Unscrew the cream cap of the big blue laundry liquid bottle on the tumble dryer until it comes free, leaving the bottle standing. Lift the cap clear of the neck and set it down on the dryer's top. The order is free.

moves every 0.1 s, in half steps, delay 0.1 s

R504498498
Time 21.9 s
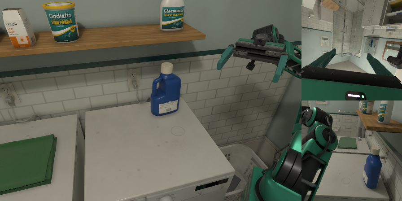C535 R562558364445507417583498445128e690601435

R502500504503500505500
R497506513509500513497
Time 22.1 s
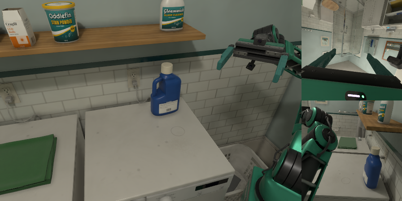C535 R562558364445507417583498445128e690601435

R489514531520500526500
R480524548533502542500
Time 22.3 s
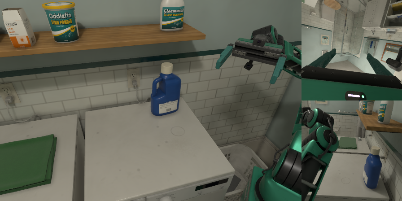C535 R561559366444507417583506445125e691601435

R472532568547510552492
R467540584558518556485
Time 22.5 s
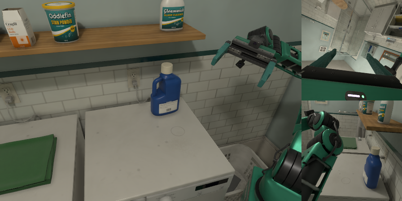C535 R558562372442509419580527446117e691601434

R465544590568526553500
R464542588569532543496
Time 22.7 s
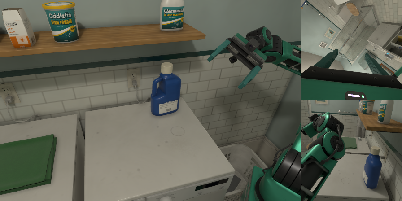C535 R554567382434513426567554450110e696596428

R468538583571538533500
R472534577565540523497
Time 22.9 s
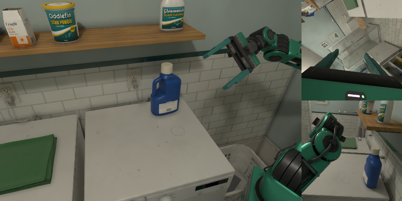C535 R550571391423519439551575459106e702589417

R476532571564542515500
R477528565561542509500
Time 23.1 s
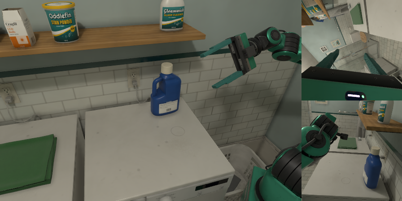C535 R547575399414525456540587472103e706580403

R482526561560542503500
R483524560557542498497
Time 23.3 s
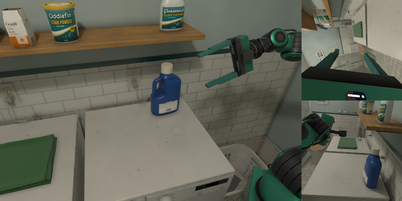C535 R545578406408530475534593486103e707571388

R484524562558540495500
R487524563558538491500e438424408
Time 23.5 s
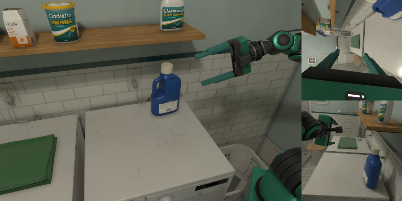C535 R543581412406534496534594500100e706564374

R486524565562538486500e422424418
R484524566564538481500e406420429
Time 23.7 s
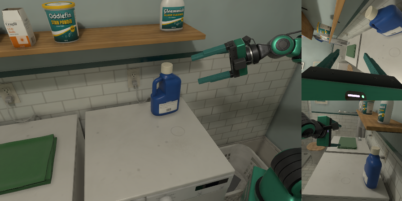C535 R541584419408537515539591515100e702558363

R484528573570534473500
R483530581572528465500
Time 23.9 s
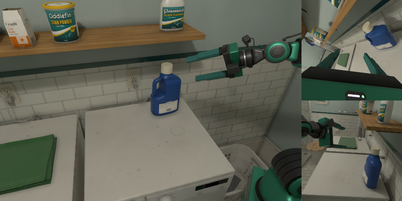C535 R539586427415538536549582531100e696551354

R478534585574520456500
R472536586575510448500
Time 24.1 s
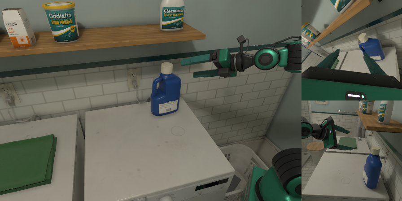C535 R537590436424537553563563545100e685544348

R468536582570498444500
R468536577565490442500
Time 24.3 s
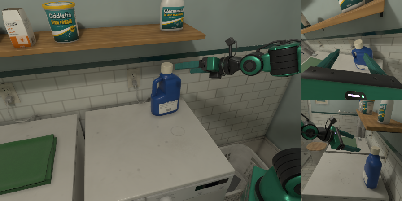C535 R534594446432536564573535558100e672538347

R466532569546490458500
R464528561522494482500
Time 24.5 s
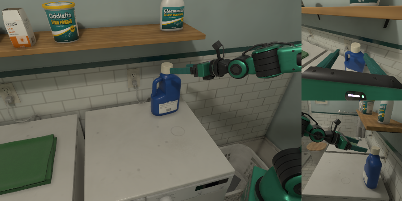C535 R531598454437535569575506566100e659533349

R470522547
R479512529500500500500
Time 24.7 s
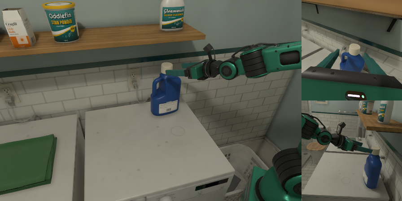C535 R527602460437534570574499567100e648530351

R488504513
hold
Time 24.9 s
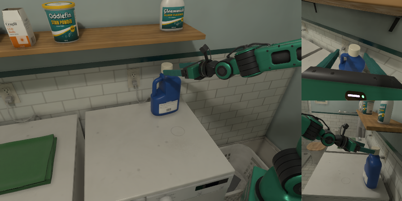C535 R524603463437534570574500567100e642530352

hold
R504496498
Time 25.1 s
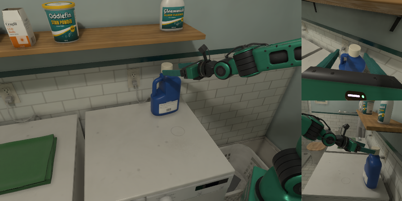C535 R524603463437534570574500567100e640529353

hold
R504496498
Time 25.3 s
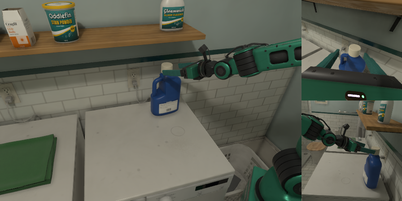C535 R524603463437534570574500567100e640529353

R505494497
hold
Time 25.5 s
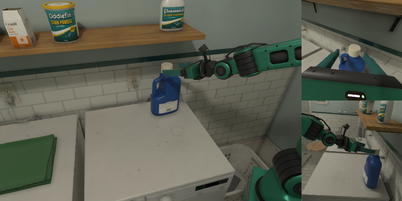C535 R524603463437534570574500567100e641529353

hold
R501496497
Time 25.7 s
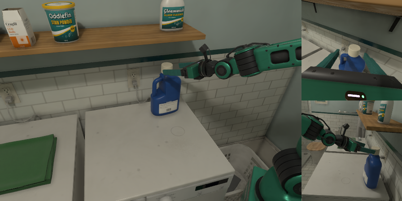C535 R525603463437534570574500567100e641529353

hold
hold
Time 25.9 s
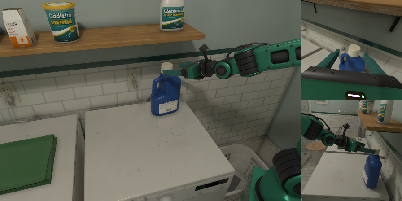C535 R524602463437534570574500567100e641529353

R500498504
R498498514500500500493
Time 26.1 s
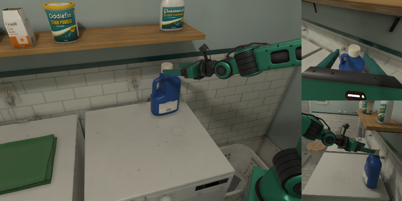C535 R524602463437534570574500567100e641529353

R492500529
R485504541500500500487
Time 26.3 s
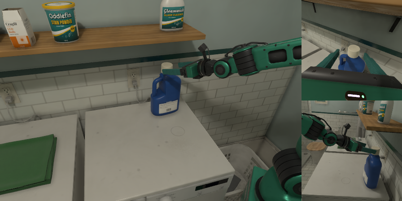C535 R524602465437534570574500567100e640529353

R474512547
R470514547
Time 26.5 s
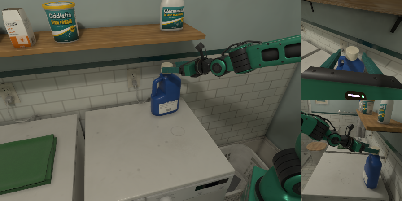C535 R522603470437535570574500567087e634529354

R470514538
R477510530501500502497
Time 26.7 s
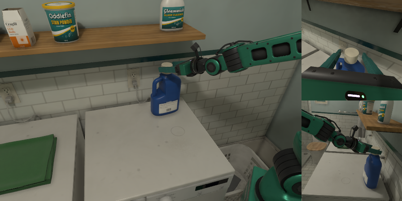C535 R518605475437535570574500567087e626529356

R482506518
R490504512
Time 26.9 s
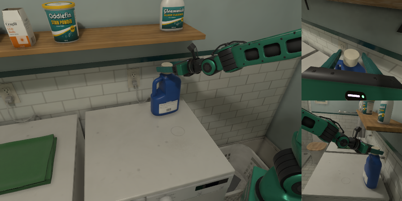C535 R515607478437534570574500567084e620529358

R497500504
R501498502
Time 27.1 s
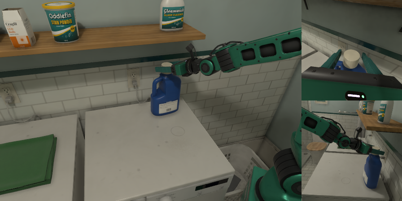C535 R514607479437534570574500567084e617529359

hold
R504496498500500500460
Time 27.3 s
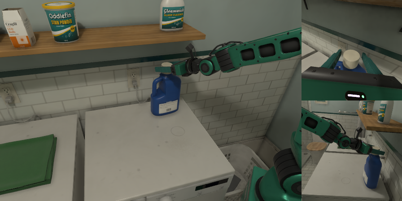C535 R514607480437534570574500567084e617529359

R504496498500500500460
R504498498500500500460
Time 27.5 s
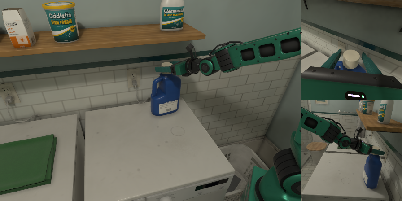C535 R514607480437534570574500567084e617529359

hold
hold
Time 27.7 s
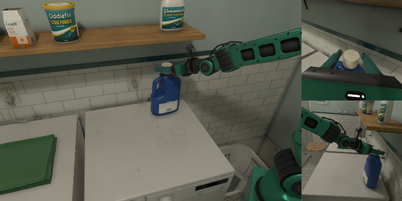C535 R514607480437534570574500567076e617529359

R502496499500500500460
R504496500500500500490
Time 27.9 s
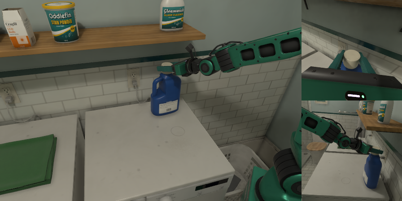C535 R514607479437534569574500567057e617529359

R504496500500500500490
R504496500500500500490
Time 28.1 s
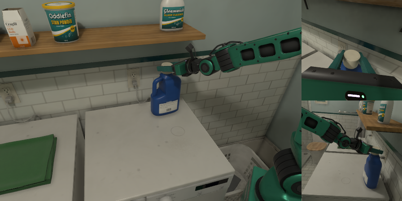C535 R514607479437534569574500567057e617529359

hold
hold
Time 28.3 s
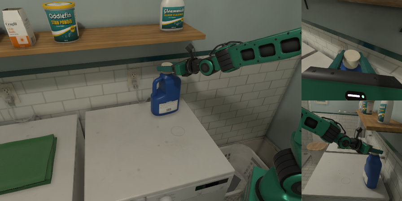C535 R514607479437534569574500567057e617529359

hold
hold
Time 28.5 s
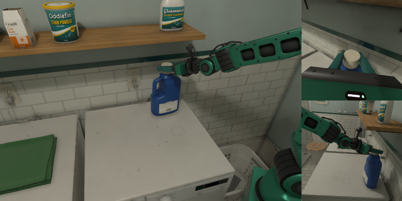C535 R514607479437534569574500567057e617529359

R504490498
R504484494
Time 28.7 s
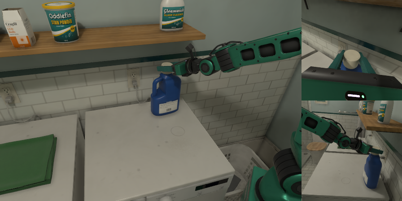C535 R514607479437534569574500567057e617529359

R505478479
R504474460
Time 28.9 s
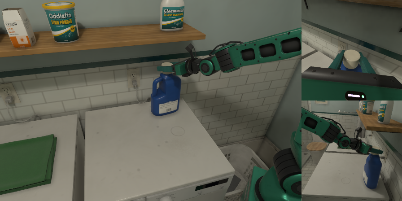C535 R514607479437534570574500567057e617529359

R502474438
R501474423
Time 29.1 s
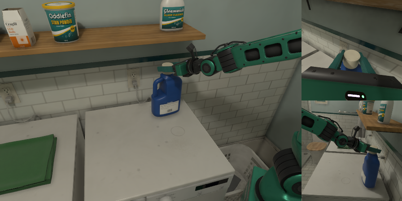C535 R514606474437535569574499567057e621529357

R504476406
R504482397
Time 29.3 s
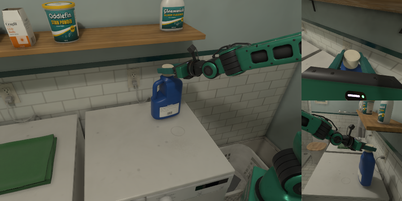C535 R514604466437534570574499567057e627529355

R502490394
R503490391e510500502
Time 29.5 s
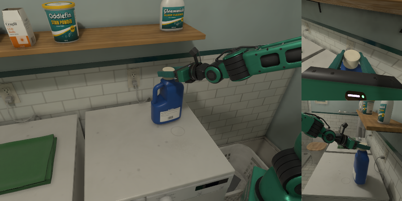C535 R514604455437534569574500567057e635529354

R503492391e500500504
R504492393e490498503
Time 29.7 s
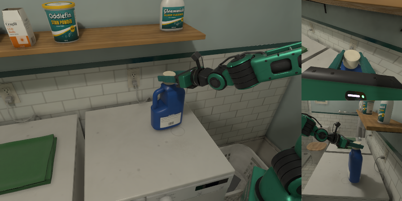C535 R514604444437534570574500567057e640529353

R502492398e479498499
R502494407
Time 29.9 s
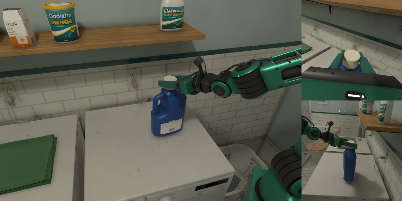C535 R515604433437534570574500567057e644530353

R502496420
R503498431
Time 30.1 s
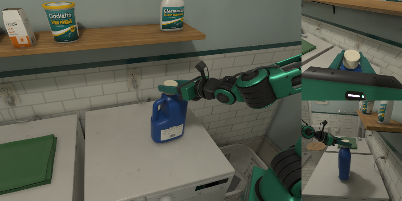C535 R514604424437534569574500567057e646530353

R502502447
R502506461
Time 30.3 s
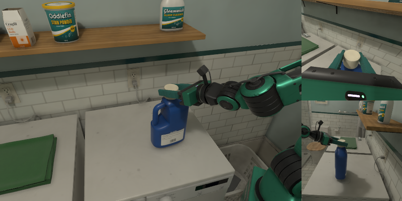C535 R514605417437534569574500567057e646530353

R503508476
R503504487
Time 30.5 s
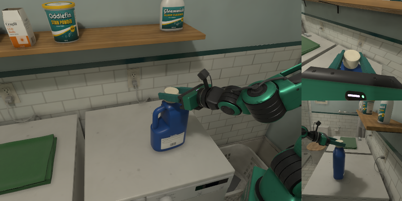C535 R514606414437534569574500567057e645530353

R504500494
hold
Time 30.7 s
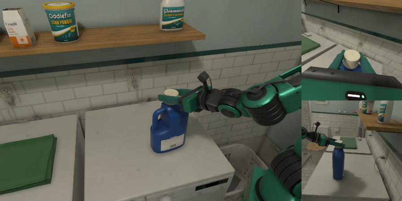C535 R514607414437534569574500567057e643530353

hold
hold
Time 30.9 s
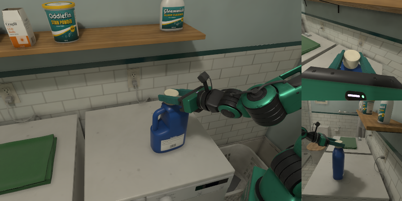C535 R514607414437534569574500567057e643530353

R504500498500500500527
hold
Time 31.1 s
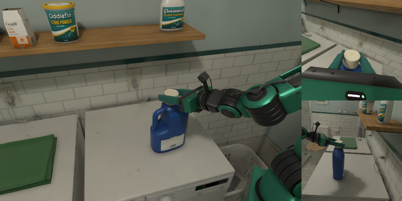C535 R514607414437534569574500567057e643530353

hold
hold
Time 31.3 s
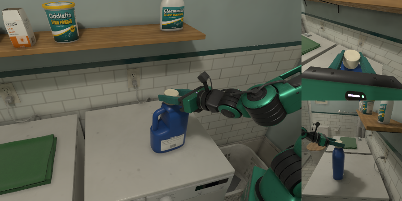C535 R514607414437534569574500567057e643530353

hold
hold
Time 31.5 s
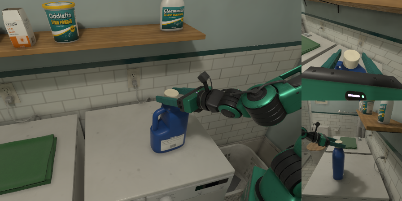C535 R514607414437534570574500567084e643530353

R501496497499500498500
R501488497495500496500
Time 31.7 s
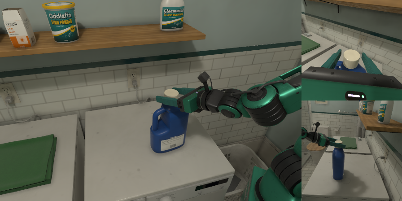C535 R514607414437534569574500567084e643530353

R504476498487502488500
R504462495479502481500
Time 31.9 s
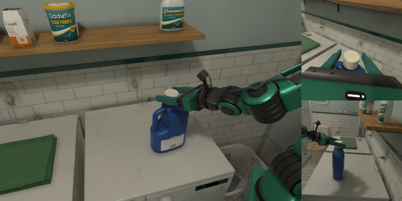C535 R514606414438537569574500567084e644530353

R505452493467506483500
R507450492448516491500
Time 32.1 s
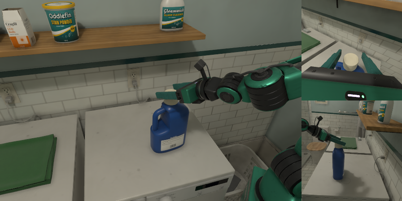C535 R515602413442548566575500566084e648531353

R509454491436530497500
R509464491434538498500
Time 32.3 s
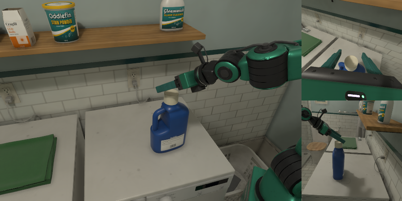C535 R515597413448562559580512559084e651531354

R508476489433544496472
R511486490436550492500
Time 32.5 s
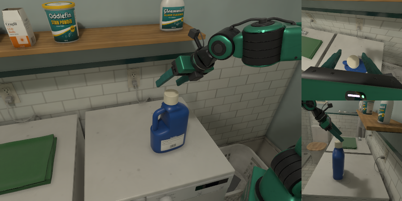C535 R516593412456575549588524542084e648530354

R511496490440554488460
R512502489444558486460
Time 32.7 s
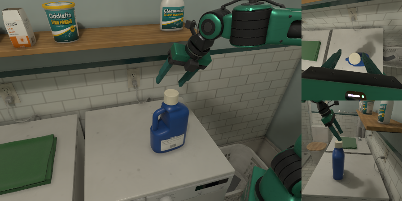C535 R517592411467587537594528519084e641529353

R512504489450558485466
R512502487461552484500
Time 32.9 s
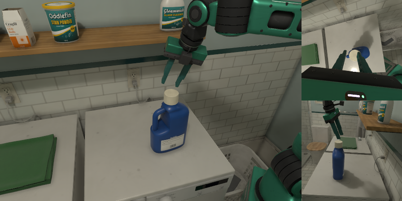C535 R518593410478594525597524493044e632529353

R512498487466546486500
R510498488474534489500
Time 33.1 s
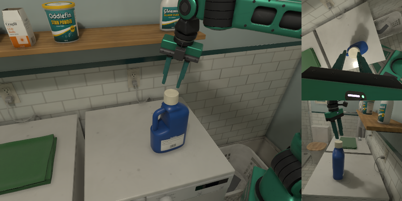C535 R518593409487598515595517473044e623529353

R512498494485524492500
R509500491492516493500
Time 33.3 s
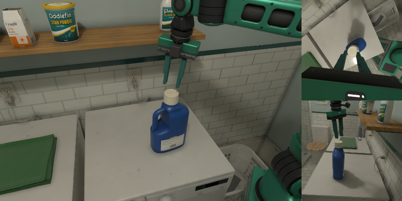C535 R519593408492599507592510461038e619529354

R511498490493512495500
R507500492493512495500
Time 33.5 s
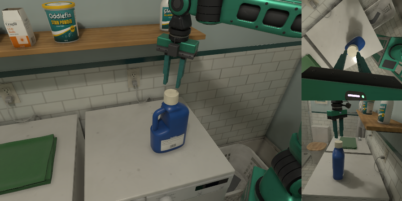C535 R519593408495600505589507456038e616529354

R509500495495514496500
R507502496495514496500
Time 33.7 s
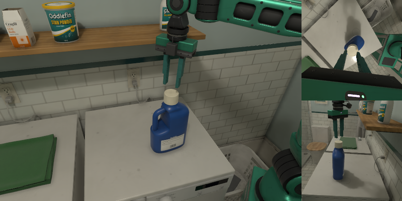C535 R519593408497600503587504451038e614529355

R506500495495512496500
R506500499496510497500
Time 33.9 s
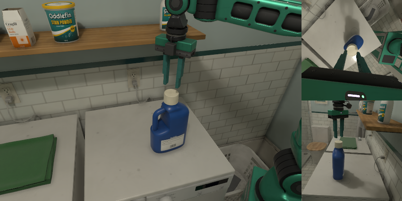C535 R519593408499600501585501447038e613530356

R503500496
hold
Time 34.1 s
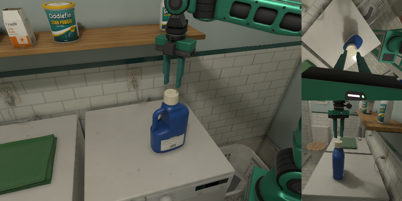C535 R520593408500600500583500445038e613530357

hold
hold
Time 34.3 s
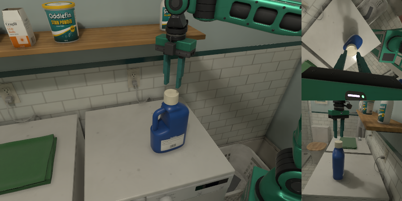C535 R520593408500600500583500445038e613530358

hold
hold
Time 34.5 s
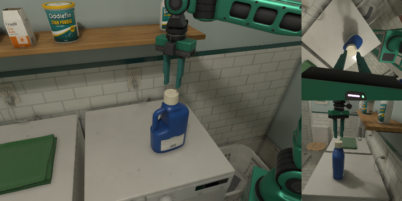C535 R520593408500600500583500445038e613530358

R502500499
hold
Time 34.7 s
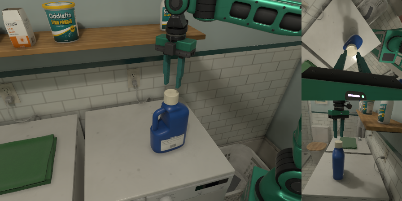C535 R520593408500600500583500445038e613530358

hold
hold
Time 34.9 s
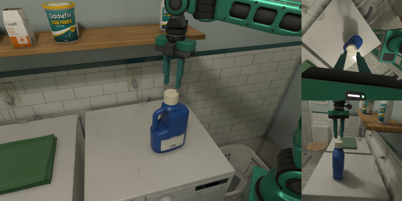C535 R520594408500600500583500445038e613530358

R504510498
R504522498
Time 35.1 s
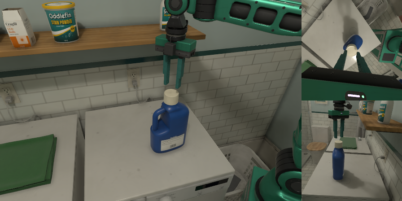C535 R520594408500600500583500445038e613530358

R504532495
R504534495
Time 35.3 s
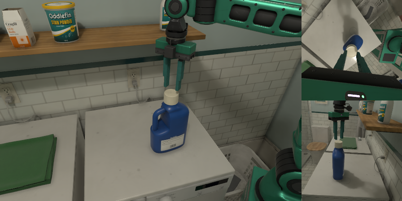C535 R520597408500600500583500445038e613530357

R503530496
R500526500
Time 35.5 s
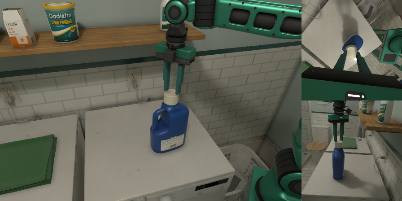C535 R520601408500600500583500445038e613530357

R501524502
R501532502
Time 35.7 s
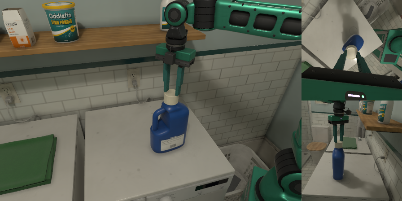C535 R520601408499600500583500445038e613530357

R501534502
hold
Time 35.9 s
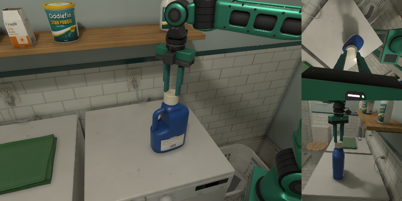C535 R520601408499600500583501445038e613530357

hold
R500542500
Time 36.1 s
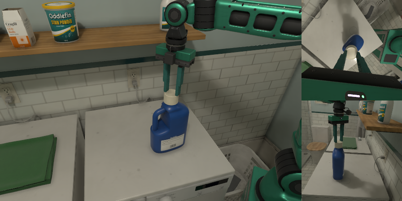C535 R520601408499600500583500445038e613530357

R498548501502498499500
R498550501501484497500
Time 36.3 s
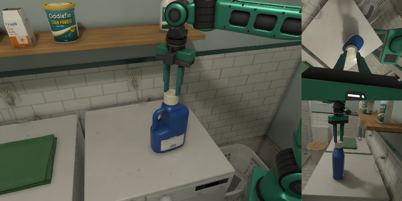C535 R520601408499600500583501445038e613530357

R498550501499470498500
R498550501500474500500
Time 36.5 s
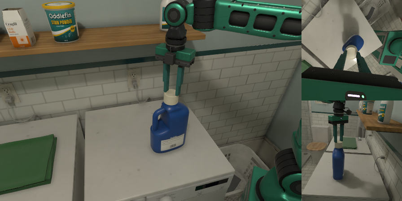C535 R520601408500600500587500450038e613530357

R498550501500484500500
R498550501499478498500
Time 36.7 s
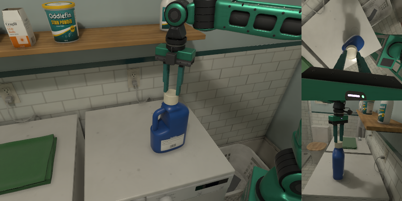C535 R520601408499600500590501456038e613530357

R498550501500468500500
R498550501500474500500
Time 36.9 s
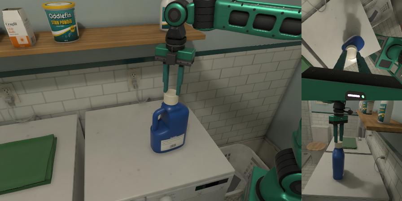C535 R520601408500600500593500463038e613530357

hold
hold
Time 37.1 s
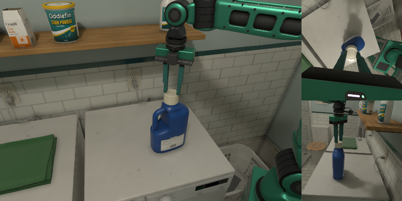C535 R520601408500600500595500469038e613530357

R500550500500478500500
R502548499500458500500
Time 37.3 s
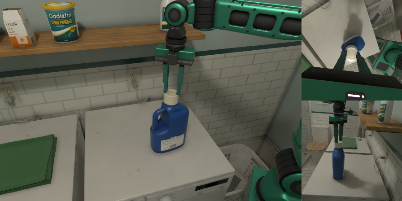C535 R520601408500600500595500470038e613530357

R502544499500444500500
R504538498499438498500
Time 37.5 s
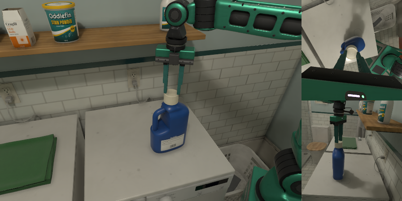C535 R520601408499600500599501487038e613530356

R505524497499438498500
R508510494500446500540
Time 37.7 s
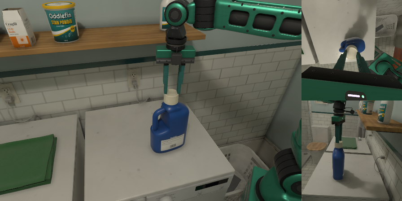C535 R520601408500600500600500509038e613530356

R508498494500468500500
R508488494
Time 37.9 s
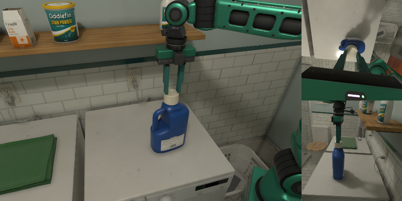C535 R520601408499600500597501526038e613530356

R505486497
hold
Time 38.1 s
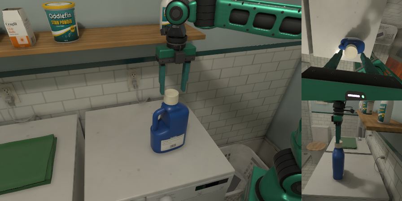C535 R521600407500600499596500528079e613530356

hold
hold
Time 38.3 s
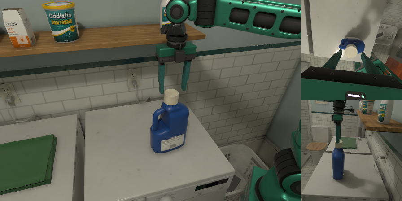C535 R520599407500600499596500528078e613530357

hold
hold
hold
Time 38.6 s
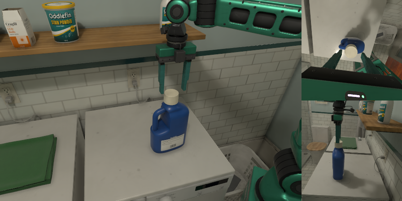C535 R521599407500600499596500528078e613530357

hold
R503500496
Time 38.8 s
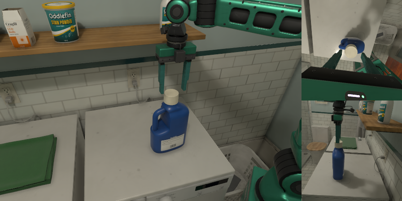C535 R521599407500600499596500528078e613530357

hold
hold
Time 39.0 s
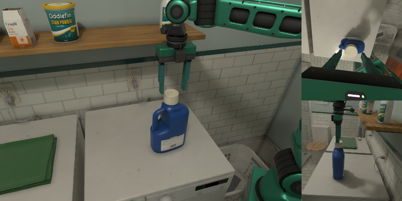C535 R520599407500600499596500528078e613530357

hold
R501506497502530499500
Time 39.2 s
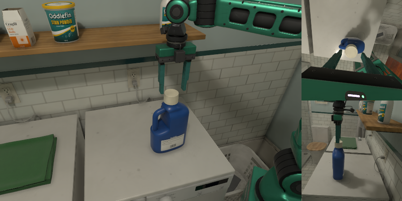C535 R520599407500600499596500528078e613530357

R499512498502560499500
R499516498502574499500
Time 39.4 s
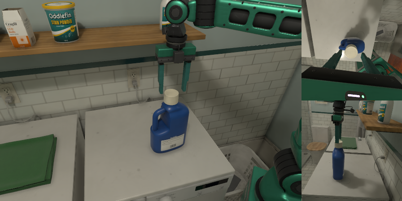C535 R520600407500600500599500514078e613530357

R504518503500576500500
R502522499500574500500
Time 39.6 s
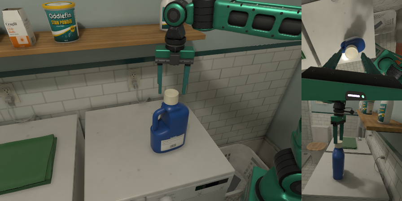C535 R520602407500600500599500487078e613530356

R504524500501574502500
R501520497503574501500
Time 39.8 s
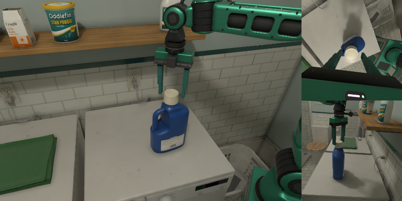C535 R520605408500600499592499461078e613530357

R504516498500576500500
R501514497500576500500
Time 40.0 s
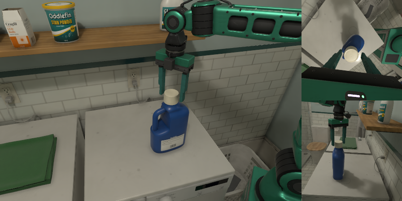C535 R520607408500600500578500437078e613530357

R504512500500570500460
R503506496500542500460
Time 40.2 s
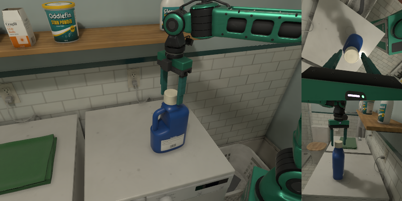C535 R520609408500600500558500418078e613530357

R503502501500518500460
R502496499
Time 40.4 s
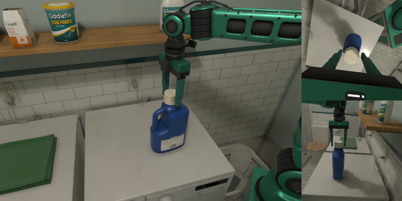C535 R520609408500600500547500412074e613530357

R502496499501500502460
R501496497501500502490
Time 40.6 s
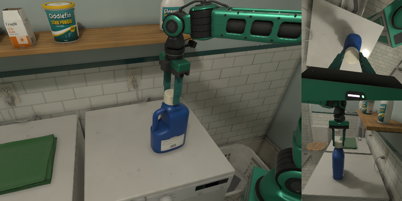C535 R520609408500600500546499411057e613530357

R502496499500500500490
R502496499500498500490
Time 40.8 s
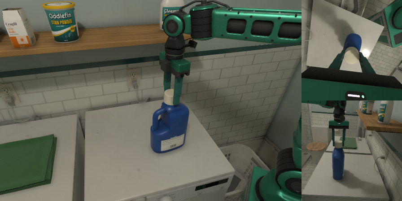C535 R520609408500600500546499411057e613530357

hold
R501496497501500502500
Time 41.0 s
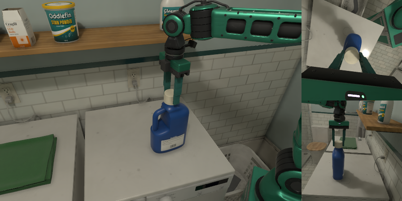C535 R520609408500600500547500412057e613530357

hold
hold
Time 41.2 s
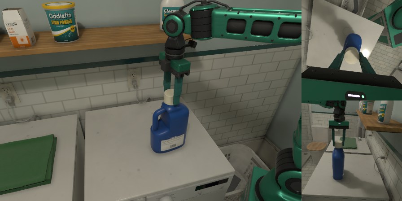C535 R520609408500600500546500411057e613530357

hold
R502504499500478500500
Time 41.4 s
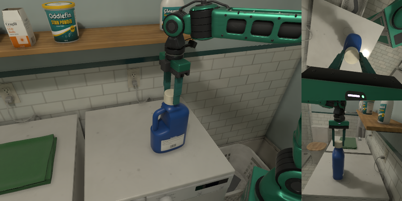C535 R520609408500600500546500411057e613530357

R500510500500454500500
R499512498500430500500
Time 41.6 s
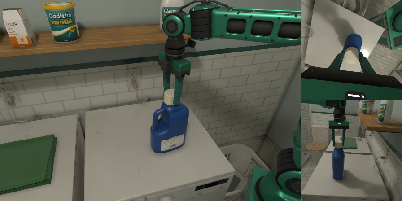C535 R520609408500600500555500417057e613530357

R499510498500416500500
R499508498501406502500
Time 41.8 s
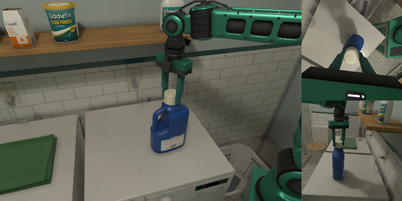C535 R520609408500600500575500434057e613530357

R499506498500404500500
R499506498500406500500
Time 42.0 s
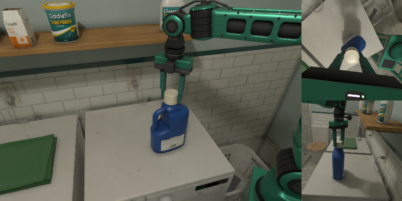C535 R520609408500600500593500464057e613530357

R501506497501406502500
R501506497500404500500
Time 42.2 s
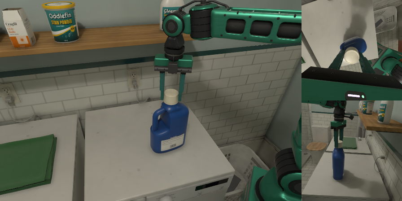C535 R519609408500600500600500496057e612530357

R500506496500404500500
R502506495500406500500
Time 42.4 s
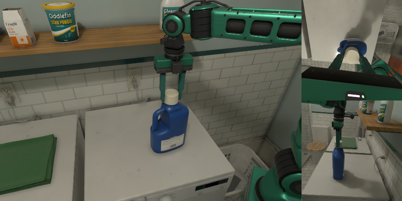C535 R519609408500600500596500530057e612530357

R502506495500402500500
R502506495500406500500
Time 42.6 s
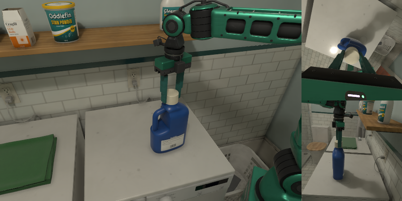C535 R519609408500600500580500560057e612530356

R502506495500404500500
R502506495500404500500
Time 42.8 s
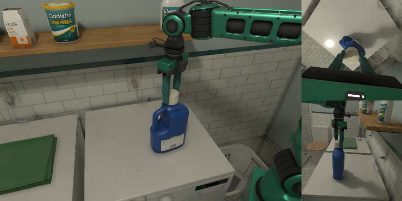C535 R519609408500600500555500583057e612530356

R504506494500404500500
R504506494500404500500
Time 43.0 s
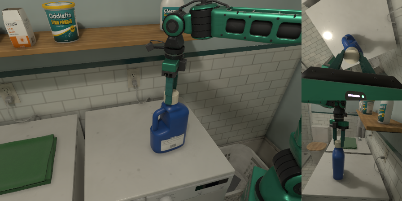C535 R519609408500600500523500597057e612530356

R504506494500406500500
R505506493499404498500
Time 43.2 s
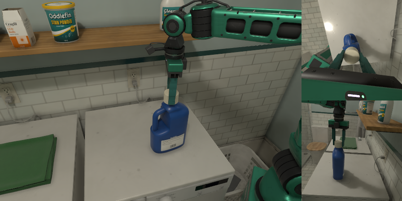C535 R519609408500600500490500600057e612530356

R505504493500402500500
R507504492500404500500
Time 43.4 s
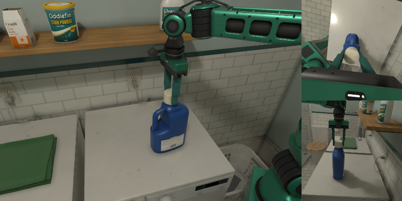C535 R519609408500600500457500590057e611530355

R509502491499404498500
R510500493499404498500
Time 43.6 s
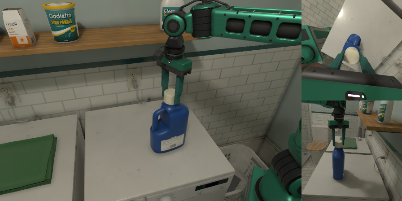C535 R519609407500600500429500570057e611530355

R510498493500408500500
R512494492500420500500
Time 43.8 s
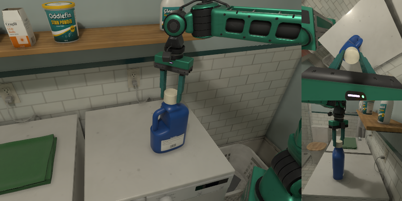C535 R519609407500600500409500542057e611530355

R510490493499440498500e454508503
R508480494500464500500e454508508
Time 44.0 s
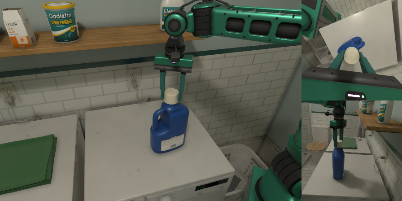C535 R520608407500600499401500517057e611530355

R508470494500482500500
R511466495500494500500
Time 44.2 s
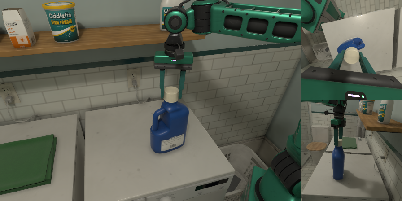C535 R519605407500600499400500506057e609530354

R507468496
R505466497
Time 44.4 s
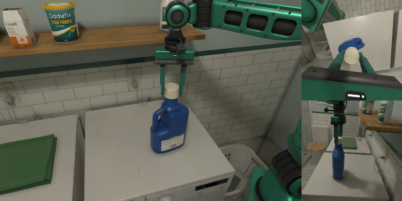C535 R520601407500600499400500504057e609530356

R504464498503500501500
R506468499
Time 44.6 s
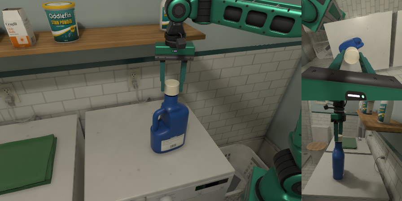C535 R519597407500600500400500504057e609530358

R504482495
R504494500
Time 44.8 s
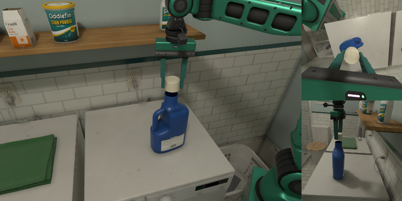C535 R520594407500600501400500504057e610530359

hold
hold
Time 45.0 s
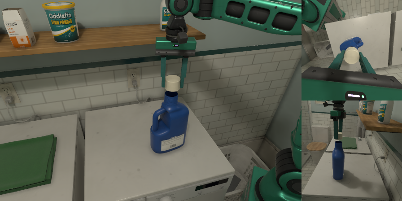C535 R520594407500600500400500504057e610530360

hold
hold
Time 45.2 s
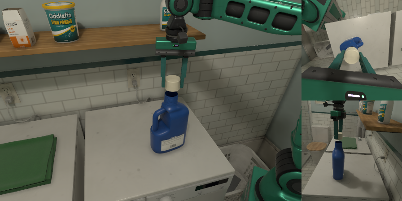C535 R520594407500600500400500504057e610530360

hold
R504502498
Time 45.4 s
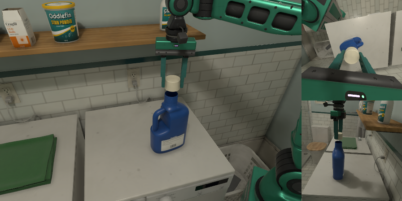C535 R520594407500600500400500504057e610530360

hold
hold
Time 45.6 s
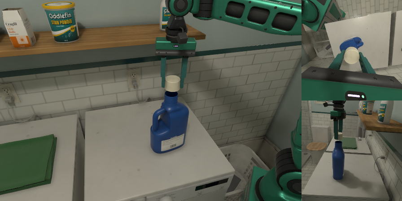C535 R520594407500600500400500504057e610530360

hold
R495500491
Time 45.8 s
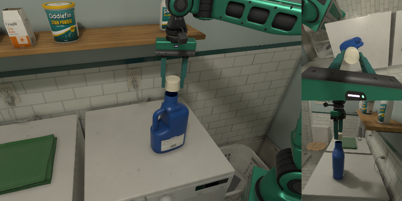C535 R520594407500600500400500504057e610530360

R486498480
R469498466
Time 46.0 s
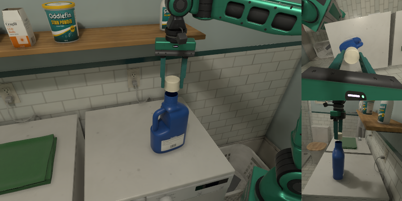C535 R519594406500600500400500504057e610530360

R455500456
R439506441
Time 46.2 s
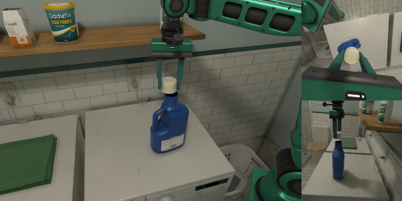C535 R515594402500600500400500504057e608531360

R429514431
R423526425
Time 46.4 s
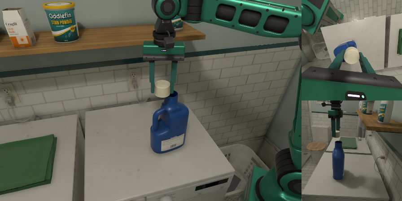C535 R508595396500600500400500504057e605531360

R428540429
R433558435
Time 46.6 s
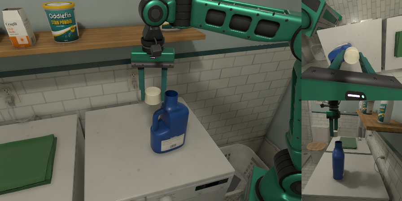C535 R500598389501600500400501504057e599532359

R440572441
R453582452
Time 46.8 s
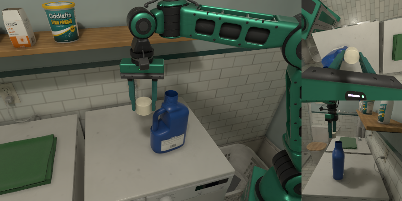C535 R492605382501600500400501504057e593534357

R461596459
R471602470
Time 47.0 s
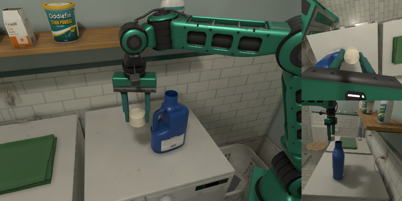C535 R487614378501600500400501504057e588535354

R479604477
R486606482
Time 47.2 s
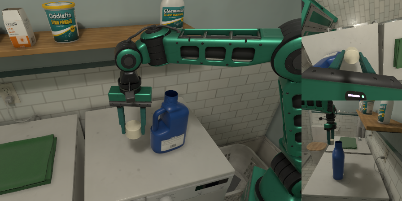C535 R484625375501600500400501504057e584537350

R491610487
R494608492
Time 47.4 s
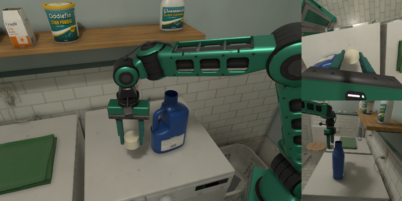C535 R482637373501600500400501504057e581539347

R496606493
R500598496
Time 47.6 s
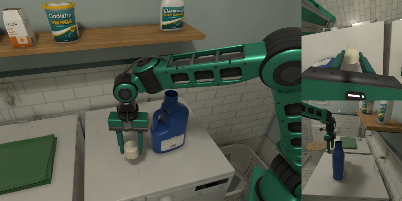C535 R482649372501600500400501504057e576541345

R501590497
R502574499
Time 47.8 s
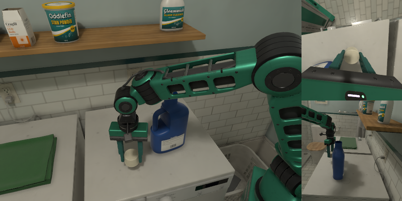C535 R481660372501600500400501504057e572543343

R501558497
R504538498
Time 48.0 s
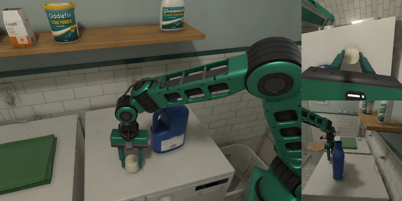C535 R481667372500600500400500504057e569545342

R504520498
R502508499
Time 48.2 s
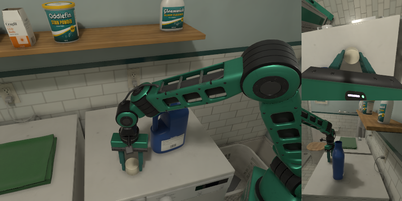C535 R482671372500600500400500504057e567546342

hold
R502502499500500500500
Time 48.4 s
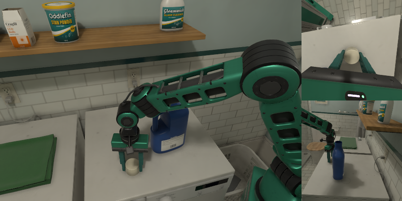C535 R481671372500600500400500504057e567546342

hold
hold
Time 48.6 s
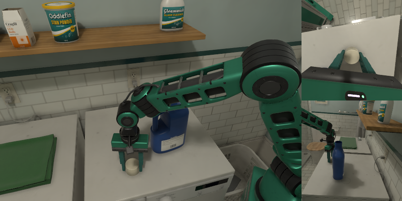C535 R481671372500600500400500504057e567546342

R502502499500500500540
R502502499500500500540
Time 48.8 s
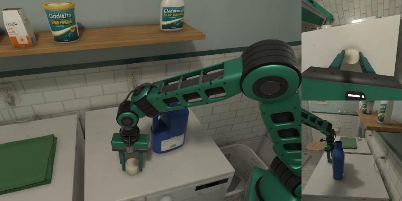C535 R481671372500600500400500504057e567546342

R502502499502500499540
R502500499502500499529
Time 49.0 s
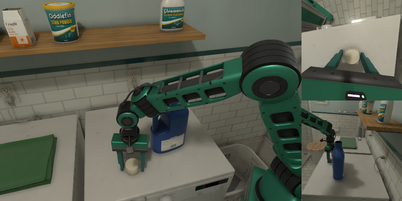C535 R481672372500600500400500504086e566546342

R501498497500500500500
R502498499
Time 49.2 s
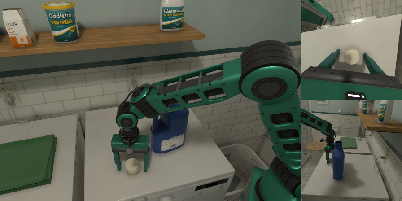C535 R481672372500600500400500504097e566547342

R502494499
R504482498
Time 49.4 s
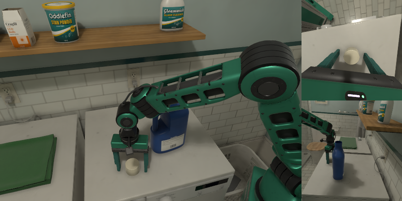C535 R481672372500600500400500504100e566547342

R502464499
R501434497
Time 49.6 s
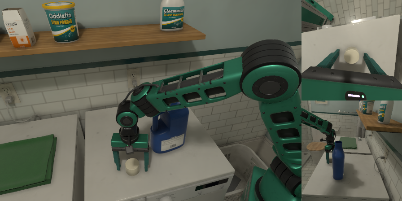C535 R481670372500600500400500504100e567546342

R503406496500504500500
R505386497500522500500
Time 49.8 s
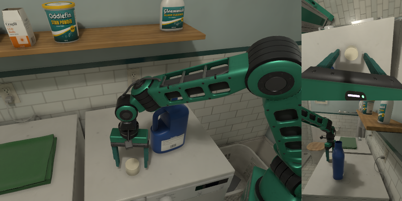C535 R481662372500600500400500504100e569544343

R508378498500546500500
R516372496500566500500
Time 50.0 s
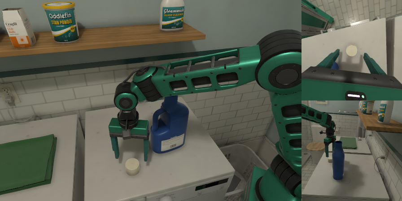C535 R481650372500600500401500515100e574542344

R524378499500576500500
R538384503504586503500
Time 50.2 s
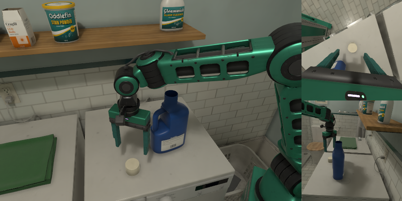C535 R483637372500600500408500540100e580539347

R547398508506586508500
R551418508511576517500
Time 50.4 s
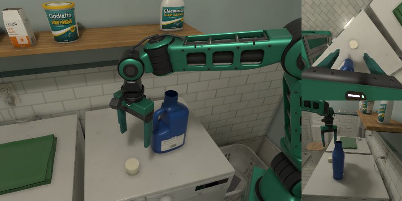C535 R487625373498600502425498566100e588536349

R553434516516568523500
R553448516520562530500
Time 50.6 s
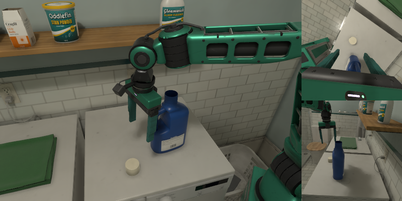C535 R492617374492599507446490584100e598532348

R557454523524560537500
R558460526526556543500
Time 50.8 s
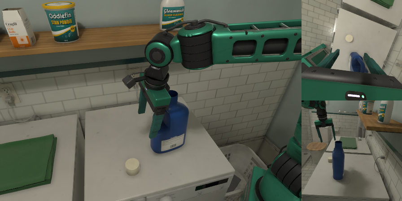C535 R498612376483597516469479593100e610530348

R559464528526552547500
R560466530525548553500
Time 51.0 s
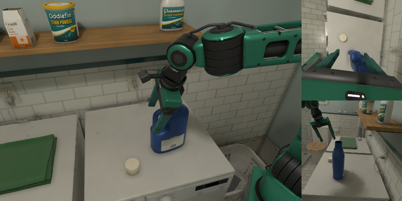C535 R504608379472592529492468594100e622529352

R558470531523544558500
R557476532519540560500
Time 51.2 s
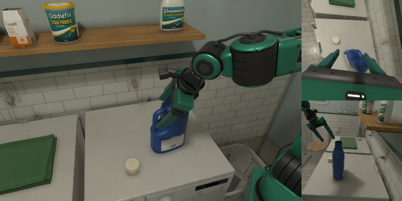C535 R510605383461582542516461591100e633529357

R560478534516540566500
R558480535509540567500
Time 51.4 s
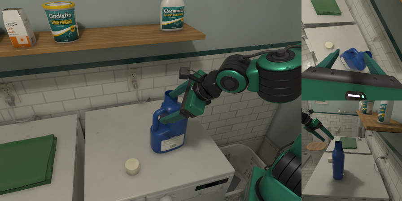C535 R516603386450569553538462584100e642530362

R558482538501538572500
R547490539493532566500
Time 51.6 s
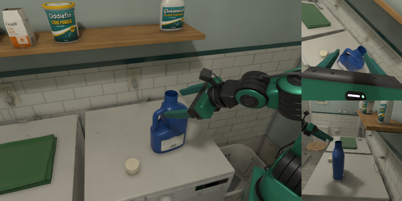C535 R522601390443553562558472577100e649532366

R533498539491522554500
R517504534494514537500
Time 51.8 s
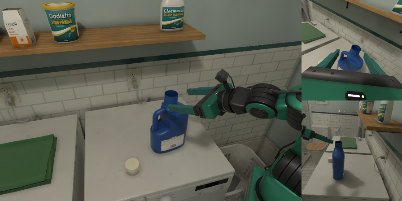C535 R526600395438541567570490570100e653533367

R505506527498508519500
R497504517501504506500
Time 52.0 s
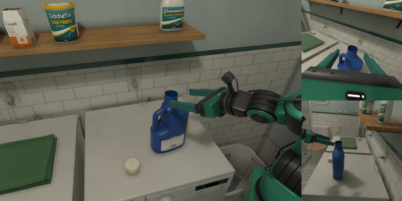C535 R527601399437535569574500568100e654533367

hold
R502500499
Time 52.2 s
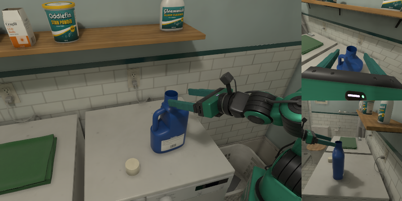C535 R526601401437534570574500567100e653533367

hold
hold
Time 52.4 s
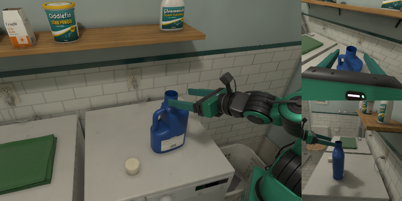C535 R526601401437534570574500567100e653533366

hold
hold
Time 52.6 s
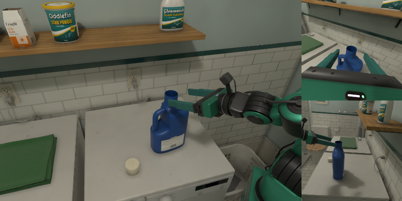C535 R526602401437534570574500567100e653533366

R503496496
hold
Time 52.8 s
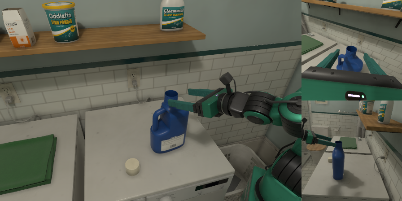C535 R526602401437534570574500567100e653533366

hold
hold
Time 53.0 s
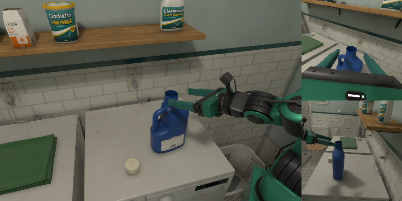C535 R526601400437534570574500567100e653533366

R496502505500500500496
R487506514500500500487
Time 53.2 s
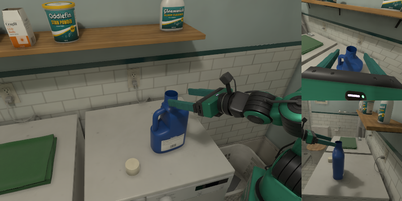C535 R526601401437534570574500567100e653533366

R473514530
R463518541500498500482
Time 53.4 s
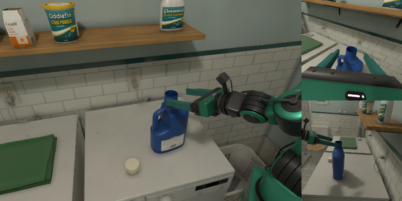C535 R524602403437534570574500567100e651532366

R462520544
R468518539
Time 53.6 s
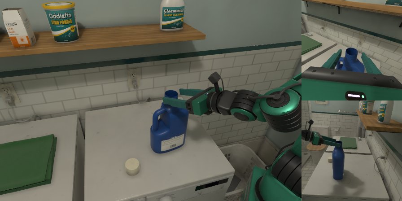C535 R519605408437535570574500567082e648531364

R477512525
R487506514501500502500
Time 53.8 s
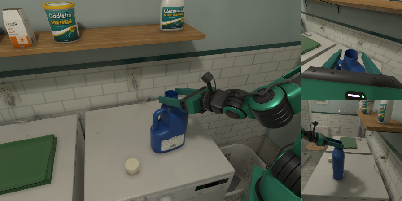C535 R516607412437535570574500567082e644531362

R496502505
R500500500500500500497
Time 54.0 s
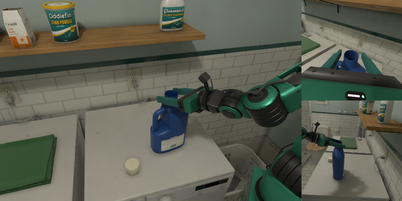C535 R515608413437534570574500567082e642530361

R503498496500500500497
R503498496500500500460
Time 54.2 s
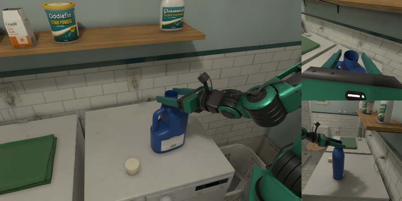C535 R515608414437534570574500567082e642530360

R503498496500500500460
R503498496500500500460
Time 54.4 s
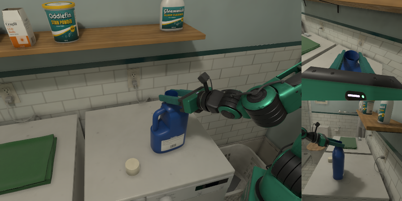C535 R515608414437534570574500567051e642530360

R504498498500500500490
R504498498500500500490
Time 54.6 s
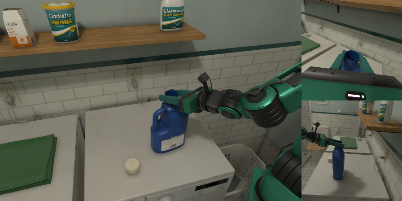C535 R514608413437534570574500567051e641530360

R504498498500500500490
hold
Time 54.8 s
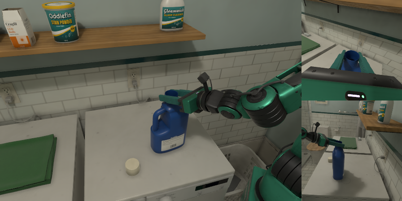C535 R514608413437534570574500567051e641530360

hold
hold
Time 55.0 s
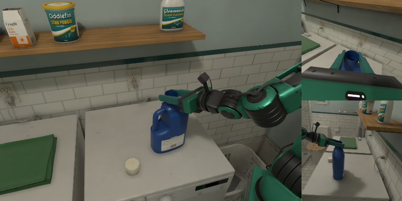C535 R514608413437534570574500567051e641530360

hold
R504492498
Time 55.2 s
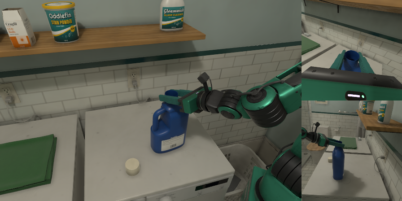C535 R514608413437534570574500567051e641530360

R504486498
R504478498
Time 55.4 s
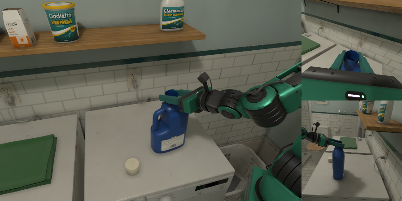C535 R515608414437534570574500567051e642530360

R502470495
R502474495
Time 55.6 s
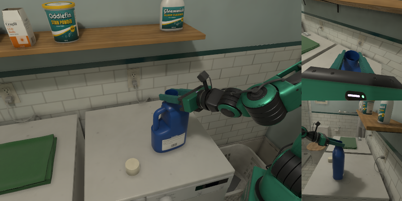C535 R515606414438535570574499567051e642530361

R504476494
hold
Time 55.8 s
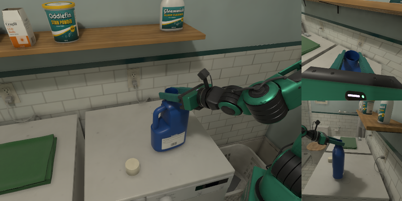C535 R514605414437534570574500567051e643530361

hold
R503492501
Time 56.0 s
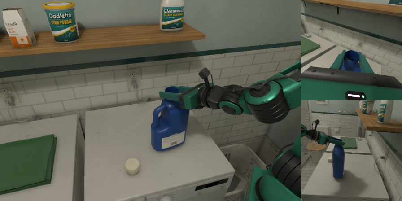C535 R515604414437535570574499567051e644530361

R502490508
R506492520
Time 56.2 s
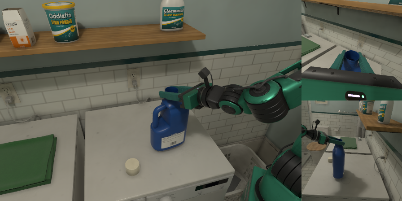C535 R514604414437534570574500567051e644530361

R507492530
R505492545
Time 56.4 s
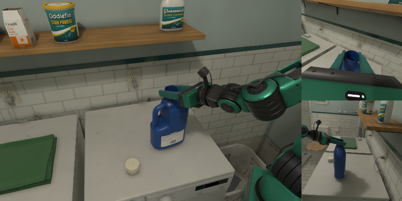C535 R514604417437534570574500567051e644530361

R504494556e470496498
R505494567
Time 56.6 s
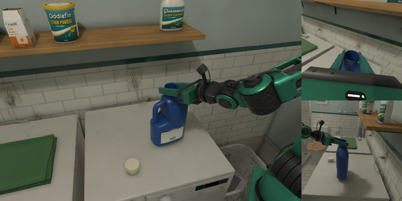C535 R514604423437534570574500567051e645531362

R504492579
R504490583
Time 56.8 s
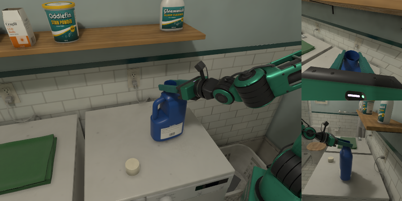C535 R514605431437534570574500567051e645531363

R505492585499500498500
R505490585
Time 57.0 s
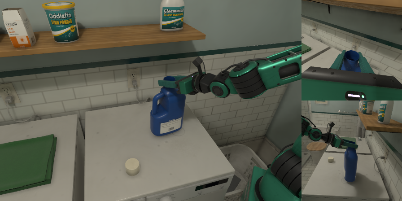C535 R514605440437534570574500567051e645531363

R505490585
R505488580
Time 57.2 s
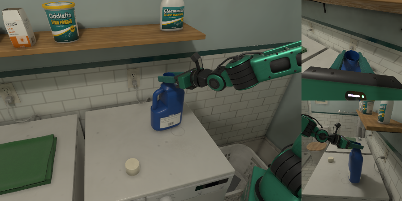C535 R514605450437534570574500567051e643530362

R503488581
R504488574
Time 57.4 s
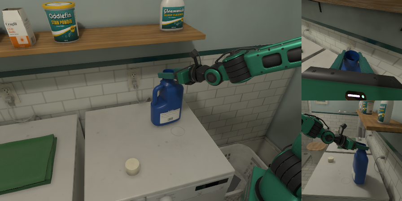C535 R514605459437534570574500567051e639530361

R504490565
R504492556
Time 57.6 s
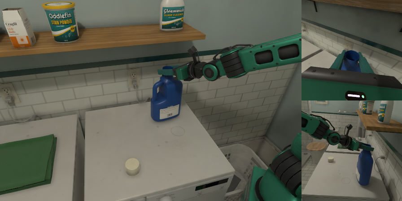C535 R514605467437534570574501567051e633529359

R504494543502500499500
R503498532
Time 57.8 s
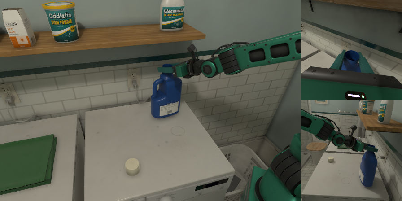C535 R514606473437534569574500567051e627529358

R505500522
R505502511
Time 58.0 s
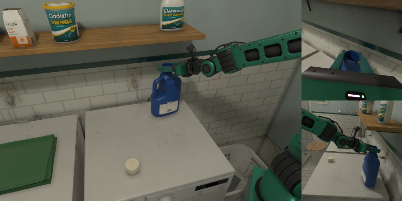C535 R514606476437534570574500567051e621529357

R504498500e419510490
R504494495e430508491
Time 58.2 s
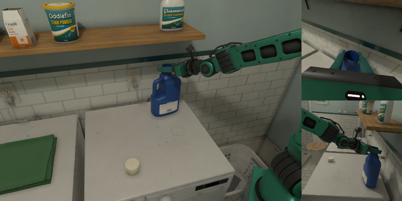C535 R514608478437534570574500567051e617529357

Re438508493
hold
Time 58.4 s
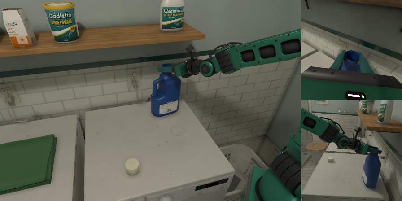C535 R514608478437534570574500567051e616529357

hold
R503500496500500500537
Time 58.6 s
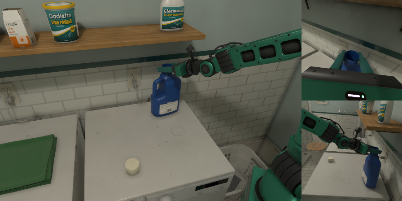C535 R514608478437534570574500567051e616529357

hold
hold
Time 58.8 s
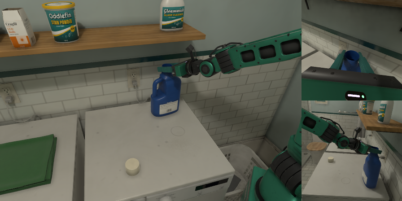C535 R514608478437534570574500567051e615529357

hold
hold
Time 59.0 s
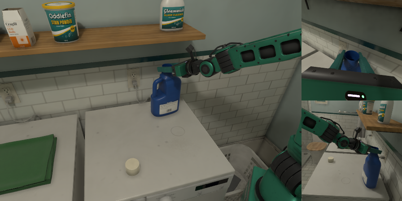C535 R514608478437534570574500567068e615529357

hold
R506492490
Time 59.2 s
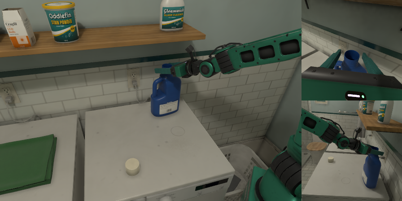C535 R514608478437534570574500567088e615529356

R512488485
R524482472
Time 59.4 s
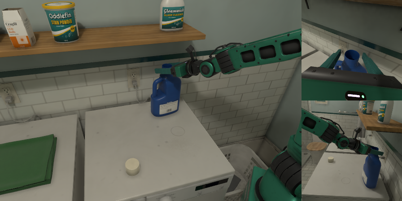C535 R515608477437534570574500567088e616529357

R537474459
R549466446e585502513
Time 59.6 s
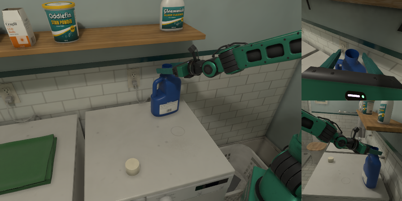C535 R517607474437534570574500567088e622529358

R558460437e589508504
R560454433
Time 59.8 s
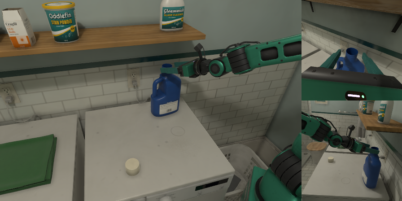C535 R522603468437534570574500567088e638530361

R558452437
R553454441
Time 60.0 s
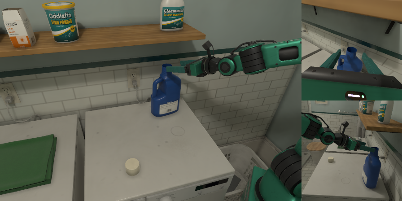C535 R528598462437533570574500567088e653532361

R546458450
R534468460
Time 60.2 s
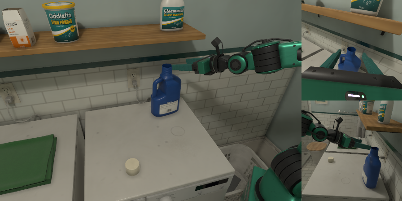C535 R534593456437533570574500567088e665536361

R522478473
R512488485
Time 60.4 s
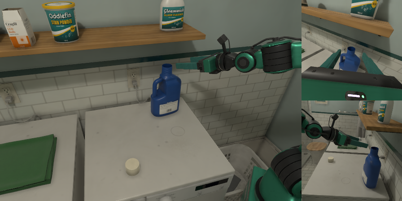C535 R537590452437534570574500567088e672538360

hold
hold
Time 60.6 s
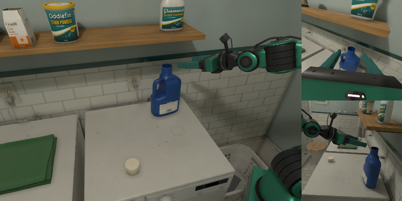C535 R538589451437534570574500567088e674539359

hold
hold
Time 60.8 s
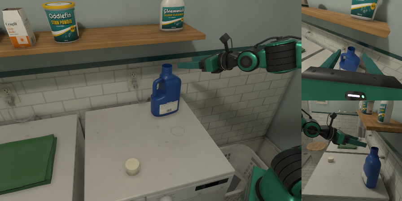C535 R538589451437534570574500567088e674539359

hold
hold
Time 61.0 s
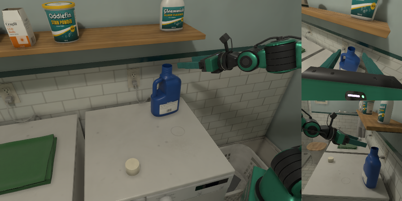C535 R538589451437534570574500567088e674539359

hold
hold
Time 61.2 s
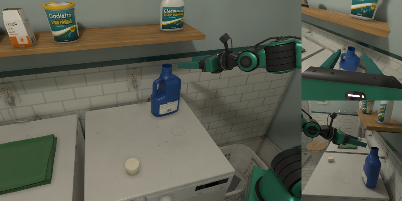C535 R538589451437534570574500567088e674539359

hold
hold
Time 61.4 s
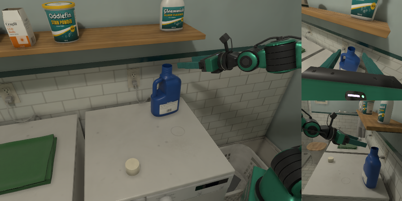C535 R538589451437534570574500567088e674539359

hold
hold
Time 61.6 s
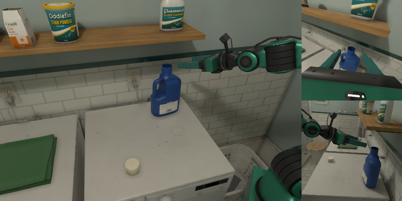C535 R538589451437534570574500567088e674539359

hold
hold
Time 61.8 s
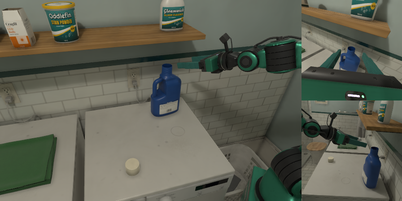C535 R538589451437534570574500567088e674539359

hold
hold
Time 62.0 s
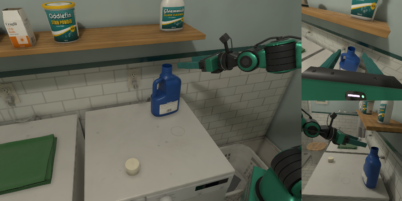C535 R538589451437534570574500567088e674539359

done
